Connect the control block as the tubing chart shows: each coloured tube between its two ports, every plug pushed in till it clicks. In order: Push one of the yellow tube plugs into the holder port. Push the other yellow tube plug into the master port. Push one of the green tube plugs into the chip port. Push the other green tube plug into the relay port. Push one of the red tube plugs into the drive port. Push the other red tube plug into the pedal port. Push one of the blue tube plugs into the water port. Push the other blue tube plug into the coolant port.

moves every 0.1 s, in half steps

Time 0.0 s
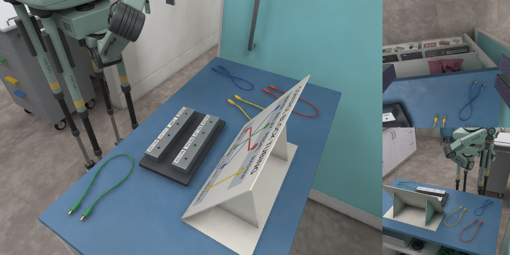C544 R467597525500600500565500576120e449580449

hold
R508502490
R521506478500500500490e486504486
R539514459500502500500e477510475
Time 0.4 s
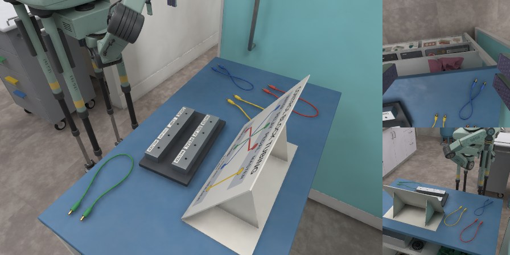C544 R470598523500600500565500576114e448581448

R553526443500504500484e478522466
R562534431500504500500e482532463
R568538427500504500488e483534464
R568538427498506499500e488532468
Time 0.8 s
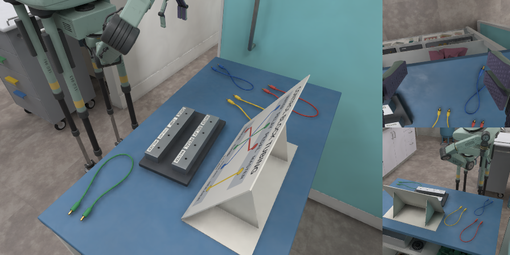C544 R483605508499600501567500574095e444587441

R570540426498506499484e491532471
R568538427499506497500e495534475
R568538427499506497485e498534478
R570538426e501532481
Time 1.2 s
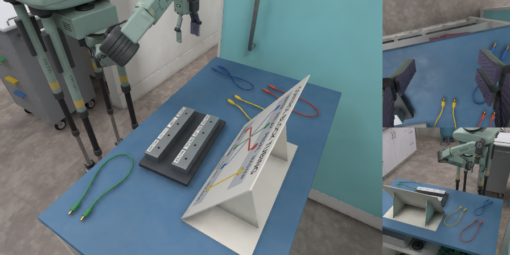C544 R497613493500600500570500571076e443594435

R569540428500504500485e490512488
R568540427498506499500e486502493
R566538426499506497486e496510492
R570538426499506497500
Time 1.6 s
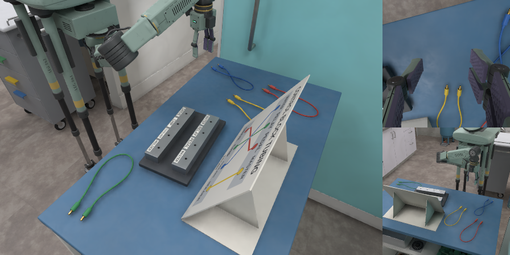C544 R511621478499600501573500569057e442597433

R570538426499504497484
R569538428499504497500
R569538428499506497485
R569540428499506497500
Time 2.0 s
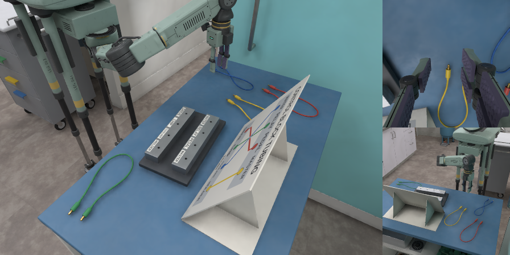C544 R525629462499600501575500566037e447602433

R569538430498506499488
R563542434
R558548442499504497500
R543552458e516518504
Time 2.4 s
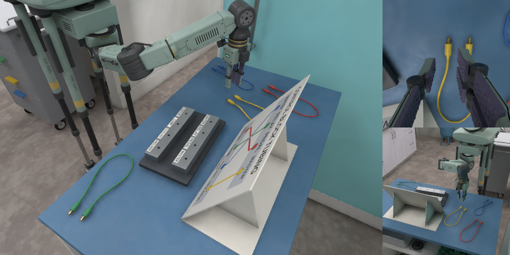C544 R537639449499600501577500563028e453607435

R524548477e498502499
R509534493e492496497
R503516499
hold
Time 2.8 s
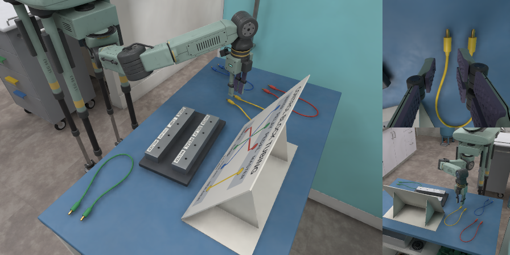C544 R539645447500600500577500563028e453608435

hold
R500502500500502500497
R502520501
R502538501500500500496
R502550501
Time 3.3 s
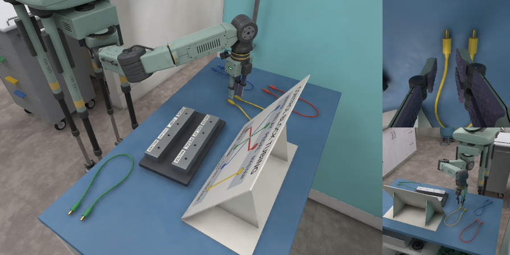C544 R540649447500600500578500563024e453609434

R502548501
R500542500
R500532500
R500518500
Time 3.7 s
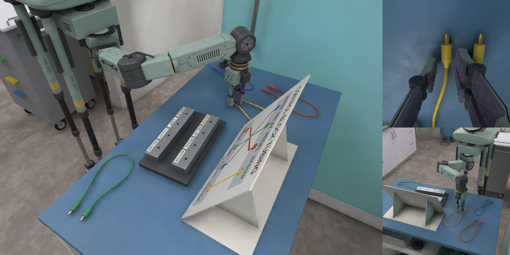C544 R540657447500600500578500563024e453614432

hold
hold
R500500500500500500482
hold
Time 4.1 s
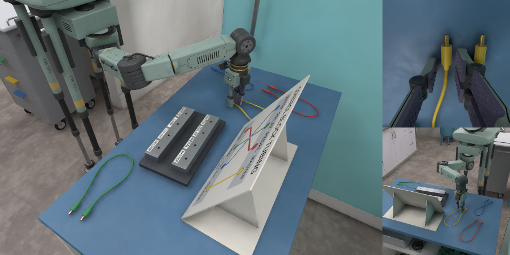C544 R540658447500600500578500563021e452614432

hold
hold
hold
hold
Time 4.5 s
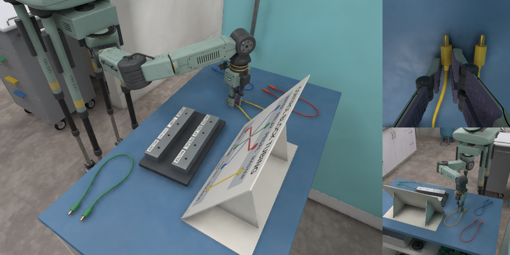C544 R540658447500600500578500563011e452614432

hold
hold
hold
hold
R500480500
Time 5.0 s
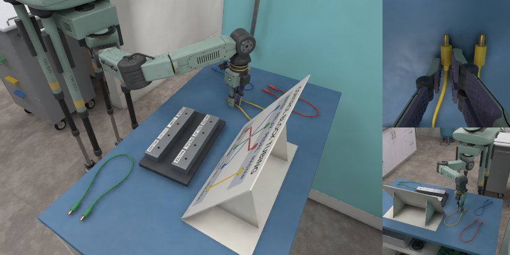C544 R540658447500600500578500563011e452614432

R500458500
R499438502497500497500
R498432499494500493500
R493426491488498487500
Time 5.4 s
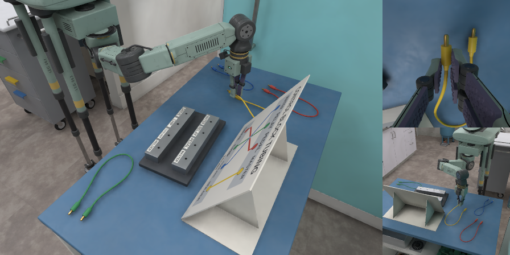C544 R540645447503600497578499563011e452608434

R482428480481498482500
R463440463478498479500
R447454448479496477500
R431472434479496477500
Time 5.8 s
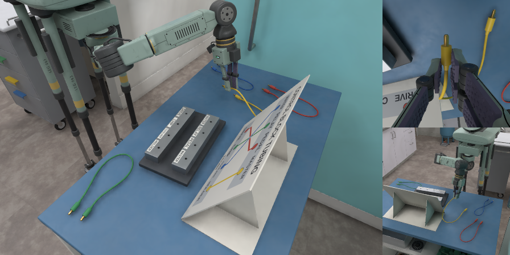C544 R531634439519596482576497565011e438601430

R424484429478496479500
R422490428478496479500
R422490428476498478500
R420490428476498478500
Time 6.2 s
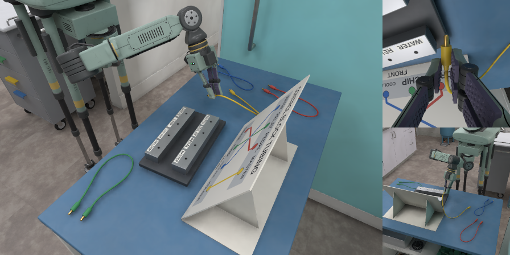C544 R515631424535588467574496567011e413602423

R420490428478496479500
R421490426478496479500e378544495
R421490426476498478500
R422488428476498478500
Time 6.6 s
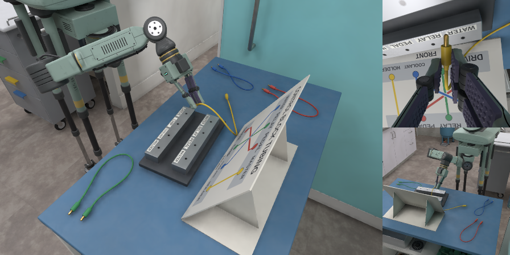C544 R498629409548574454571497570011e387610422

R422488428476498478500
R422490428476498478500
R420490428476498478500
R422492428475498480500
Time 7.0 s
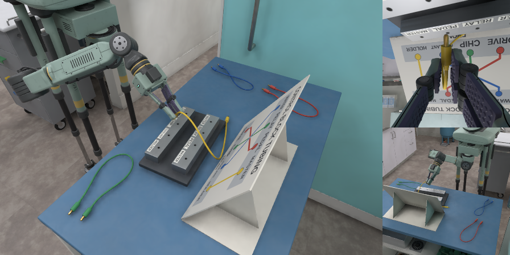C544 R482627394560557444570498572011e364623428

R428498431475498480500e419594540
R443518434477498481500
R464536442479500482500
R489546460487500489500
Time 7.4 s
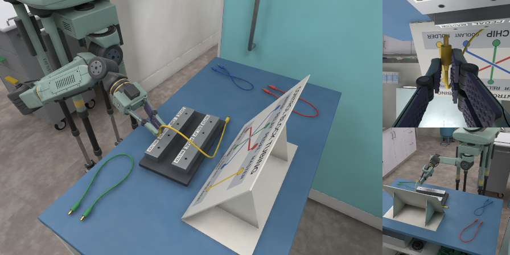C544 R472631381567540437569500573011e351642436

R506544477
R508530490
hold
hold
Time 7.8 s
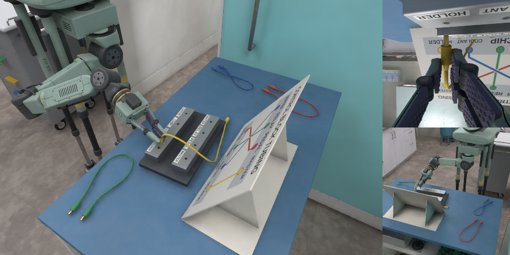C544 R473636379567539437569500573011e351648437

hold
R501500498498500499500
R501504498498500499507
R503514499
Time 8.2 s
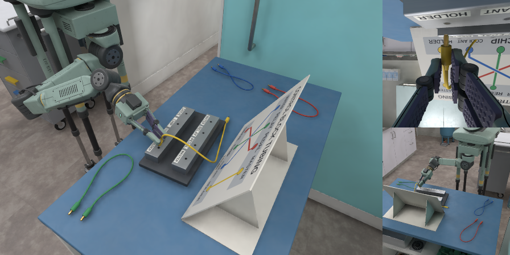C544 R473637379567538436569501573012e351648437

R502520501
R499518502
R497512501
R500508500
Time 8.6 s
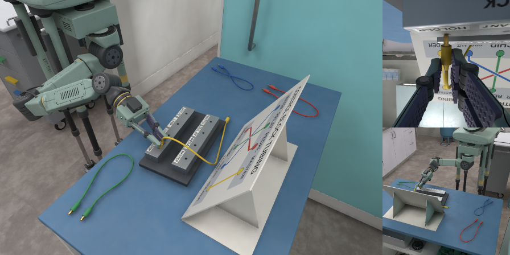C544 R473639379567537436569501573012e350651437

R497508501
R494508504
R491506507
R491500507
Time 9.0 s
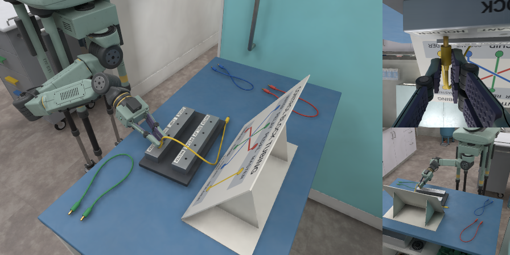C544 R472640380567537436569500573012e350651438

R488500510
R486500510
R488502508
R494508504
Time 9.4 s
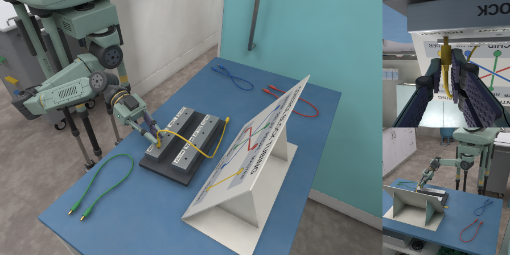C544 R470639382567537436569500573012e348651440

R497514501502502501490
R498520499
R498524499
R498526499
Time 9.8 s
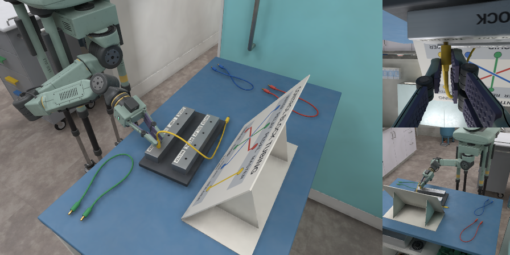C544 R470641382567536435569500572011e348654440

R498528499
hold
hold
R501520498
R501516498
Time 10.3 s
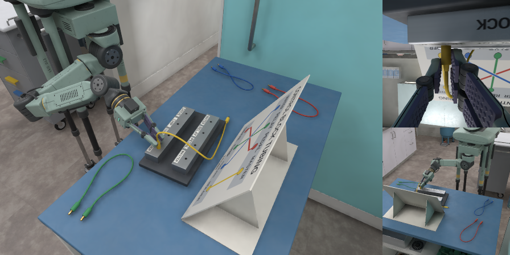C544 R470642382568535435569500572011e347655441

R501508498
R501502498
R498500499
R498498499
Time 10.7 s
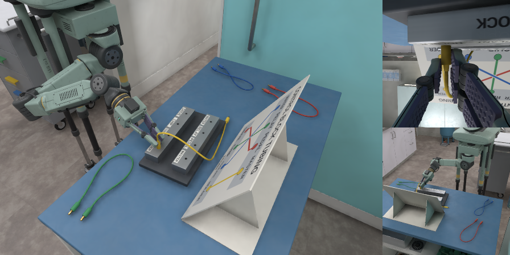C544 R470642382567538436569500572011e348653440

hold
hold
R498498499499500502516
R498500499
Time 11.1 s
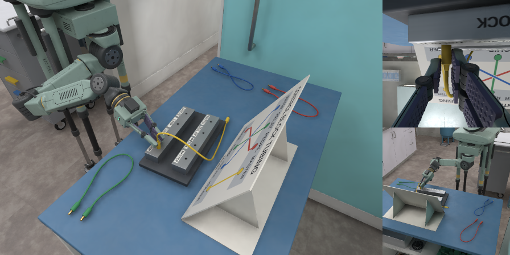C544 R470642382567538436569500572015e348653440

R500502500500500500500
R499500504
R489486513
R476472525502500501500
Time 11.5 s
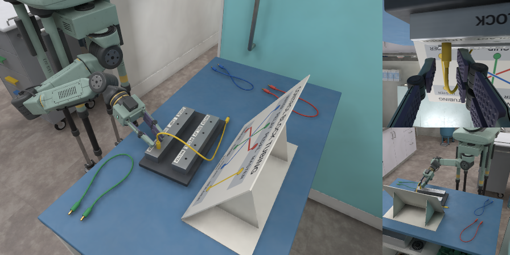C544 R468640384567538436569500572027e347652441

R478460543513504500500
R491456554525508501500
R527470555540514502500
R557488547552520504500
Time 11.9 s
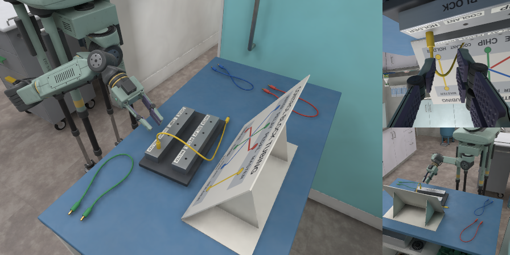C544 R469633394562551441574486566027e347641439

R583500541557526506500
R588504539557530508500
R589506537554532509500
R587506536554534509500
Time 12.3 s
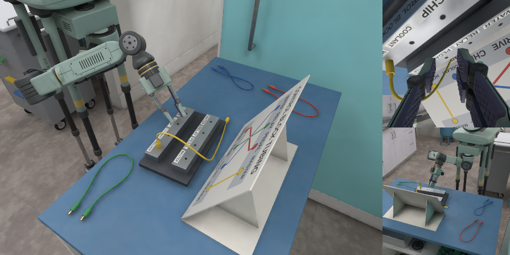C544 R487634402547576455587469539027e371623425

R589508537551538512500
R587508536548540514500e644454479
R589506537545542517500
R585506536542542518500
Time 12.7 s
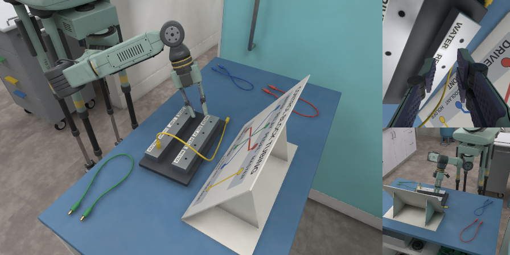C544 R505636409527592473596472501027e400612420

R587506536539544521500
R587508536538544523500
R584514533534544523500
R576524530528540523500
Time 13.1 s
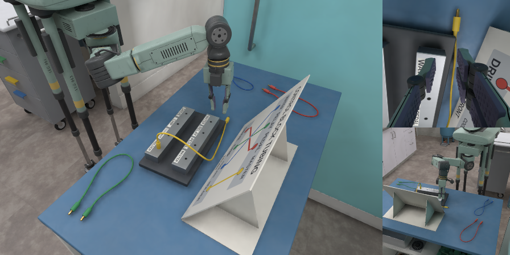C544 R523638416505600495594493466027e431607425

R552536521518526515500
R527544512508514507500
R508532501
hold
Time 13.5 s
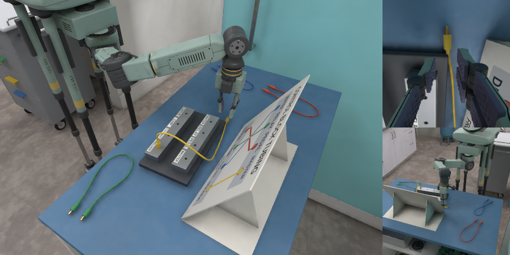C544 R528645419499600500590501456027e443610428

hold
hold
R504520506500498500497e494502498
R508538512500496500495e494500498
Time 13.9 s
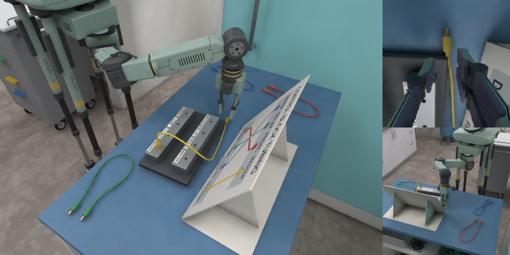C544 R529647420500600500590500457027e442610428

R508548514500496500500e498508495
R507548511500496500500e498520493
R504544506501496498500e495518492
R502536501e492514493
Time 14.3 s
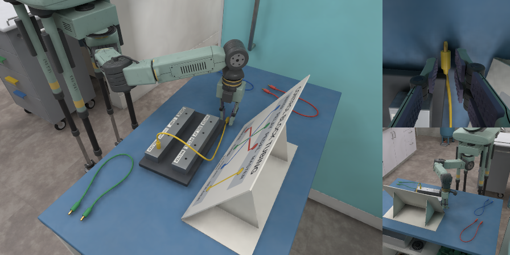C544 R530657421500600500592500460022e442613427

R500518500e500510496
R500506500
hold
R498500499500500500484
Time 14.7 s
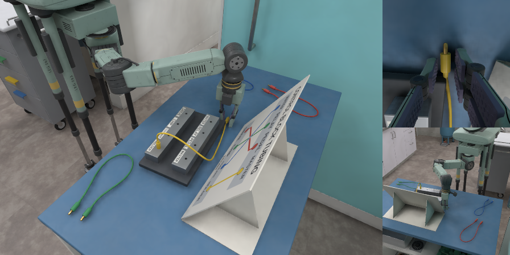C544 R530658421500600500592500460022e441614426

hold
R500500500
hold
hold
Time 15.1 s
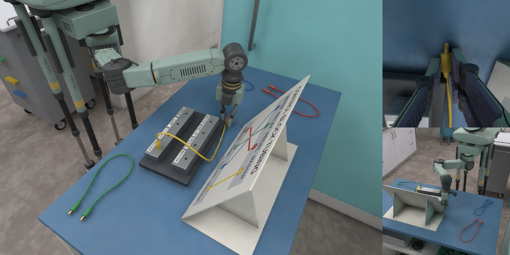C544 R530658421500600500592500460012e441614426

hold
hold
hold
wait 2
R503496510
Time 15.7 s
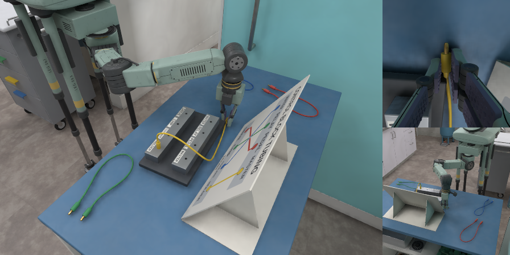C544 R530658421500600500592500460011e441614426

R506494517
R507498522
R505504521500500500516
R503506514
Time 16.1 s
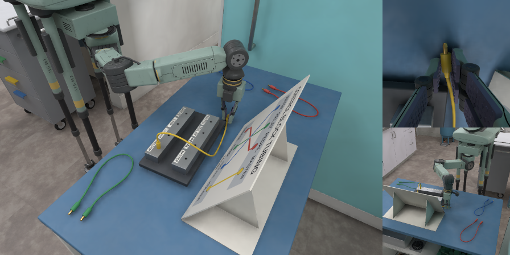C544 R531658426500600500592500460016e442614427

R502502507
hold
hold
hold
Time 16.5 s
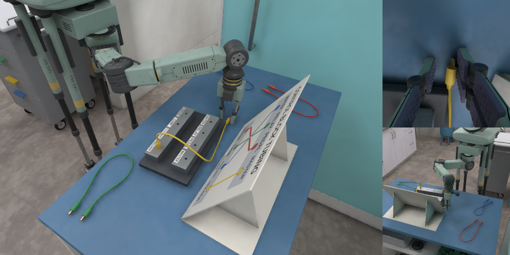C544 R531658426500600500592500460028e443614427

hold
hold
R502500490500512500500
R503498480500522500497
R498498476500518500500
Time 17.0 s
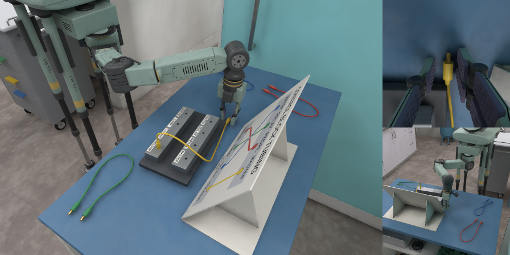C544 R532658423500600500587500452026e443614427

R493500478500506500496
R490500481
R491500484
hold
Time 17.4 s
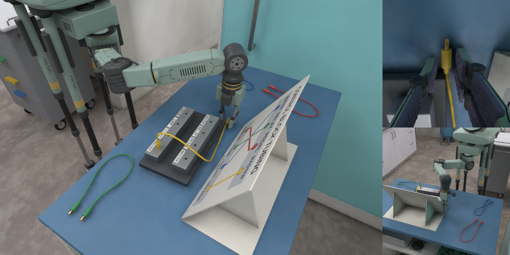C544 R530658420500600500587500451024e441614426

R497500497
hold
R498500499500500500483
hold
hold
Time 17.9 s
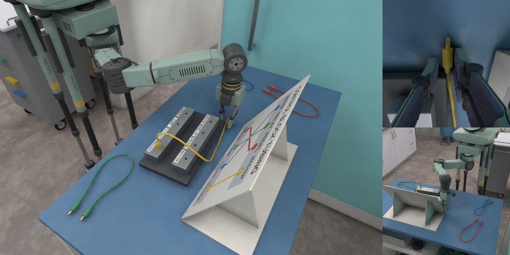C544 R530658420500600500587500451017e441614426

R501500498
hold
hold
hold
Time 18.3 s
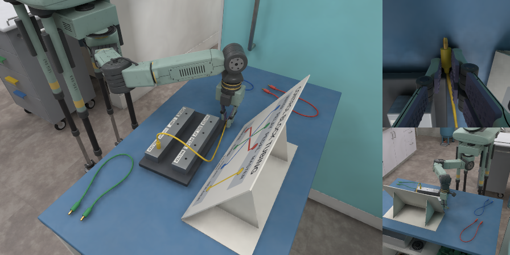C544 R530658420500600500587500451011e441614426

hold
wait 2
R501478498
R501454498
R499432497494496500500
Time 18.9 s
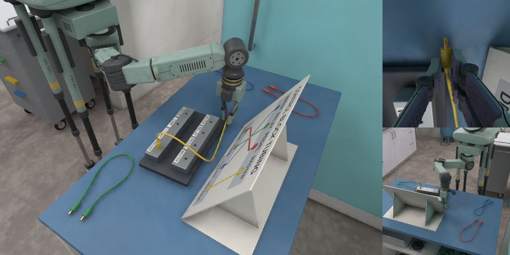C544 R530652419500600500587500451011e442612427

R496428494488490498500
R488424485478482496500
R475426469470476495500
R457436448463470495500
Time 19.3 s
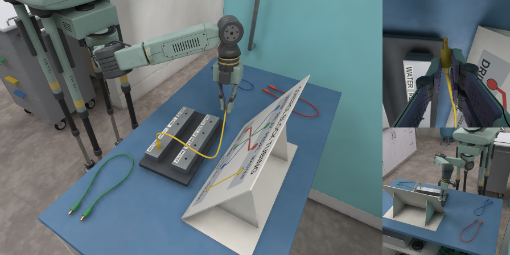C544 R526636415505598483593489465011e438602429

R444452432463470495500
R434464420463470497500
R429470416461472501500
R427472415461472502500e409508481
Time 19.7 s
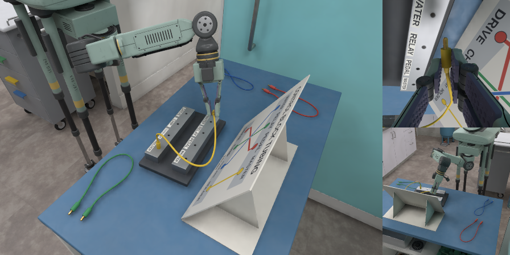C544 R512629399512590458598482489011e420596426

R429474416460474504500e413518483
R426476413457474506500e410528484
R429478414457476507500e412530489
R441494418459478508500e419530494
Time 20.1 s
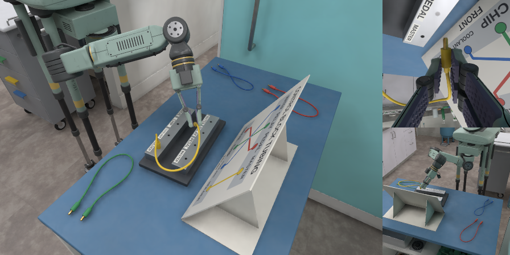C544 R498624381519575436598486513011e401602423

R453516421458480510500e428526499
R472542432460482511500
R491556450464484510500
R504558467478490507500
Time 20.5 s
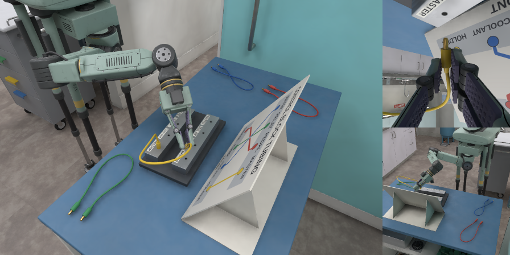C544 R493633368523557421596499527011e390607423

R506552479490496503500
R504532489
hold
hold
hold
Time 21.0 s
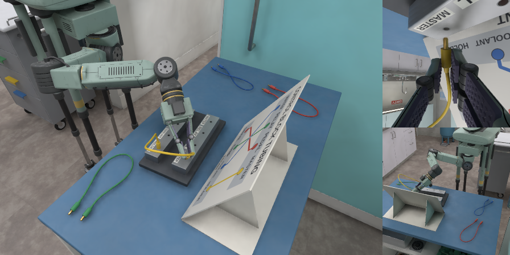C544 R493638366523556420596500528011e389610422

hold
hold
hold
R500500500500498500507
R502506501
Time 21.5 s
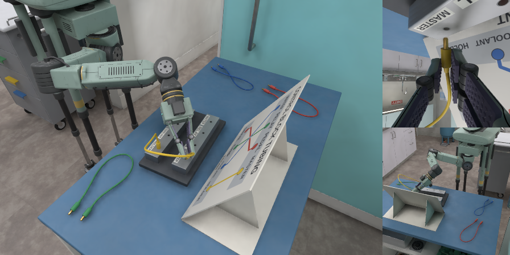C544 R493638366523556420596500528011e389610422

R502514501500500500500
R501516503
R499514502
R499510502
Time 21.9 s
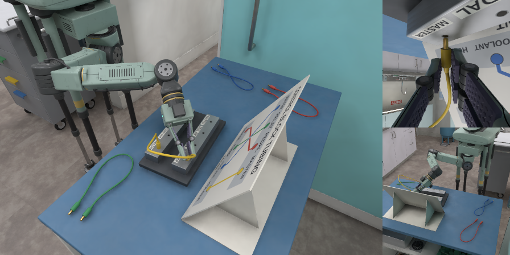C544 R494640366524555420596500528012e389611421

R499512502
R499510504
R497508508
R496506511
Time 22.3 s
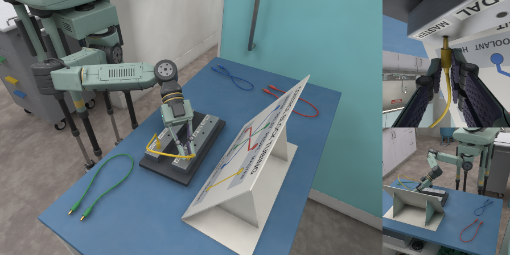C544 R493640367524555420596500528012e389611422

R498504512
R498498510
R496500511
R495500513
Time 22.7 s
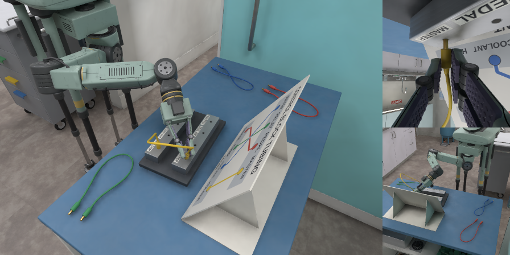C544 R493640369523555420596500528012e388611422

R495502513
R497506509
R499512504502500501490
R500518500
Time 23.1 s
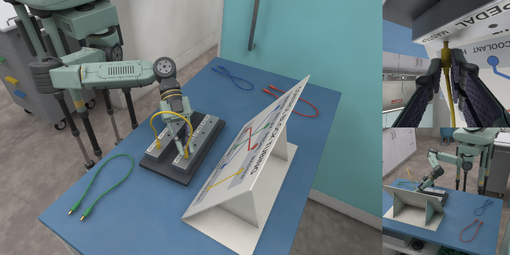C544 R492641370524555420596500528012e388611422

R500522500
R500526500
R500534500e500520494
R500534500
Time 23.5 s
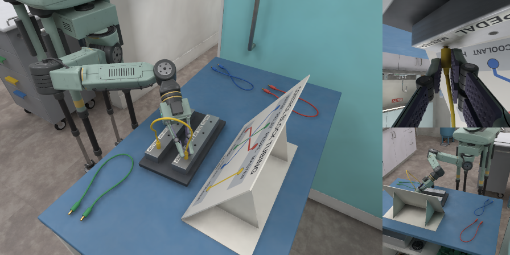C544 R492643371524554419596500528011e388612422

hold
hold
hold
R501514498
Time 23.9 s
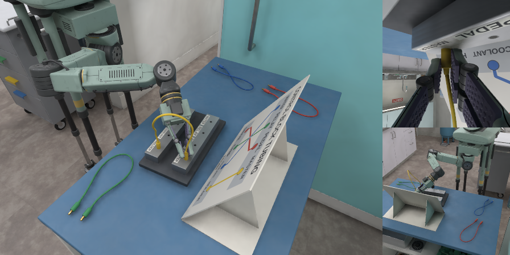C544 R492643371524553419596500528011e388613421

R501506498
R501502498
R500498500
hold
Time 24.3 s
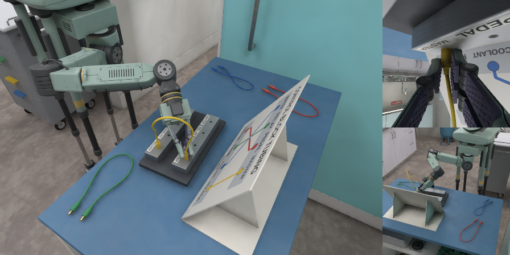C544 R492643370524555420596500528011e388612422

hold
R500500500500500500516
hold
hold
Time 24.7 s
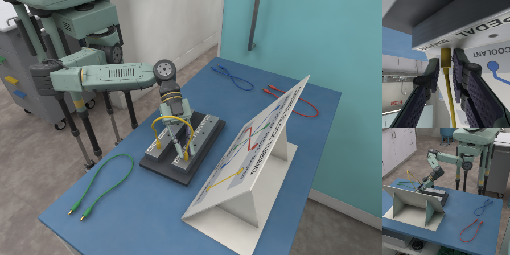C544 R492643371524555420596500528021e388612422

R499500502
R496490518
R491476537
R485464552
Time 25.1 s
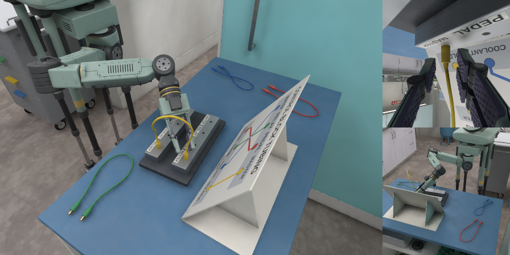C544 R491639376524555420596500528027e387610422

R483458558
R482458560502502501500
R482458560504504500500
R482458561514506497500e497484508
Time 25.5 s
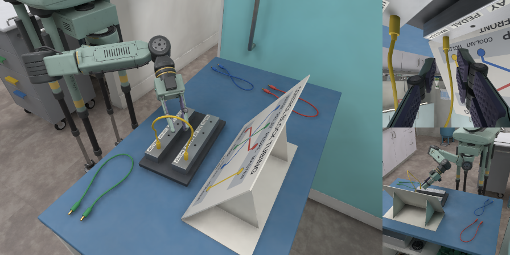C544 R487631388523557421596499527027e384604425

R480460561524508494500e500488506
R471458560530512494500e497486508
R461460547532514495500
R442476508532516495500
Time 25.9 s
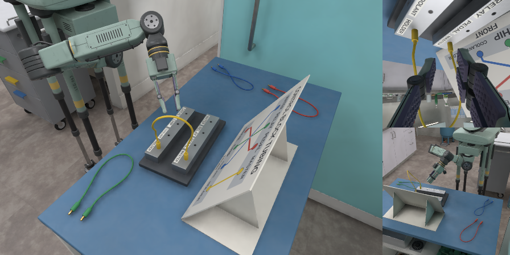C544 R480622399520571432598490518027e383602427

R424496463532516495500
R416512433531516497500
R420518423529516496500
R422522418529516498500e468536501
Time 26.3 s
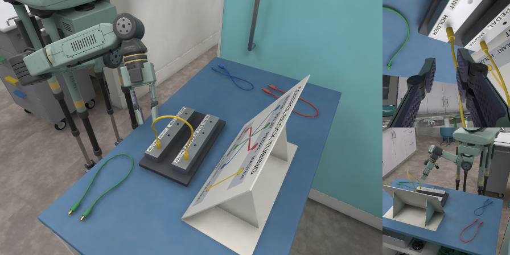C544 R464625385516584447599484504027e372607428

R422524418529518498500e477530500
R423522420528518500500e485524499
R423522420528518500500e490500505
R423522420528518500500e498484506
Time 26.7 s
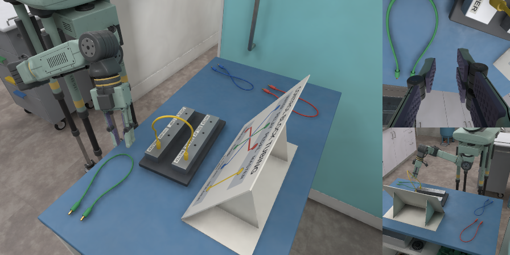C544 R448630369511593465598484488027e369612428

R421520420527520502500
R421520420526520503500
R422522418526520503500
R427520420524520505500
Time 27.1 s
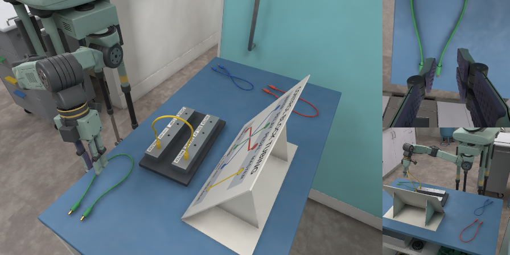C544 R431634352506598483595489472027e374610427

R428518424521518506500
R442520438517516506500
R455522454513512505500
R464522459512510507500
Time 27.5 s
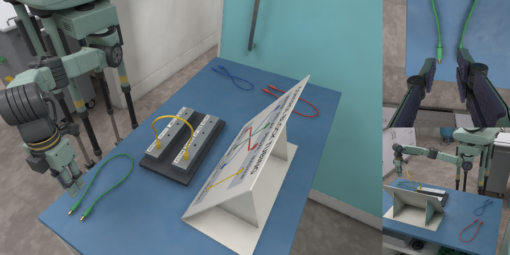C544 R419638340503600496592496461027e388609422

R469526467509508505500
R481538476505506504500
R488540487
R496524492
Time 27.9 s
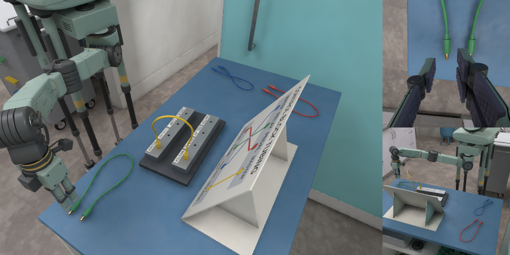C544 R415646336501600500591500458027e399611420

hold
R502498501
R500500500
hold
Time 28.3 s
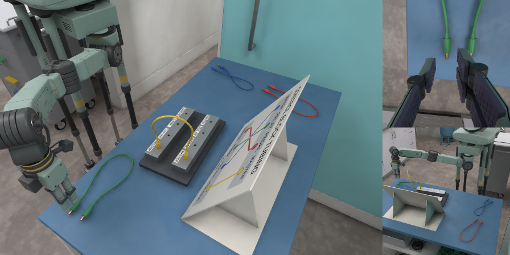C544 R415645336500600500591500458027e398611420

hold
R507516511
R512534524500500500496
R513546528
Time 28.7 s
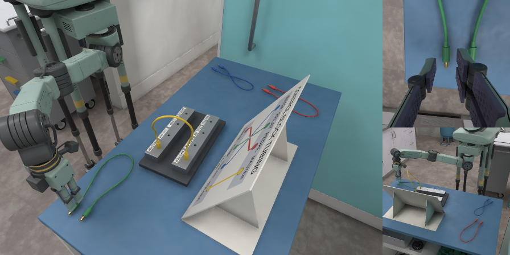C544 R417650339500600500591500458024e391614420

R514546526
R510542519
R503532510
R501524503
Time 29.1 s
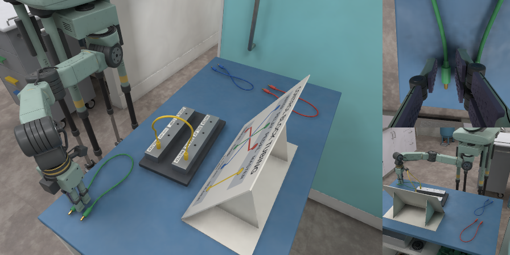C544 R418658342500600500591500458023e382619421

R500518500
R500510500
hold
hold
R500506500500502500490
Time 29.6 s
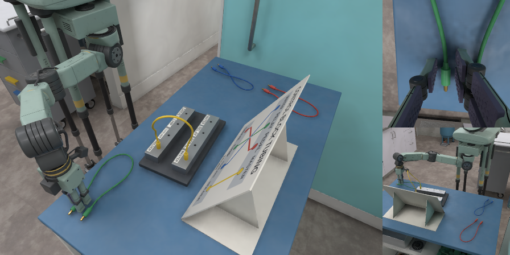C544 R419658342500600500591500458023e382620421

R500502500500502500490
R500500500500500500490
R500500500500500500486
hold
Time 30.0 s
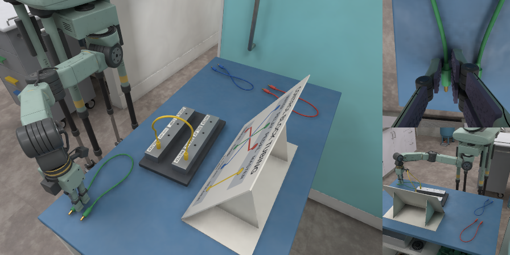C544 R419658342500600500590500457012e382620421

hold
R500478500
R505454504
R515438516497508497500e497462509
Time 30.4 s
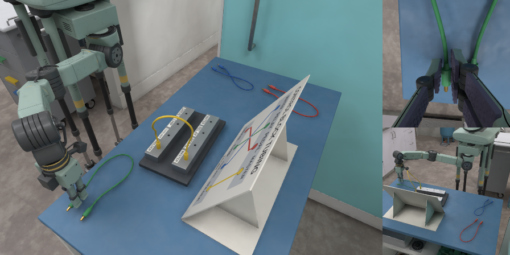C544 R419652342500600499590499457011e383617421

R527440531493518495500e474460518
R538444546487532489500
R546452555483544483500
R551458559482552479500
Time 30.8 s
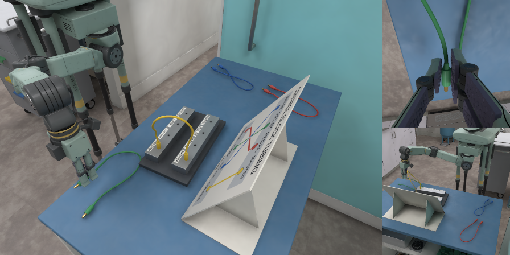C544 R427641352507599487576487436011e373611427

R552460560485552477500
R555460563484552473500
R552460562485550471500
R552460562488550470500e465504519
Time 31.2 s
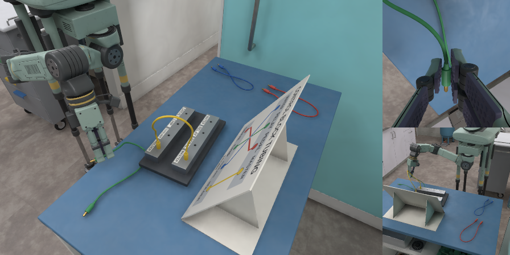C544 R438633365517594471544467416011e362609433

R554460563488550468500e474506514
R554460561489548466500
R554458563490548464500
R554458563493546461500
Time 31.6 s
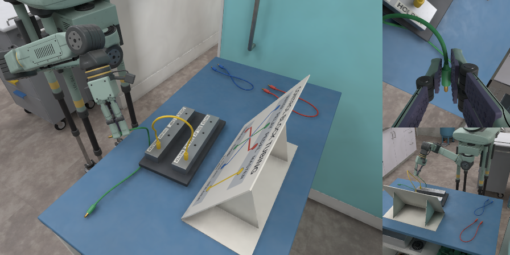C544 R450624378526586456503454411011e357608436

R552462560493544461500
R554464561494542459500
R557464564494542457500
R565472567496540454500
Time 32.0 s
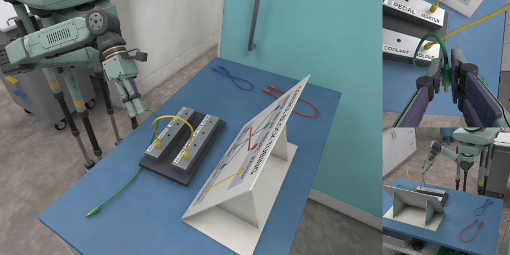C544 R461617391535574443463455419011e356604439

R570484569498538452500
R577502569498536452500
R580518566499534451500e550502469
R576538549500532449500e554524458
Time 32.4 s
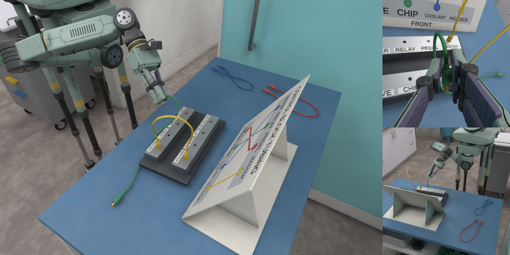C544 R477618405542560432431472433011e363601436

R568554529500530449500e552532457
R550564508501526451500
R535568492501522456500
R521564482500514470500
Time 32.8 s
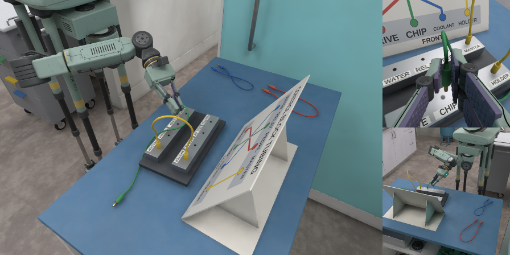C544 R487632405546546424415498447011e371609428

R514552484500506487500
R506530489
hold
hold
hold
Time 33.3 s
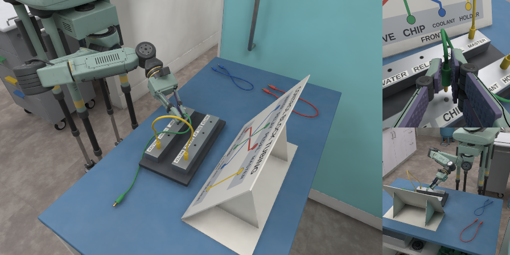C544 R488637404547544424415500448011e373614426

hold
hold
hold
R496508505500500500507
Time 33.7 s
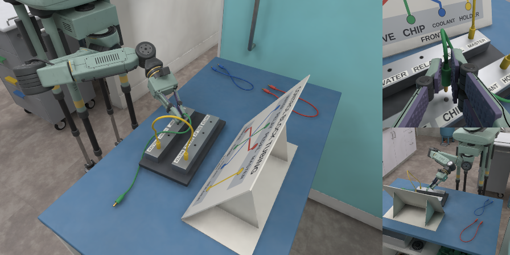C544 R488637404547545424415500448011e373614426

R492514510
R492516510
R496514505
R499510502
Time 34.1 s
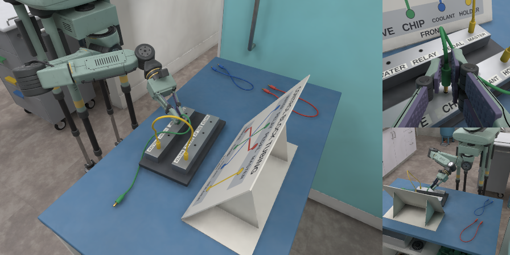C544 R487640405547545424415500448012e372616426

R500508500
R499504504
R495502507
R494502511
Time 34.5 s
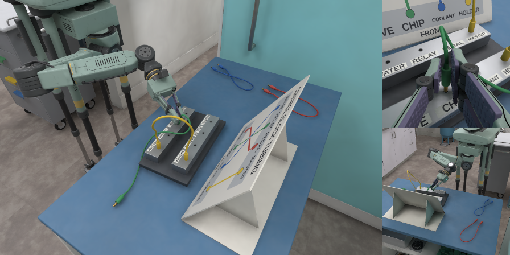C544 R487640405547544423415500448012e372616426

R493502512
R493502514
R493502514
R496506511
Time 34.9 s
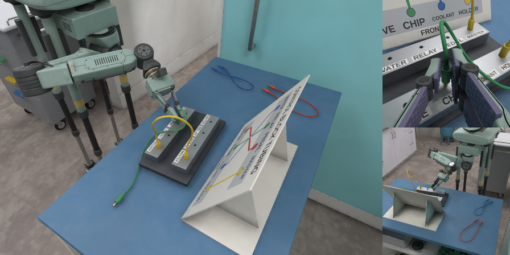C544 R485640408547544423415500448012e371616426

R499512504502498501490
R501518503
R501522503502500501500
R501526503e503502497
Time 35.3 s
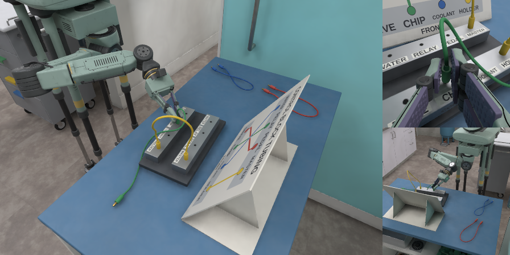C544 R485641408547543423415500448011e371617426

R502530501
hold
hold
R502512501
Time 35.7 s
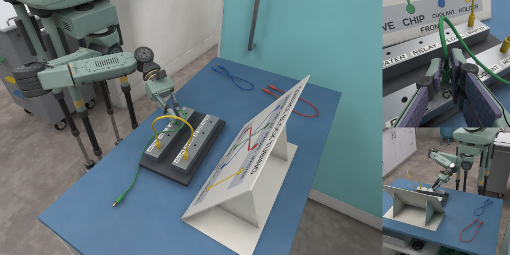C544 R485642408547542422415500448011e371617426

R502504501
R502500501
R502498501
hold
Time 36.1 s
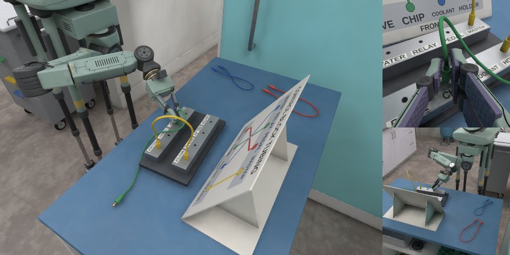C544 R485642408546544423415500448011e371616426

hold
R500498500501498498516
R500500500
R500502500500500500500
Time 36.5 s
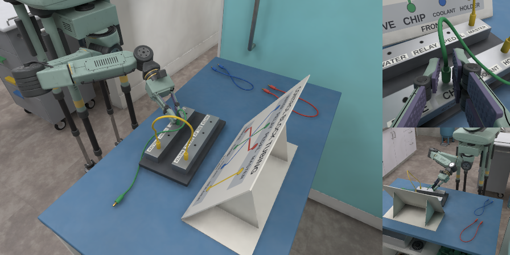C544 R485642408547544424415500447019e370617426

R499500502
R494482511
R485464518
R467452520500496511500
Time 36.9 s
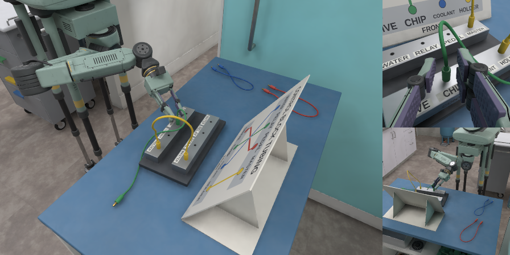C544 R484638410547544424415500448027e370615427

R451450512501490522500
R435462497501482537500
R428480482502474548500
R425496468501470554500
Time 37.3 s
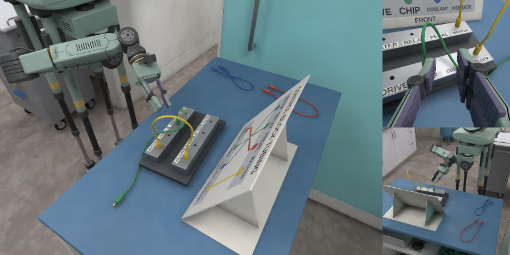C544 R472631410544555429424481438027e357609436

R424504457501466554500
R430508448505464551500
R436510442505462549500
R441510434505460549500
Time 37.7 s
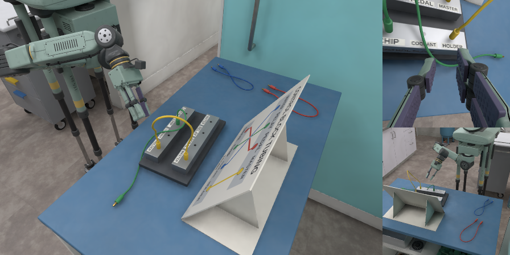C544 R457632400537572441452460422027e347610444

R447510429506458547500
R454508428507458543500
R459510427508456541500
R462508424509454540500
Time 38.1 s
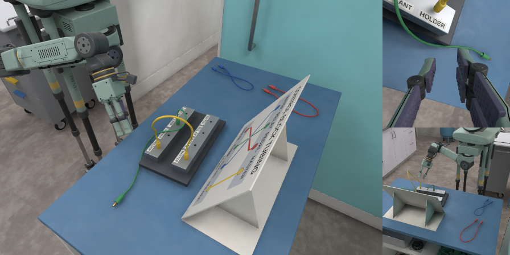C544 R447634385528585456493456411027e349610442

R467508422510452538500
R473508422510452536500
R479508420511450534500
R486508416514448531500
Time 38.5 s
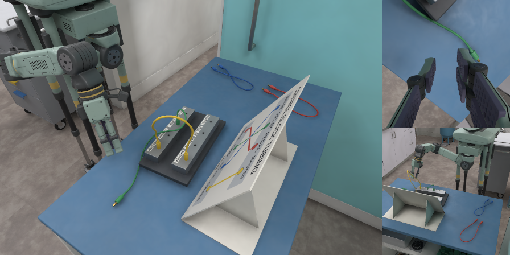C544 R441636369518594472534467412027e360608434

R495508417515448529500
R506508415516448527500
R513508419516448525500
R515510431515454518500
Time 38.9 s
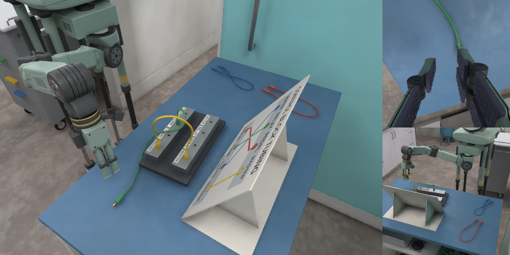C544 R441637352508599490569487429027e383607424

R515514444512464515500
R513518454508470512500
R511528466505478508500
R508540477502488505500
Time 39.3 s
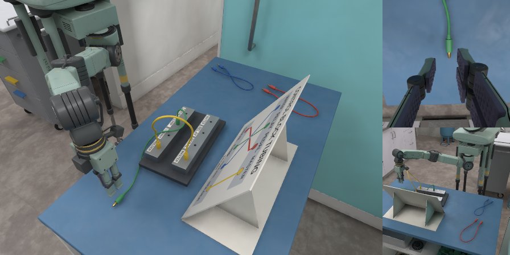C544 R444641342502600500584499446027e407608421

R503532486
R502514494
hold
hold
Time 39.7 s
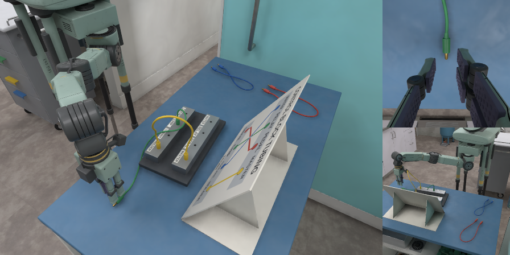C544 R444646341500600500585500447027e409610420

R508516512
R516532525500500500496
R519546530
R516546525
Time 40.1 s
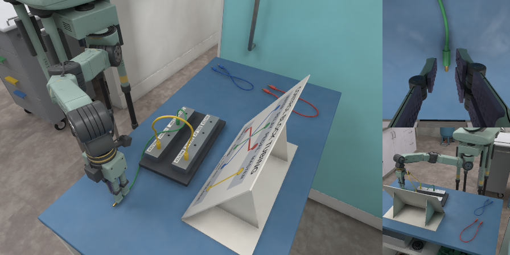C544 R446651345500600500585500447023e401613419

R512544515
R504536506
R499522502
hold
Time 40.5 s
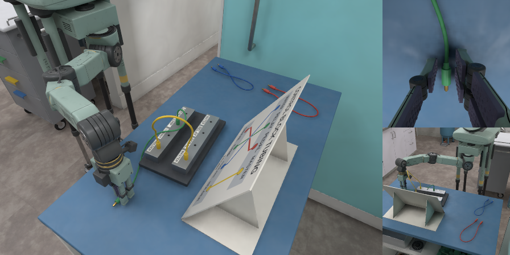C544 R448658347500600500585500447023e397617419

hold
R500502500500500500483
hold
hold
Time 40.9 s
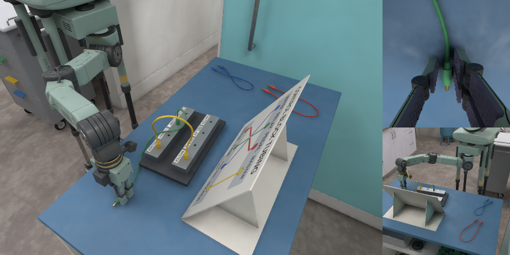C544 R448658347500600500585500447016e397617419

R503502499
hold
hold
hold
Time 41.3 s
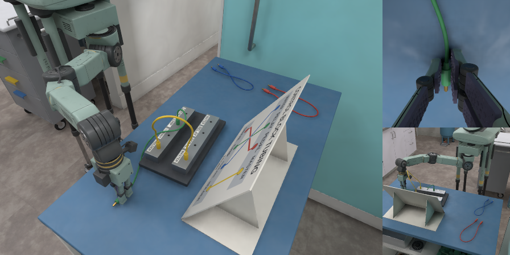C544 R448658347500600500585500447011e397617419

hold
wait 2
R499480502
R500456504
R500438517498506499500
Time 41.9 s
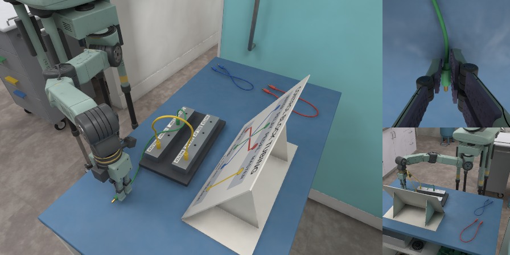C544 R448653347501600500585499447011e397615419

R499434532495514496500
R497438548490526492500
R497442559485534488500
R499446566485540484500
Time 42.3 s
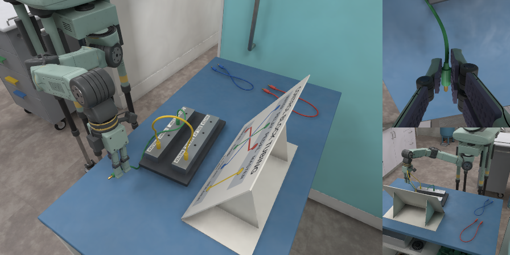C544 R448640358505599489572489432011e385608423

R500448570485540482500
R500448570488540481500
R500446570489540479500e436482536
R499444572489542477500e439484537
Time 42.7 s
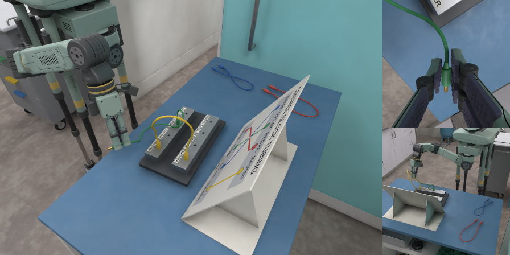C544 R448629372514596476547472416011e369603431

R500448570489540477500
R500448570490540475500
R500448568490536475500
R500448570491538473500
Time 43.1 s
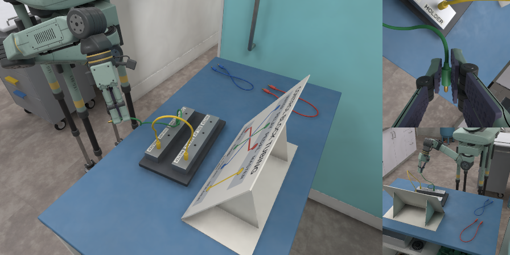C544 R448618387522590463516459410011e358600440

R500448570493536472500e463496531
R500448570494536470500e470512517
R504446570494536470500e477504517
R519446565495534468500e489486517
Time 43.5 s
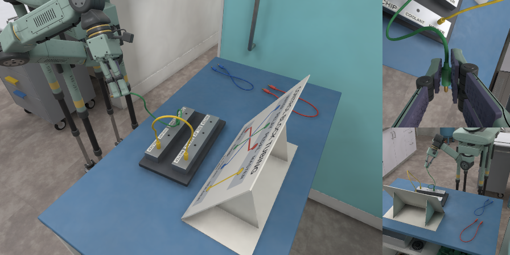C544 R448607401529582451484454413011e352599445

R540444560495532468500e512488496
R565450543495532466500e545496465
R586458526496532464500e570496449
R603464515495530462500e587496443
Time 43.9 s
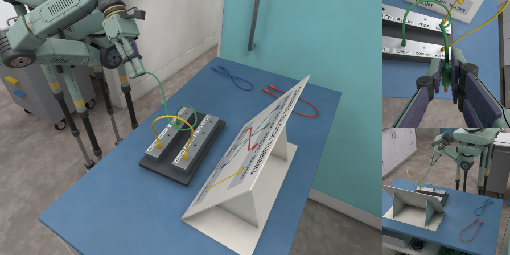C544 R463597409536572441453459422011e359597440

R605468509494528464500e584484458
R605470505497526463500e588484464
R605470505498526461500e592490466
R604480500496526458500e588498469
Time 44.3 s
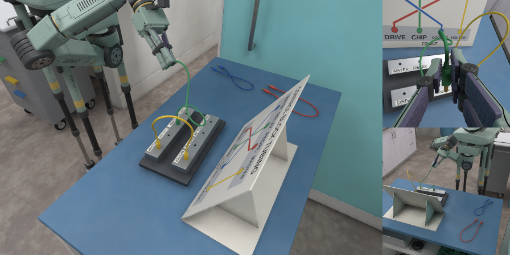C544 R485591411541561432430474434011e378594432

R596498495496524458500e583518465
R578522486497522456500e560538465
R553548477498518459500e530548471
R533562474498514470500
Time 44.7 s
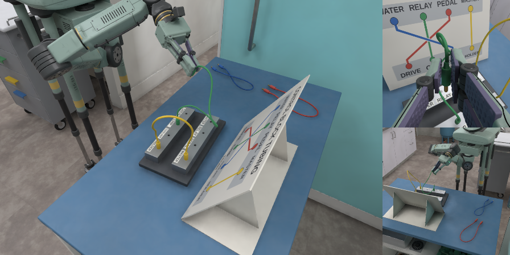C544 R499597407546547425416495446011e392599425

R520566473500508483500
R516570474501504492500
R514570473
R514570473
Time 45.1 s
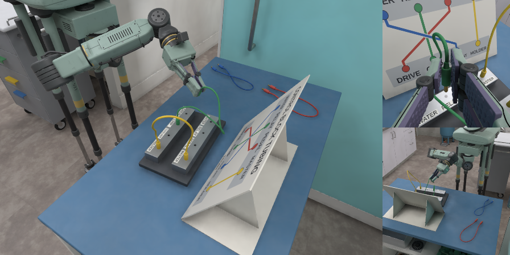C544 R503611402546544423414500448011e392608422

R515566476
R515566476e498526493
R515566476e495516496
R514566473
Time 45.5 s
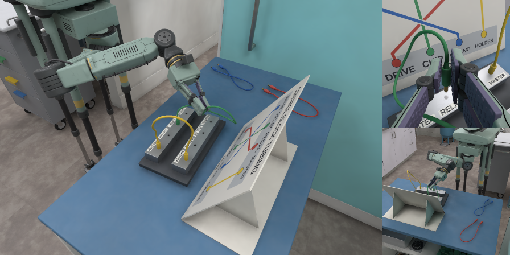C544 R506625397547544423415500448011e392613421

R515564476
R515560478
R511550481
R504528489
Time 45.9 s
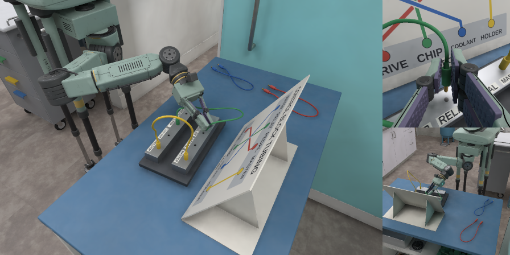C544 R509636392546544423414500448011e393619419

R501510496
hold
hold
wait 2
R495508507498498499507
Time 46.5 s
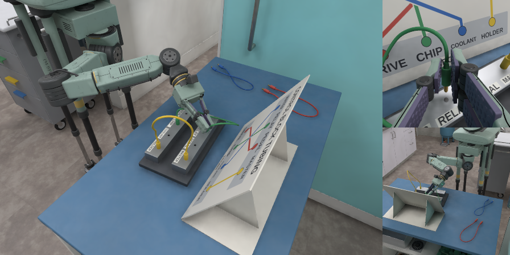C544 R509637392546544423415500448011e393620419

R492516510
R493520508
R496516505
R499510502
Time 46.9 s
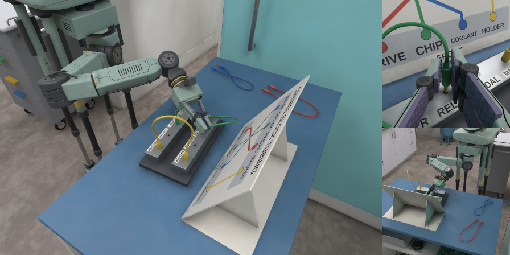C544 R508640394547544423415500448012e392622419

R499506502501500498500
R499506504
R495504507
R494502511
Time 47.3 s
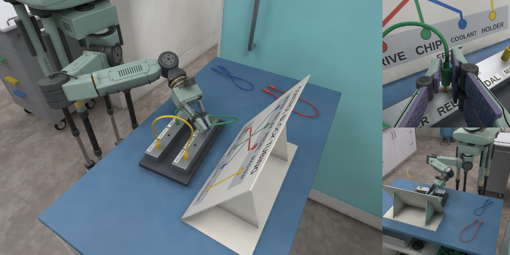C544 R508640394547543423415500448012e392622419

R493502514
R493504514
R493504514
R496508511
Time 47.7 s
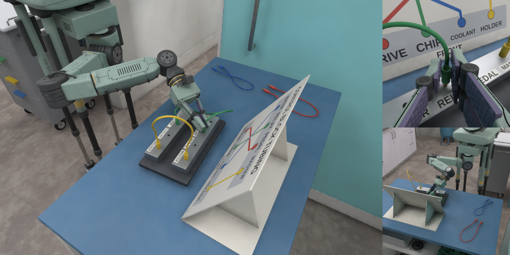C544 R506640396547543423415500448012e391622419

R498512506502500501490
R501518503
R501524503e500502500
R501528503
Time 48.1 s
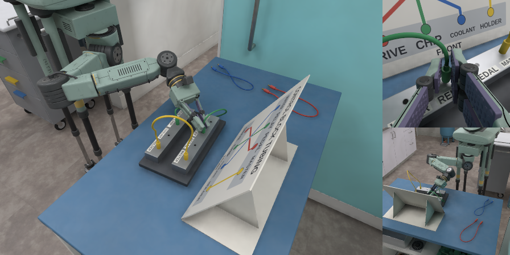C544 R506641397546543422414500449011e391622419

R501532503
R502530501
hold
hold
R500516500
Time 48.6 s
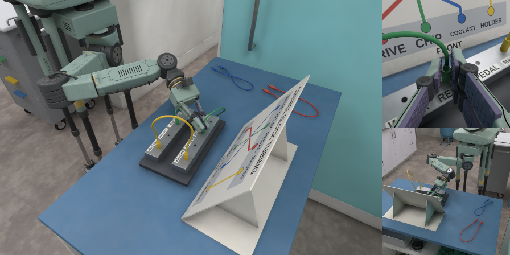C544 R506642397547541422414500449011e391623419

R500506500
R500502500
R500498500
hold
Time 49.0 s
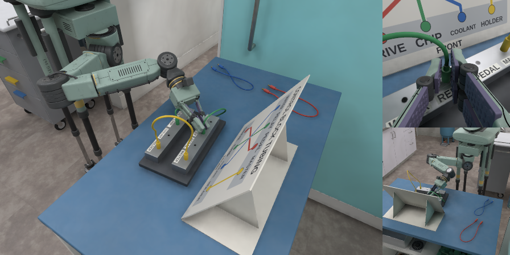C544 R506642397546544423414500448011e391622419

hold
R499500502500498500517
hold
R499502502
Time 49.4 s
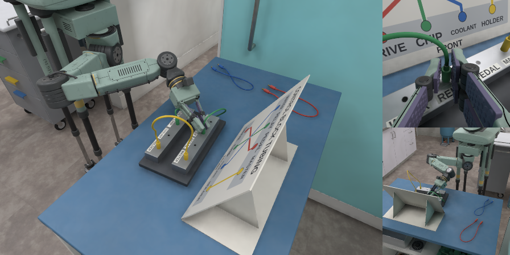C544 R506642397547544423415500448016e391622419

R499500502
R491490514
R483476528
R475466540
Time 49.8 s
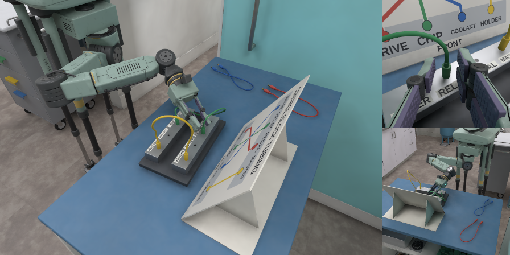C544 R504640400547544423415500448028e390621419

R472460547502500501500
R469458550506500502500
R470458551509500505500
R469458550512500509500
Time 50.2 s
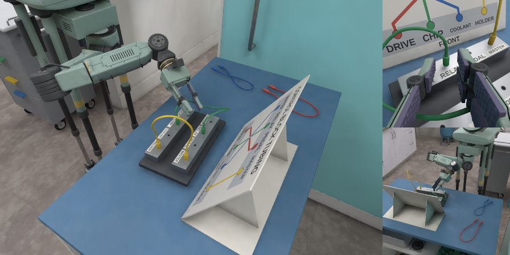C544 R498632410546547425415500448028e387616421

R468456552514500509500
R467452554514502509500
R467448556515502510500
R465440560514500509500
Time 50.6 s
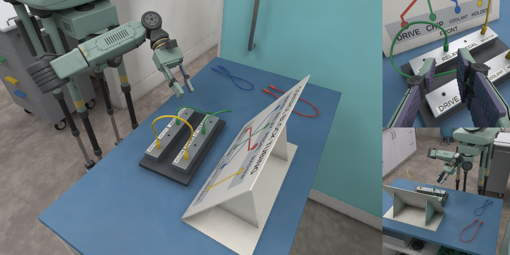C544 R491622421543557430415500448028e388609423

R466438558512500507500
R472446547509500505500
R480458535
R489476519
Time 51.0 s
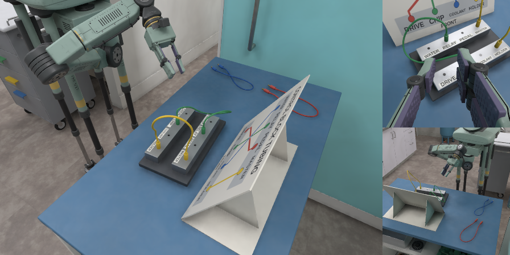C544 R485611431541563434415500448028e388602425

hold
R500500500
hold
hold
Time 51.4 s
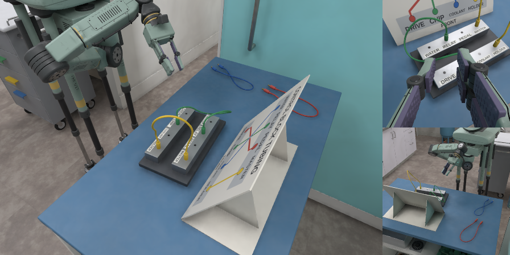C544 R484610432541563434415500448028e389601425

B502505506
B504514516
B506524528
B508531536
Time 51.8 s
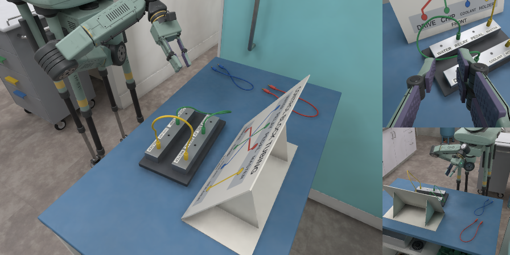C544 R493610440544563435417500444028e398601429

B509535541
B510536542
B509533538
B508528532
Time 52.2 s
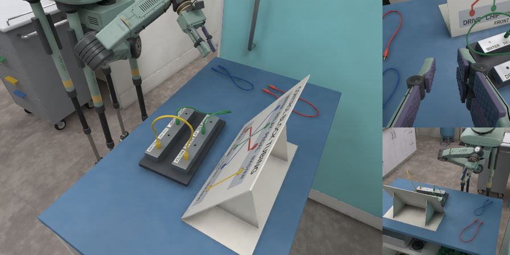C544 R517610465551563441424500435028e423601443

B505519522
B502509511
hold
hold
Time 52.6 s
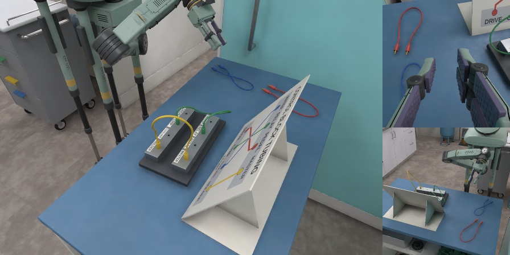C544 R524610475553563443427500432028e432601449

hold
hold
hold
hold
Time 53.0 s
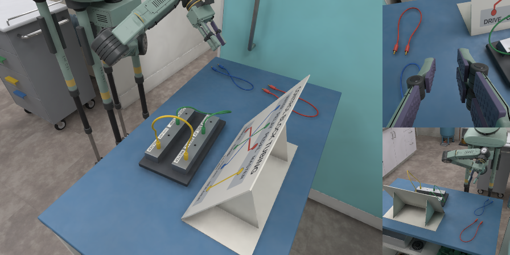C544 R524610474553563443427500432028e431601448

R518506498502500501500
R540514496507500505500
R564530494518502515500
R581544494527502525500
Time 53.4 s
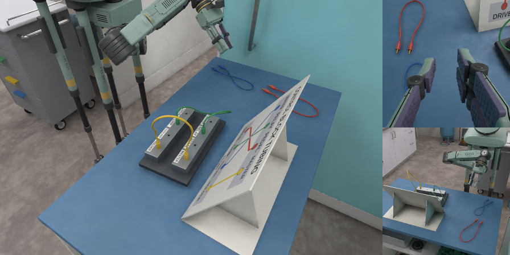C544 R533614473548571448426500433028e438600449

R592552494534502530500
R594554494538502531500
R596556495539502534500
R594556494537502533500e610528526
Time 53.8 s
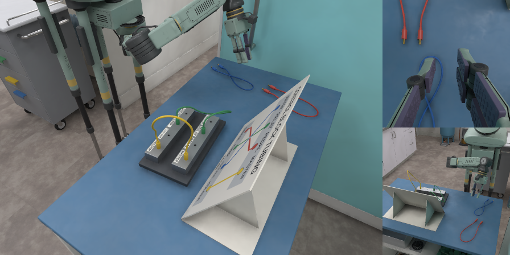C544 R553625472527591469425500434028e458602452

R592554494536502530500e612534533
R592556494538502531500e609520547
R583560495534502530500e599510556
R570560496529502526500e590516557
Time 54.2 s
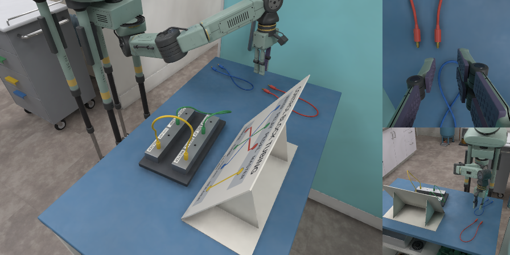C544 R571637471505600494424500436028e481606461

R546558498518502515500e558526534
R522552498508500507500e528530510
R507532498502500501500e503516497
Re497504497
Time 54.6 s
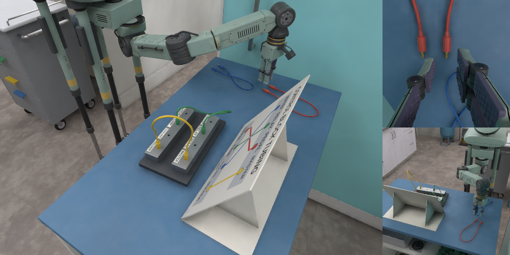C544 R575646470499600500423500436028e490611466

hold
hold
R505510491
R513522481500500500496
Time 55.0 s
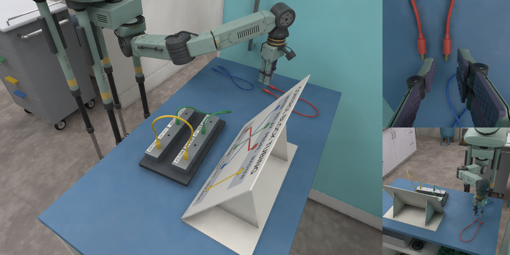C544 R576647469500600500423500436028e490611466

R518532475500502500500
R520536473
R516536480500502500500
R509534488
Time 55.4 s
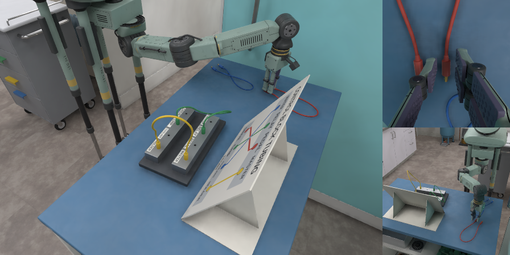C544 R580654464499600500422500437024e492615467

R504530495
R501526498
R500516500
hold
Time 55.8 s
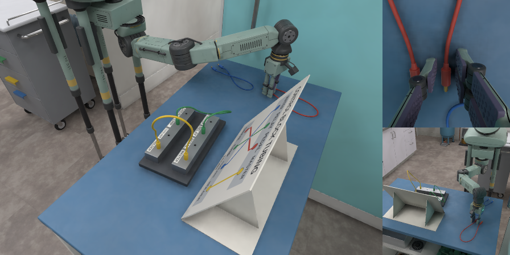C544 R580658464500600500422500437024e492617466

hold
R500502500500500500490
R500502500500500500490
R500502500500500500490
R500502500500500500486
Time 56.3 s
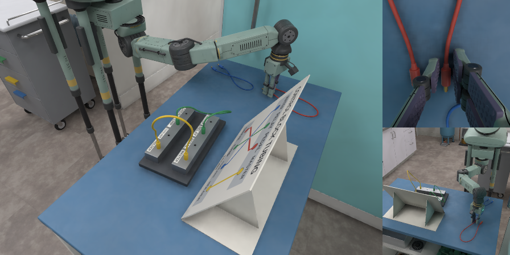C544 R580658464500600500422500437014e492617466

hold
hold
hold
hold
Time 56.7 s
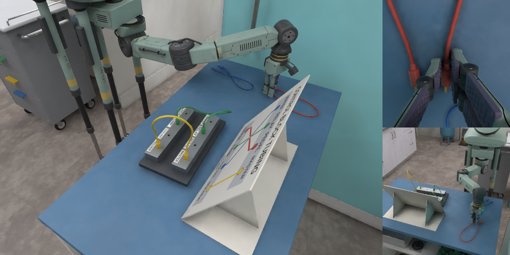C544 R580658464500600500422500437011e492617466

hold
hold
R498478499
R492454499
R476436495498498495500
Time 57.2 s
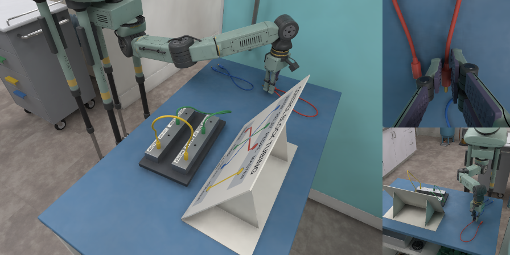C544 R579652464501600500422500437011e492615466

R459438491495496492500
R441444487491494484500
R428452486489492479500e398488436
R423456484486490475500
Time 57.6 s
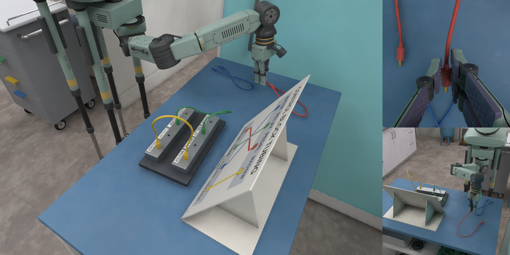C544 R566641461514599492426505433011e476610457

R421460483486490475500
R417460482486488475500
R416464479485490477500
R410472471483490477500
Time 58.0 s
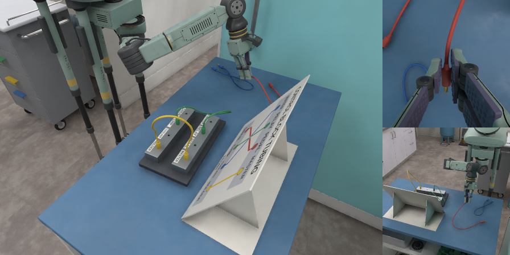C544 R549633458532593482432509427011e451609447

R406480465483490477500
R402490459483490477500
R400498454483490477500
R397504449480490478500e363574502
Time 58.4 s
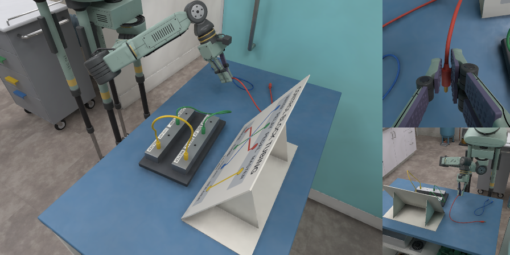C544 R528632449549583473440510421011e423617444

R397506449480492478500e362586515
R397506449480492478500
R399506450480492478500
R399506450480492478500
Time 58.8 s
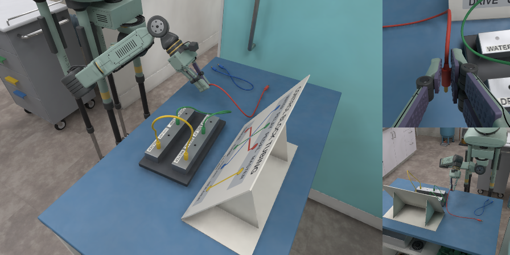C544 R507633439564569465446508416011e395636450

R401506451480494478500
R402506447479494477500
R416508443478494479500
R465512440479494482500
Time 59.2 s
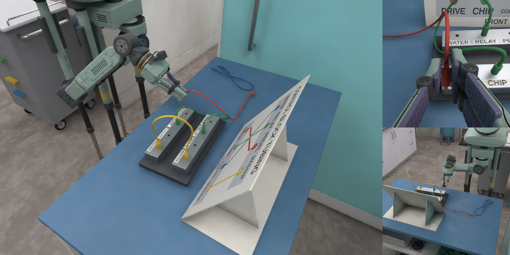C544 R488634427575552459451503413011e376659465

R516514440483496483500
R546512451489498490500
R547510466
R532504484
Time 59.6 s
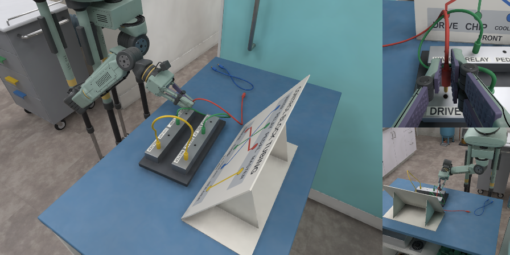C544 R496636418579544458453500412011e381667465

hold
R502500501499500497500
hold
hold
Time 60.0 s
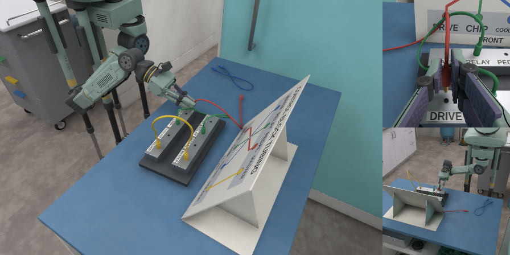C544 R497637418579543457453500412011e381668465

hold
hold
hold
hold
R492508504500500500507
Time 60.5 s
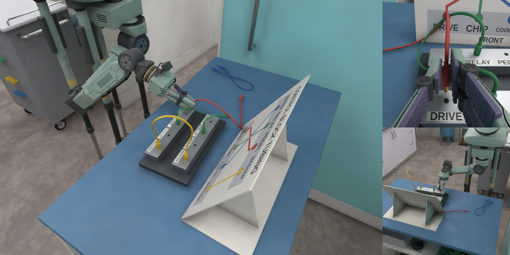C544 R497637418579543457453500412011e382668465

R487516506
R488518504
R495514502
R499512502
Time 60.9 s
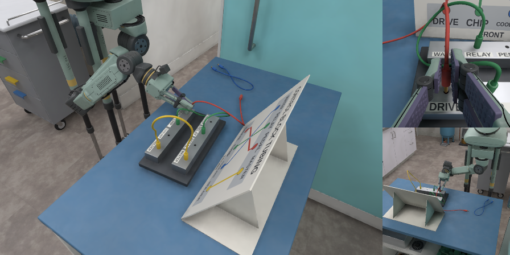C544 R495640419579543457453500412012e380671467

R500508500
R497504503
R492504504
R489502507
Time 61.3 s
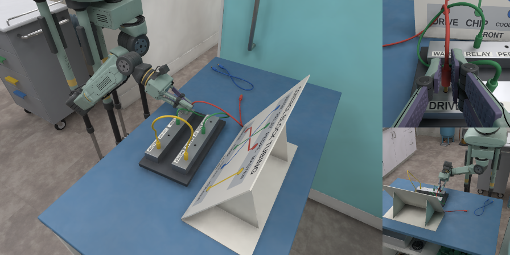C544 R494640419580542457453499412012e380672468

R486502508
R486502508
R488504508
R492508505
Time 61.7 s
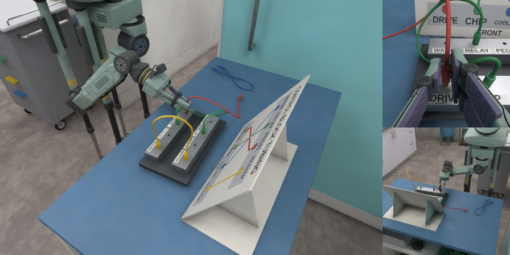C544 R492640421580542457453499412012e378672470

R497512503503500503490
R499516502
R499520502
R499526502
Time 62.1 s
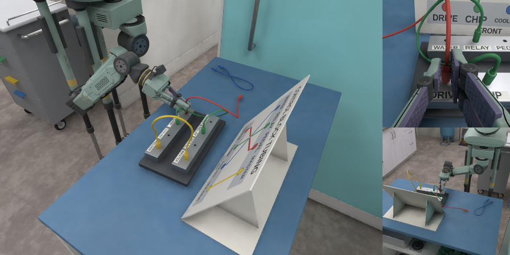C544 R492641421580542456452499412011e378674471

R500528500503500503500
R502522501
hold
hold
hold
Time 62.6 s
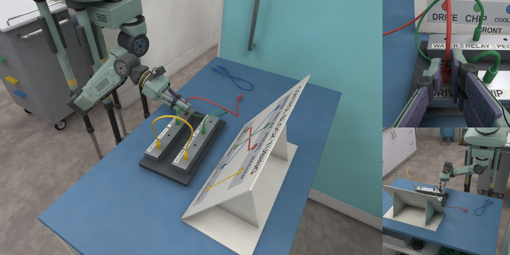C544 R491642421580541456452499412011e378676472

R502512501
R502506501
R502502501
R502498501
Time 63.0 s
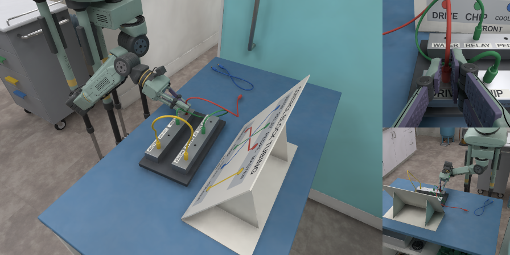C544 R492642421579543457452499412011e378674471

hold
hold
hold
R500500500500500500516
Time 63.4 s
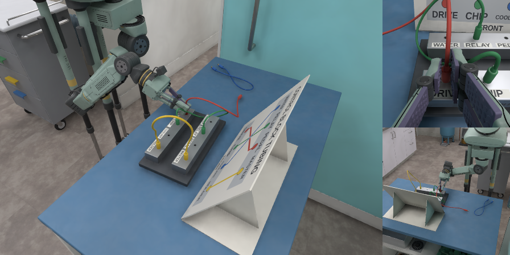C544 R492642421579544457452499412011e378673470

hold
R500502500
R497500501
R482492508
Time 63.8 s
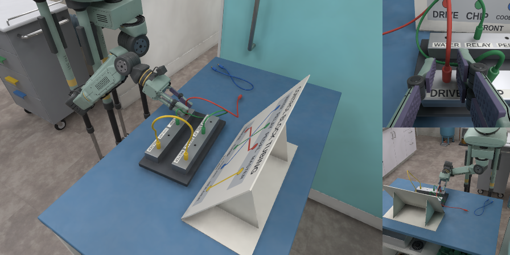C544 R491642421579544457452499412027e378673470

R466480517
R455470524
R449464528
R448458532
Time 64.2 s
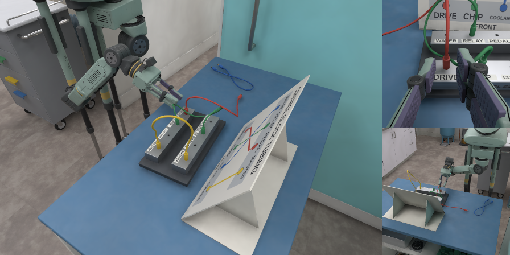C544 R482635426579544457452499412027e373672474

R454448536503500499500
R484438537512504502500
R517426536523508506500
R550428533537516509500
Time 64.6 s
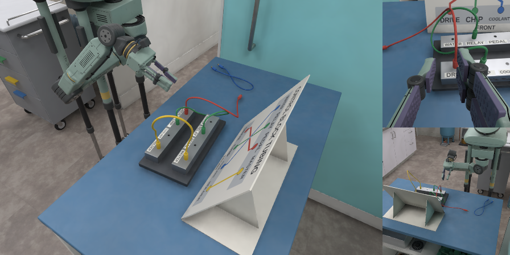C544 R480622434576551459448508415027e369658472

R571432533547524511500e547320426
R586448534550528514500
R593462537548530516500
R599480537546532515500
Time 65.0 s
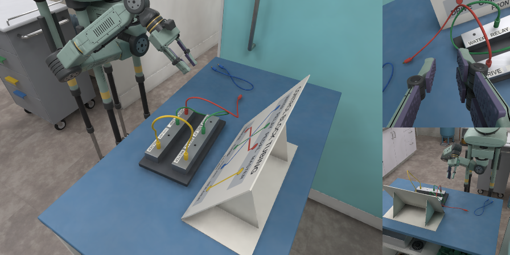C544 R498612441561571466430529434027e383622458

R601492538545536517500
R599504539542538518500
R599512539541540517500e633428481
R597524538538540518500e642458480
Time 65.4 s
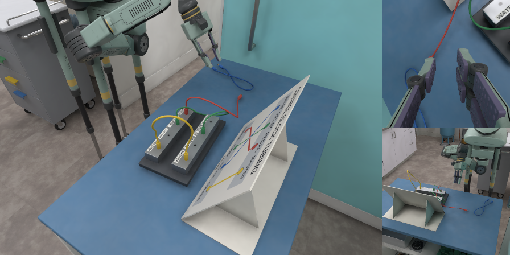C544 R519613449543587477412534467027e409600452

R596534535535542521500e640466490
R590546533532542523500e632474500
R582556532530544524500e631504497
R576572530527546525500e629522499
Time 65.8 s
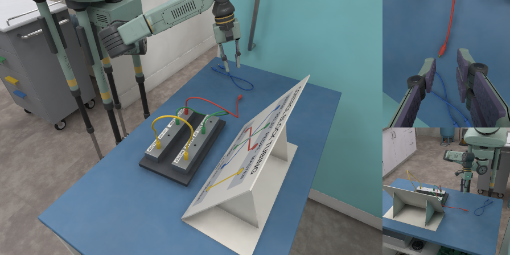C544 R537623456521597489402521503027e438596451

R567580527524546526500e613522506
R556582523521544525500e596524510
R544578519517538523500e581524511
R526568510510524514500e547524505
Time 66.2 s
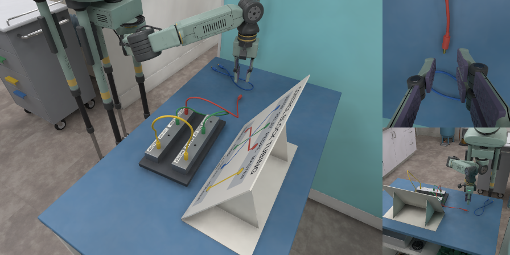C544 R548640460501600499405501533027e459601453

R513556505e518524496
R504532501500502500500
hold
R500500500
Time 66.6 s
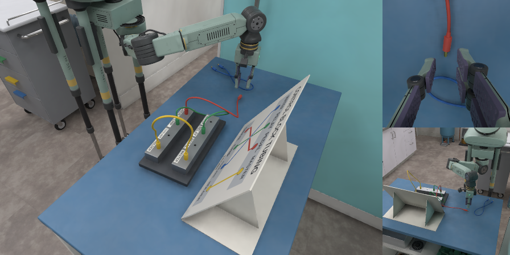C544 R549646461500600500406500535027e462604452

R500500500500500500500
R499502497
R491514484500506500500
R486526469500512500496
R483538464500516500500
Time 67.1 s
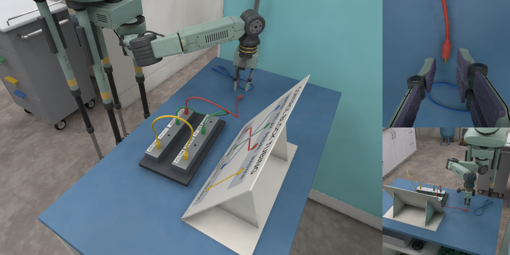C544 R548648458500600500408500539026e460606451

R485542471500518500500
R491542484500512500500
R495534492
R499520497
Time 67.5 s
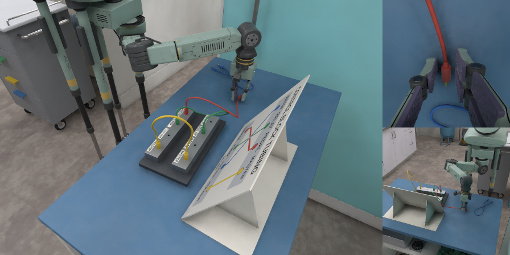C544 R546657453500600500411500546023e457609449

R500506500
hold
R500500500500500500483
R500500500
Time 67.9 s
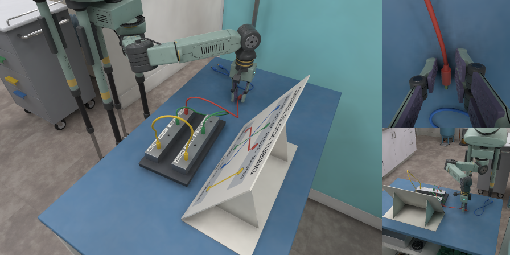C544 R546657453500600500411500546022e457609449

hold
hold
hold
hold
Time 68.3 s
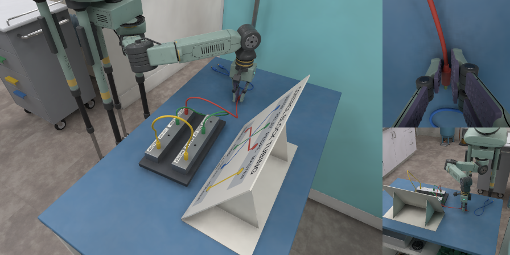C544 R546657453500600500411500546011e457609449

hold
hold
hold
R500478500
R500454500
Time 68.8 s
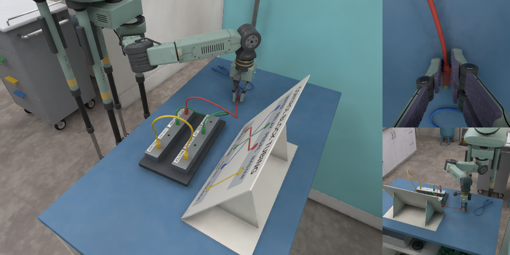C544 R546656453500600500411500546011e457609449

R497432501497496497500
R492426504496488494500
R476420506493478489500
R458424510492472486500
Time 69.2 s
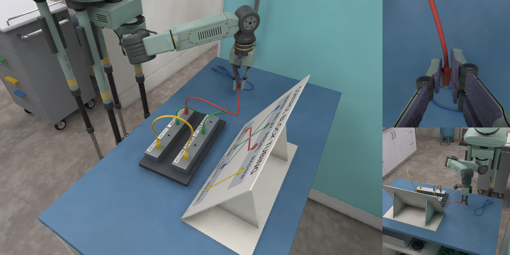C544 R544641454504600497408505539011e453602451

R435428514488470485500
R420438521488468487500e407488493
R408442524488468487500e400496495
R404446524487468489500e398502499
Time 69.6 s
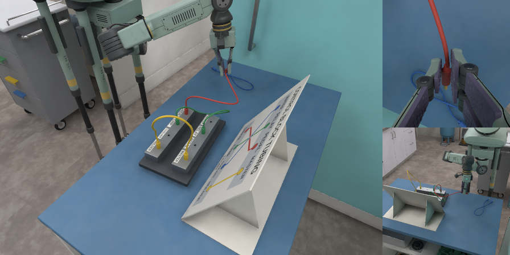C544 R528627458517598490403518516011e434598450

R404448524487468489500e401506504
R402448521485468488500e404514505
R400450512485468490500e404524507
R399454497484470492500e404530511
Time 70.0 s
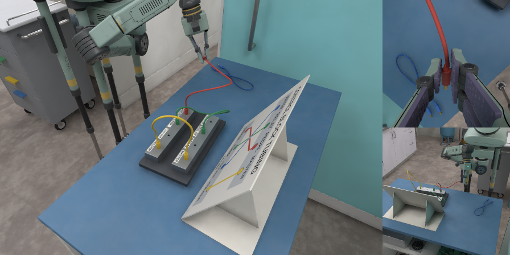C544 R508616462529594484404528491011e413601451

R405466469482470491500e393528524
R410476443480470490500e384526536
R425492421480470490500e400538533
R441504406480470490500e417546529
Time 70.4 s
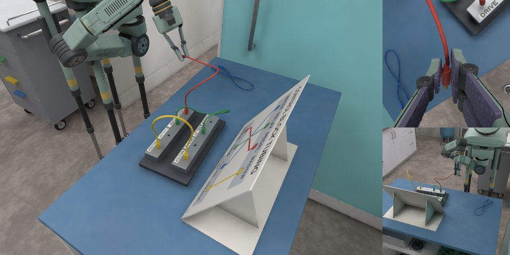C544 R489611452539589478411531466011e391608457

R455514396477472492500e433548524
R459520391476472491500
R463526392473474492500
R465534393473474492500
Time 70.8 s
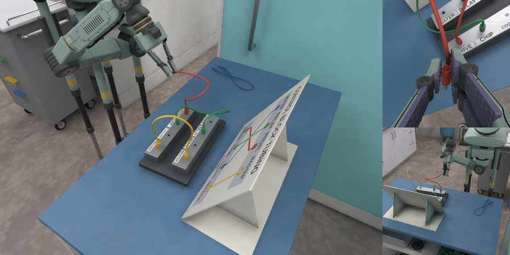C544 R480615430550583474422529444011e381621460

R470540397473476492500
R472546398471476491500
R480554403470476493500
R491556405469476493500
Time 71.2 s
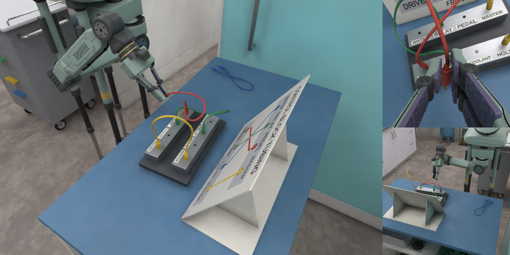C544 R475624410559574468436520426011e377638460

R510550414470478495500
R533542423470478495500
R553530437470480495500
R563518451474486495500
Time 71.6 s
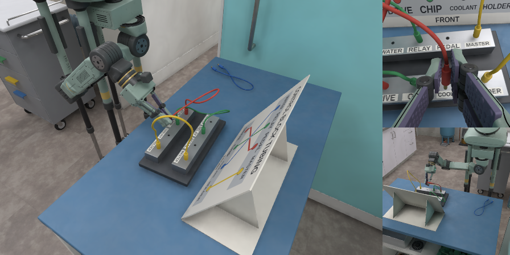C544 R480633393567564464449505414011e382649458

R568510461484492496500
R571508464
R573508465
R570510466
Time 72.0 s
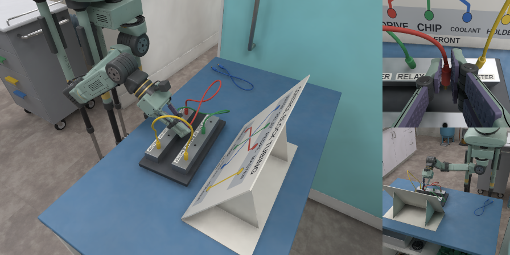C544 R493635385570561463453500412011e391649453

R562508470
R552506475
R533502485
R512500496
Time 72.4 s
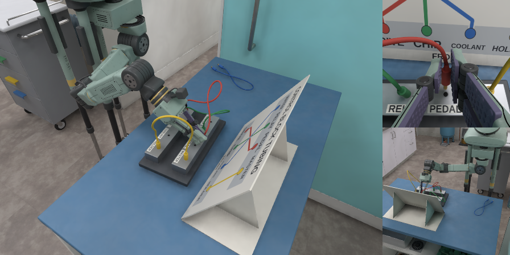C544 R504636380570561463453500412011e399647449

hold
hold
hold
R500500500500500500507
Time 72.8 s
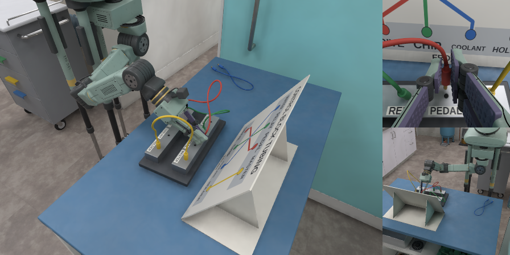C544 R504636380570561462452500412011e399647449

R495508502
R488514504
R490518505
R494514504
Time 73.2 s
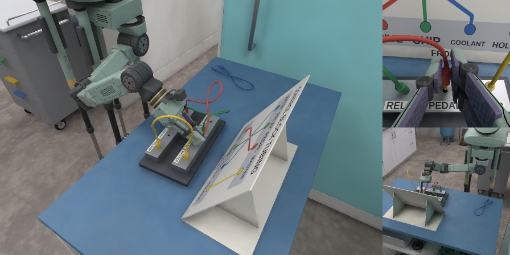C544 R502638381570561462452500412011e398649450

R499512502
R498508499
R497504501
R494504504
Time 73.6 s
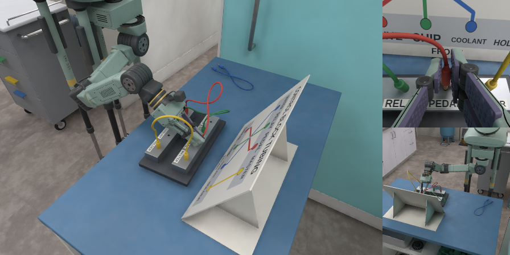C544 R502639381570560462452500412012e397650450

R489502507
R486502508
R486502508
R488504508
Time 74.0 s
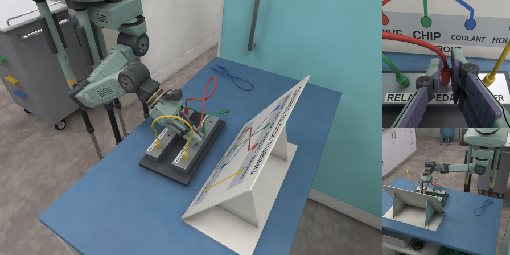C544 R500639382570560462452500412012e395650451

R492506505
R497512503501500503490
R500518500
R502524501
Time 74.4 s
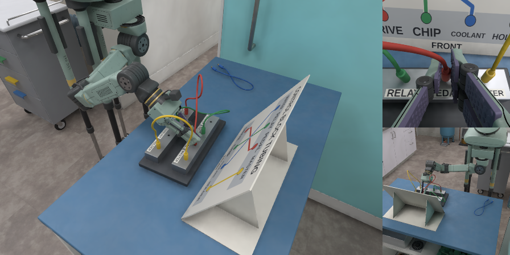C544 R499640383570560461452499412011e394651452

R500528500
R502534501
R502534501
hold
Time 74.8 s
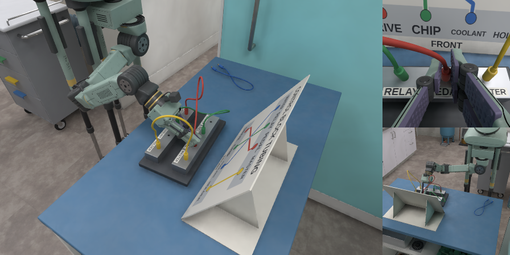C544 R499642383571559460452499412011e394653452

hold
hold
R502516501
R502506501
R502502501
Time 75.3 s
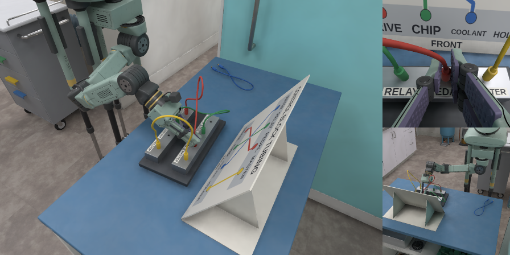C544 R499642383570560461452499412011e394653452

R500498500
hold
hold
R499500502500500500517
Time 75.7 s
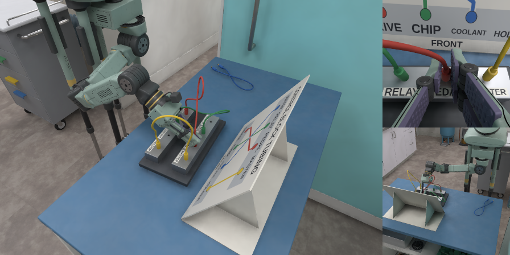C544 R499642383569561462452499412011e394652452

hold
R500500500
R497498501
R486488508
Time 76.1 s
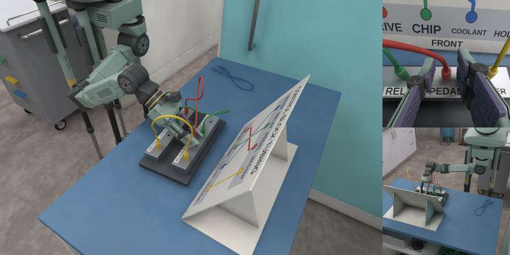C544 R498641383569561462452499412028e394652452

R468474516
R455462524
R447454527
R449454528504500501500
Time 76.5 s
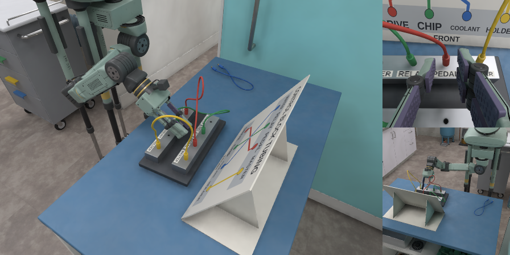C544 R489633388569561461452499412028e388649454

R447452529505500504500
R447454529510502508500
R446454531515506510500
R448456536517508513500
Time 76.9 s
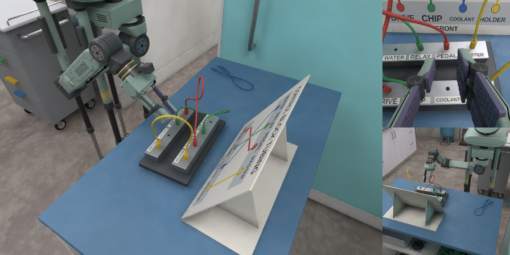C544 R478624394565567464449504414028e383642457

R452456548516508514500
R474468569516506514500
R501484590516506514500
R527504600516508514500
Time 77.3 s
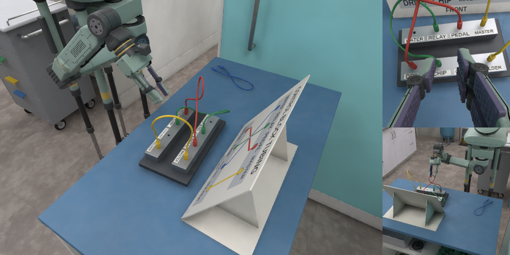C544 R474618410556577469444507417028e379631459

R543516603516508514500
R549520604516508514500e521466489
R551522604516508514500
R552520602516508514500
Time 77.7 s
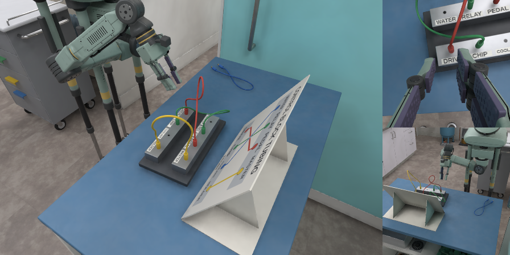C544 R484622431546585474438510422028e382624458

R551522604516508514500
R550520602516508514500
R549520604514508514500
R549520604513508516500
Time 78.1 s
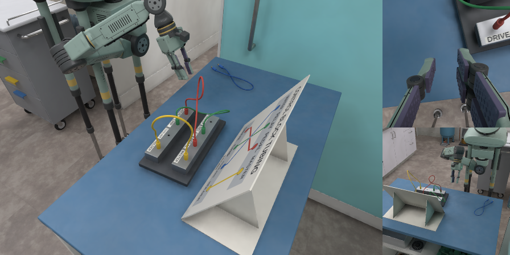C544 R494626452535591480432510428028e391613455

R549520604513510516500
R549518604513510516500
R551518604514510514500
R551520604514510514500e592452494
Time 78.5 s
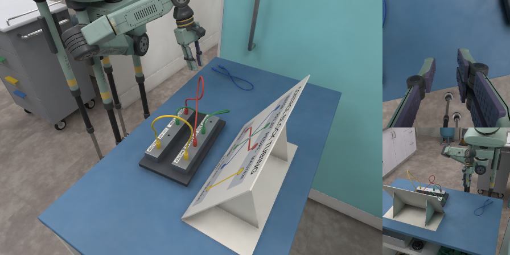C544 R505630474523596486425509434028e407599454

R550520602513510516500e610476485
R549518604512508515500e620484487
R548518601512508515500e625496491
R547518603512510515500e625494502
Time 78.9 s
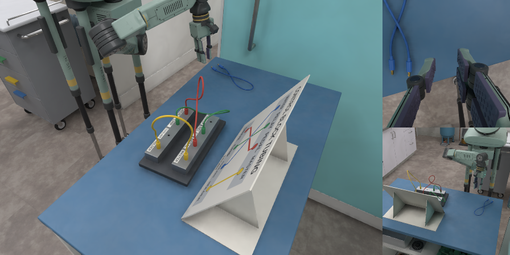C544 R515634495511599493420505440028e430595451

R549522604512510515500e634508507
R546526594510510514500e618506516
R540534583510508514500e607518516
R527542555505506508500e577534505
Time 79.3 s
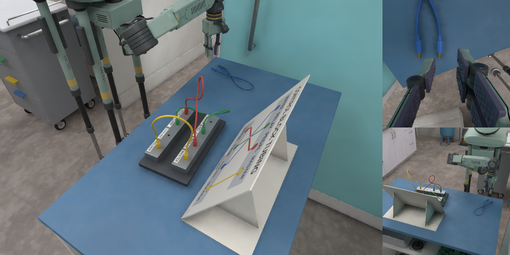C544 R524640514500600499416499446028e456596454

R513546528e543540494
R503532510e513524494
hold
R500500500
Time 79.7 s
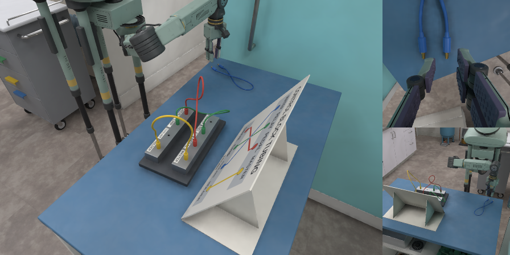C544 R525646516500600499416500446028e462601454

hold
R501502496
R506510489
R511520481502500501496
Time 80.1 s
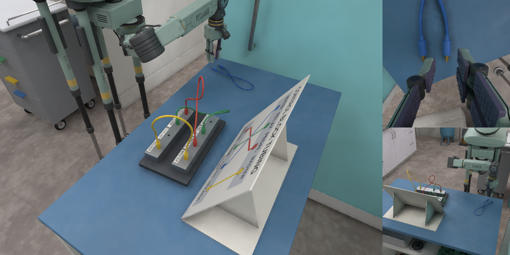C544 R525647515500600500416500446028e461601453

R516530474
R517538470500500500500
R513538477
R507534488
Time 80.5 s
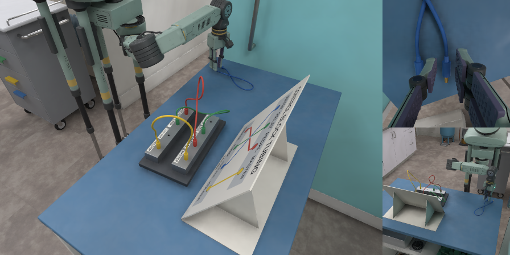C544 R528654510500600500416500446024e461606451

R504530495
R503524499
R500514500
hold
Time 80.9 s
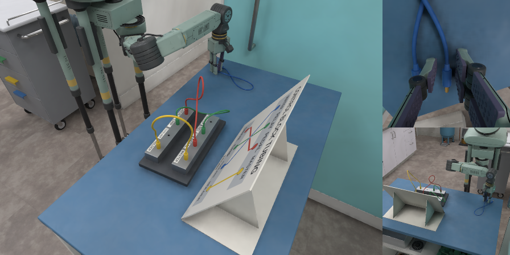C544 R529658509500600500416500446024e461608451

hold
R500502500500500500482
hold
hold
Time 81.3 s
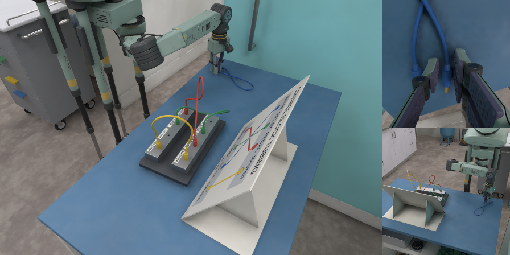C544 R529658509500600500416500446015e461608451

R500502500
hold
hold
hold
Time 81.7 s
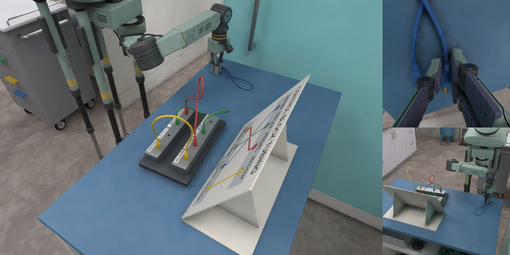C544 R529658509500600500416500446011e461608451

hold
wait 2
R499480497
R500458494
R500442477496500499500
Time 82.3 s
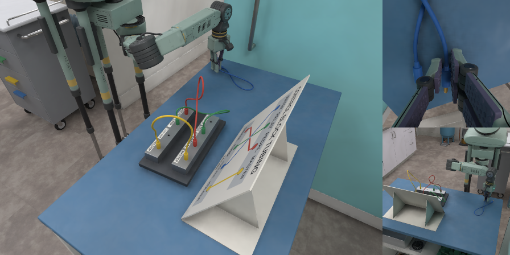C544 R529655509500600500416500446011e460606451

R501438458491500495500
R501444439485500490500
R502452426477500487500e460476498
R500460419473502486500e458480497
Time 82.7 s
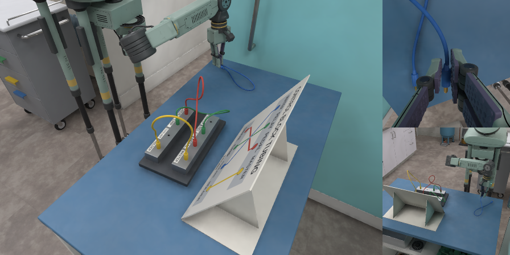C544 R529643497506599490416500446011e453601451

R500462419474502484500
R501462417474500484500
R503462418474500484500
R503460416472500483500
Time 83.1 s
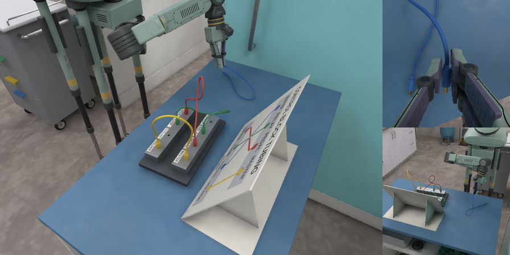C544 R529635480517595472416500446011e444597451

R502460415472502483500
R499462416474502484500
R498464414474500484500
R494470408472500483500
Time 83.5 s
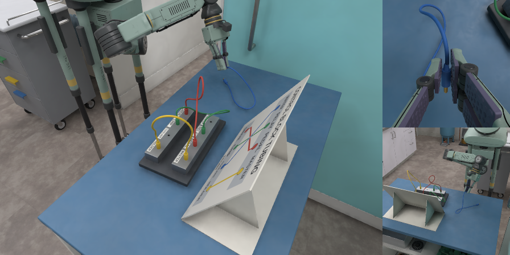C544 R529627462527585455415499447011e433596451

R489478404472500483500
R481492401474500484500
R474504397475500482500
R468512396475500482500
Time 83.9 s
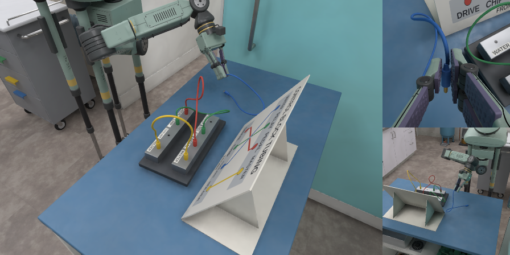C544 R526625442537572440415499447011e419600450

R465514393474502484500
R464514395474502484500
R467516398474500484500
R472526402476500485500
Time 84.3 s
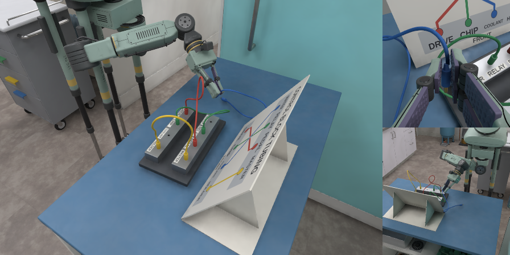C544 R518627420543555428415499448011e404610450

R479534413478500485500
R491542437485500490500
R501544462
R504530482
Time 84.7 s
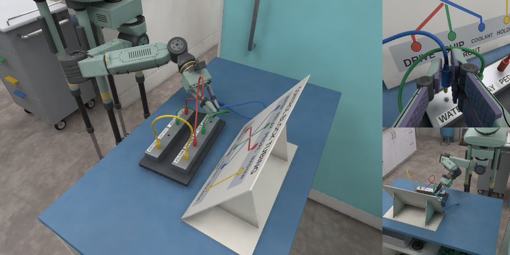C544 R516635406547544423415499448011e398621450

hold
hold
hold
hold
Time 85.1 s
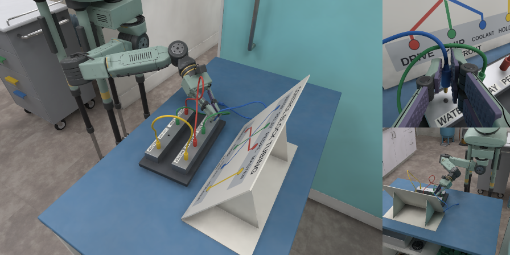C544 R516636405547544423415499448011e398622450

hold
R497508508501500498508
R493514512
R492518510
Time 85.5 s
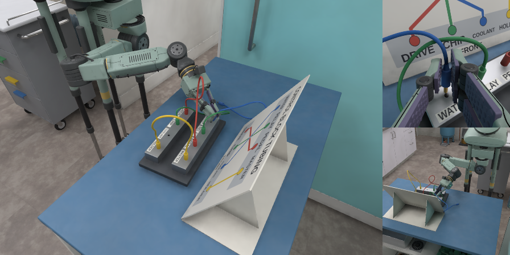C544 R515638407547544423415500448011e397623450

R497514503
R500512500
hold
R498504506
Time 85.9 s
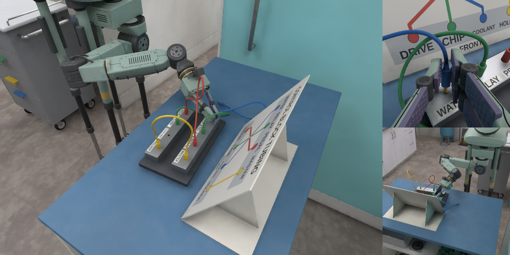C544 R515640407547543423415500448012e397624450

R497502509
R495502513
R493502512
R493502514
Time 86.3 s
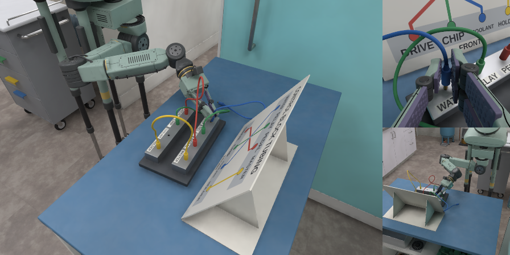C544 R514639409547543423415500448012e396624450

R493504514
R496506511
R500512504502500501490
R501518503
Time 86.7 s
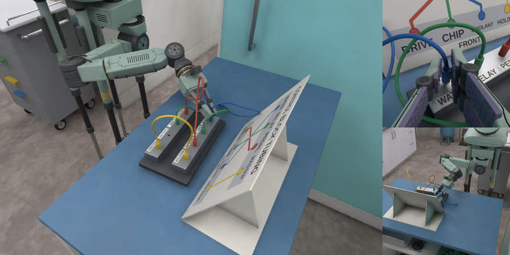C544 R513640410547543423415500448012e395625451

R501522503
R501526503
R501532503
R502530501
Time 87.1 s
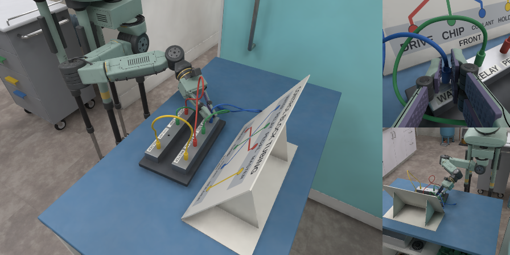C544 R513642410547541422415500448011e395627450

R502524501
hold
hold
R502514501
R502506501
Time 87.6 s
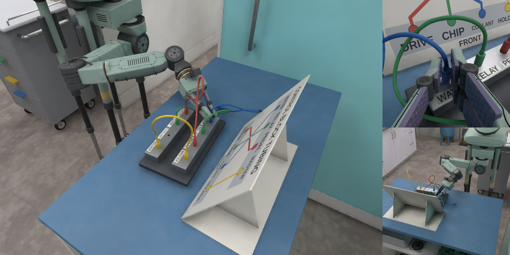C544 R513642410547541422415500448011e395627450

R502502501
R502498501
hold
hold
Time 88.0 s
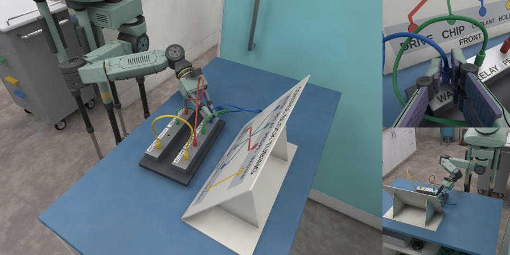C544 R513642410547543423415500448011e395626450

R501500503500500500516
hold
R500502500
R497500501
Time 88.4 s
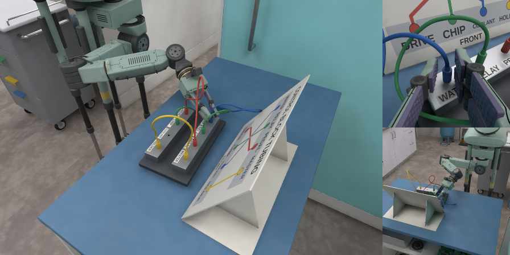C544 R513642410547543423415500448026e395626450

R494488511
R493472525502500501500e493474506
R495464543509500505500
R501464556517500511500
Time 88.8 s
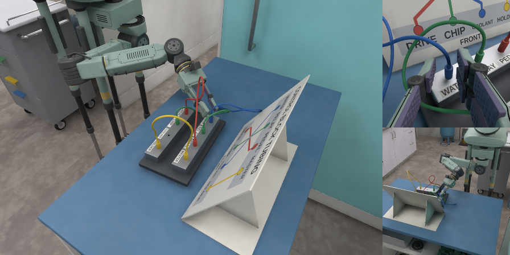C544 R512637415546546424415500448027e395621451

R508476554531500520500
R514488550543500527500
R519498547549500529500
R522504549551500530500
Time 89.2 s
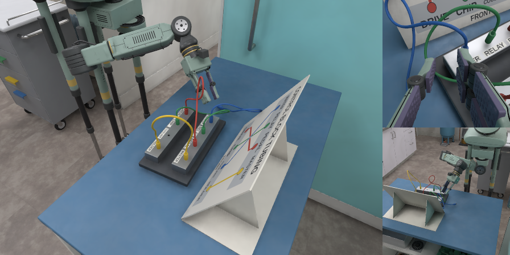C544 R514634426537571440414500448027e405611450

R525508548550500531500
R525508548550500531500
R524510545549502529500
R522512544549502529500
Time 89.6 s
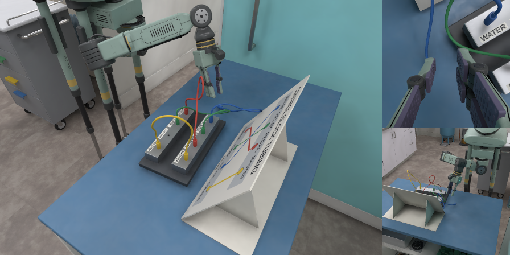C544 R519636435519593469414500449027e422606447

R524520545546500530500
R525528543543500527500
R517536530528500517500
R507538515514500509500e516510497
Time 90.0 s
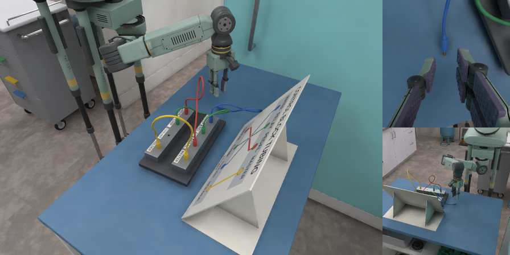C544 R524641444501600498414500449027e437608446

R502528505
hold
R500502500
hold
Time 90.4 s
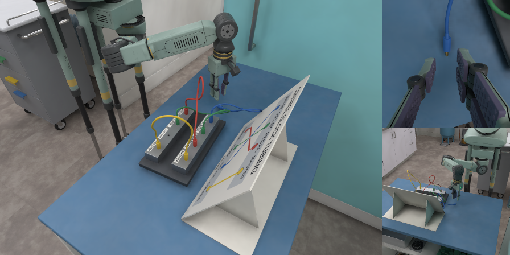C544 R524645444499600500414499449027e437608446

hold
hold
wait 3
R508514484
R516530470500500500496
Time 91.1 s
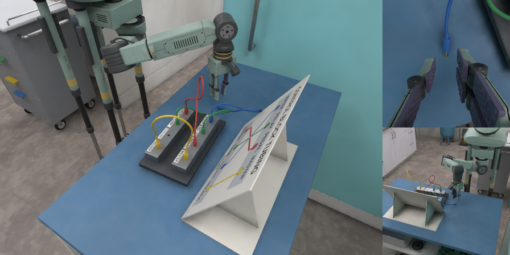C544 R524645443500600500414500449027e438608446

R518544468
R514546473
R508542484
R503534492
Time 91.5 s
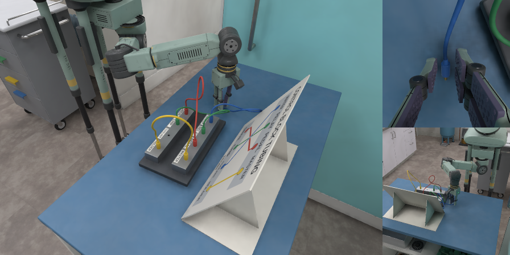C544 R527654438499600500414499449023e440613445

R501522498
R500506500
hold
R500500500500500500483
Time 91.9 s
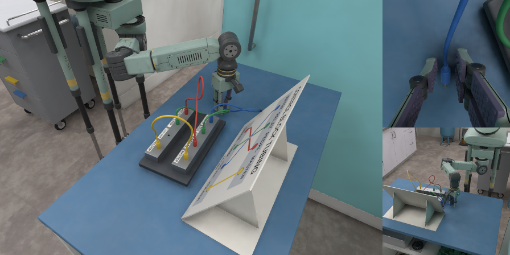C544 R528657438500600500414500449023e440614444

R500500500
hold
hold
hold
hold
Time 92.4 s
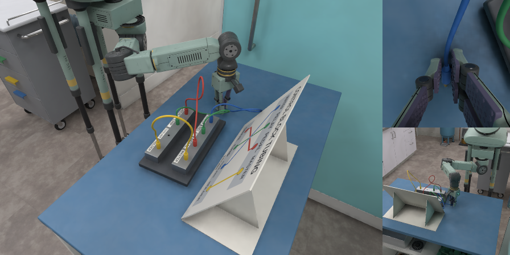C544 R528657438499600500414500449012e440614444

hold
hold
hold
hold
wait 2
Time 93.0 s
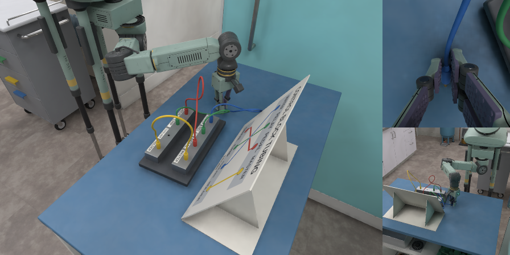C544 R528657438499600500414500449011e440614444

R498478499
R491456501
R472442500497498497500
R451442499495496492500
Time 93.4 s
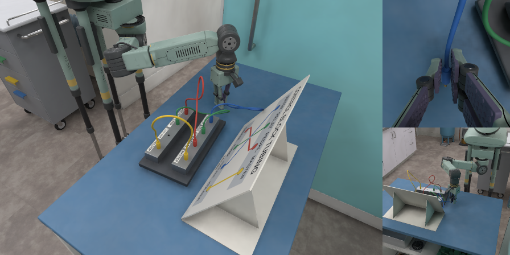C544 R525650438500600499414500448011e438610445

R437446498492494488500
R429452497488490485500
R424456497485488484500
R422458497485490484500
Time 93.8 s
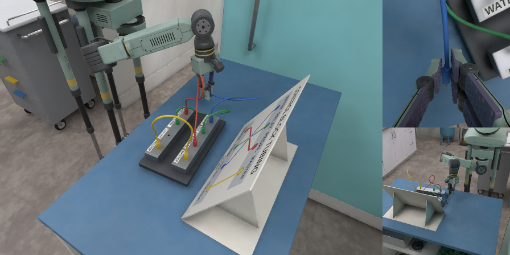C544 R511639437512599490418504443011e418608447

R422458499485490484500
R422458497485490484500
R420458496485490484500
R420460492484490486500
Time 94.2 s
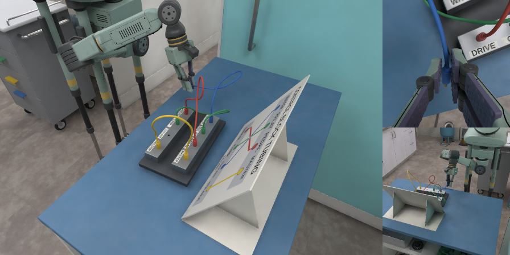C544 R495630437525595480423507437011e398610453

R419468476484490486500
R422478456482490485500
R437498430482490485500
R448516410482490485500
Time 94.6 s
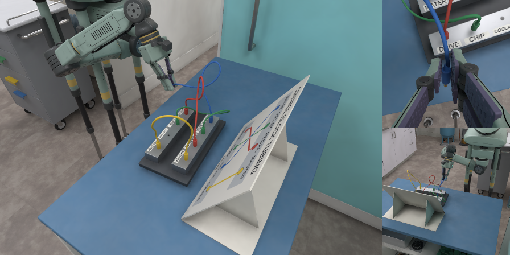C544 R479626429537588471429506430011e381620460

R460528400482490485500
R465532398480492484500e474580512
R483530402478494485500
R502528407478494485500
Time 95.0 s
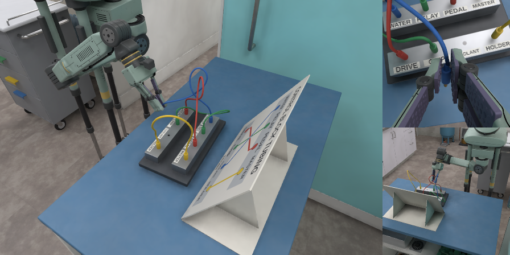C544 R472632408548579463434504425011e376636462

R526522418479494488500
R542518432483494489500
R549512448488496491500
R546510462
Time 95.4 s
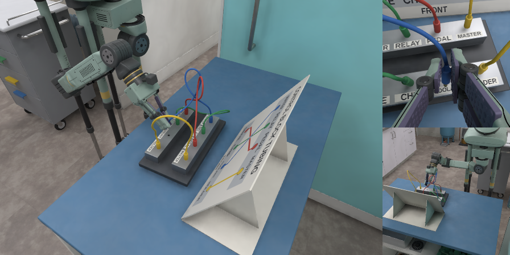C544 R479636393556571456438500422011e380643459

R529504479
R513500494498500499500
hold
hold
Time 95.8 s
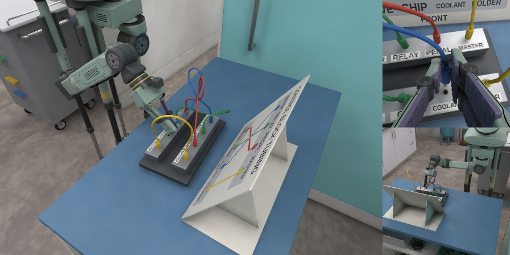C544 R482636391556569455438500421011e383643457

hold
R494510504500500500507
R491516507
R491518507
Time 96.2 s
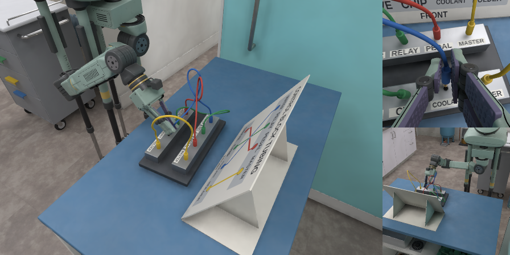C544 R481638392557569455438500421012e382644458

R495514502
R498512499
R500506500
R497504503
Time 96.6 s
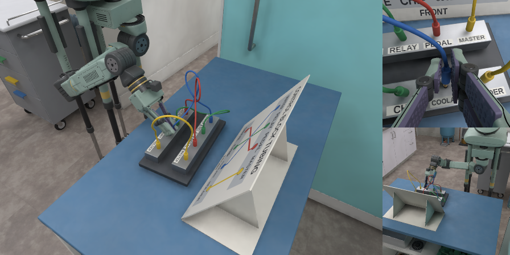C544 R481639392557569455438500421012e381646459

R493502506
R491502507
R490502509
R488502508
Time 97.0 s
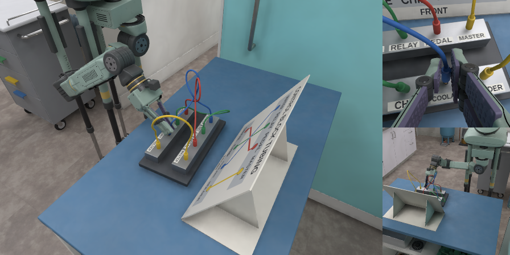C544 R479639393557569455438499421012e380646460

R488502508
R492506505
R497512503502500501490
R499518502
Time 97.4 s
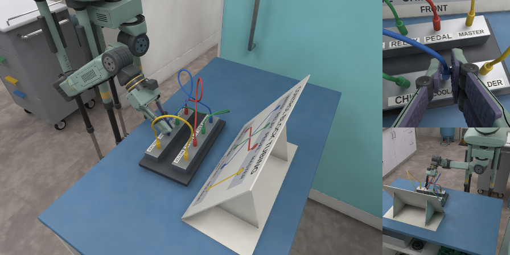C544 R478640394557568455438500421012e378647461

R499522502
R499526502
R500530500
R500528500505500504500
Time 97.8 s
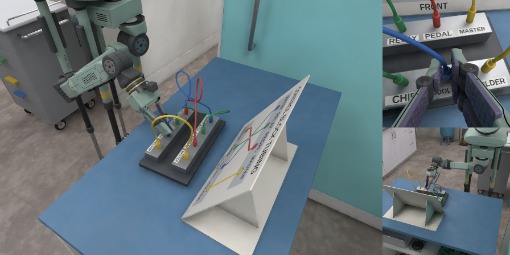C544 R478642394558567454438499421011e378649462

hold
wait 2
R500514500
R500506500
R500502500
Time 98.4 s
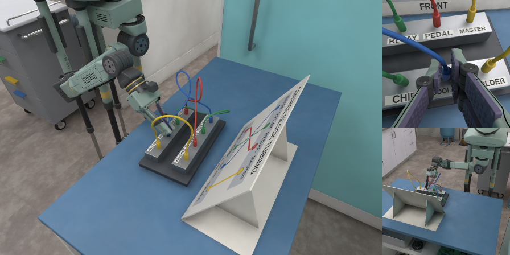C544 R478642394557568455438500421011e378649461

R500500500
R500498500
hold
hold
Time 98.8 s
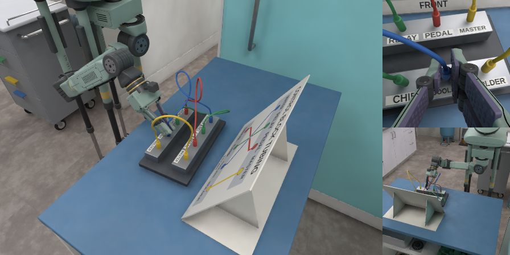C544 R478642394556569455438500422011e378648461

R499500502500500500516
hold
R500502500
R497500501
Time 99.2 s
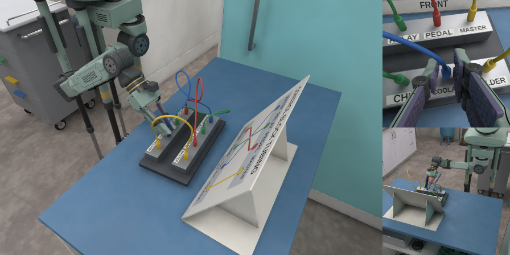C544 R478642394556569455438500422022e378648461

R488488508
R477472517
R467458526
R461454530
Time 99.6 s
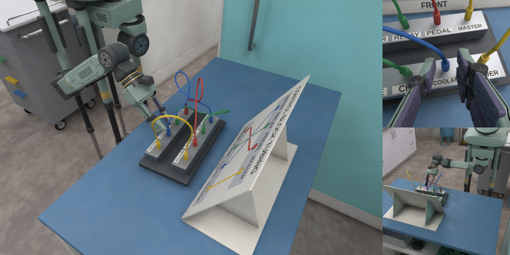C544 R474637397556569455438500422027e376646463

R454454536
R449458541
R440466548
R433474554
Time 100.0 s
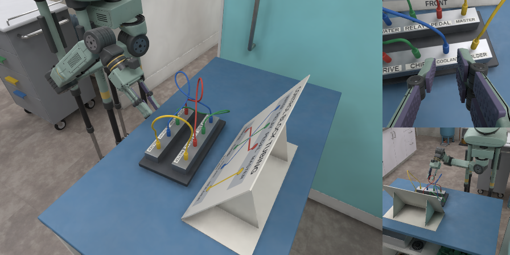C544 R463628406556569455438500422027e369643469

R427484558
R425492558e460528551
R438498547e479538533
R455502535e494538517
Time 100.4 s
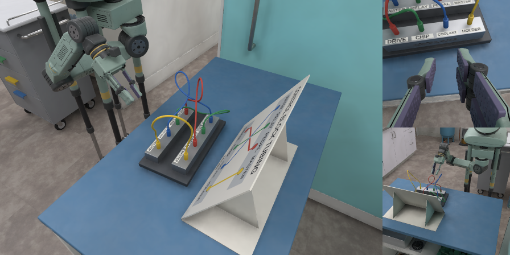C544 R449626417556569455438499422027e361648478

R476502519e503526503
hold
hold
hold
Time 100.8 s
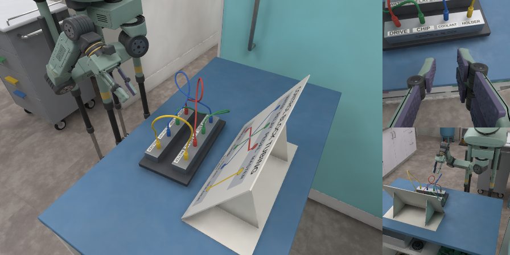C544 R446626420556569455438500422027e361652479

hold
hold
hold
hold
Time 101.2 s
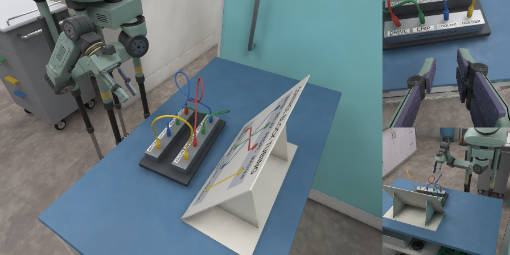C544 R446626420556569455438500422027e361652479

hold
hold
hold
hold
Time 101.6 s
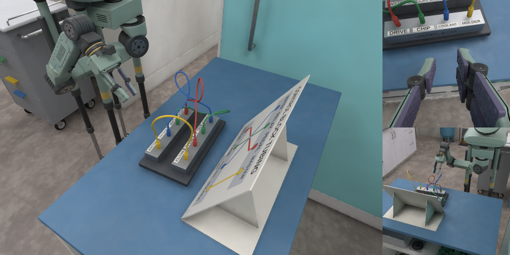C544 R446626419556569455438500422027e361652479

done
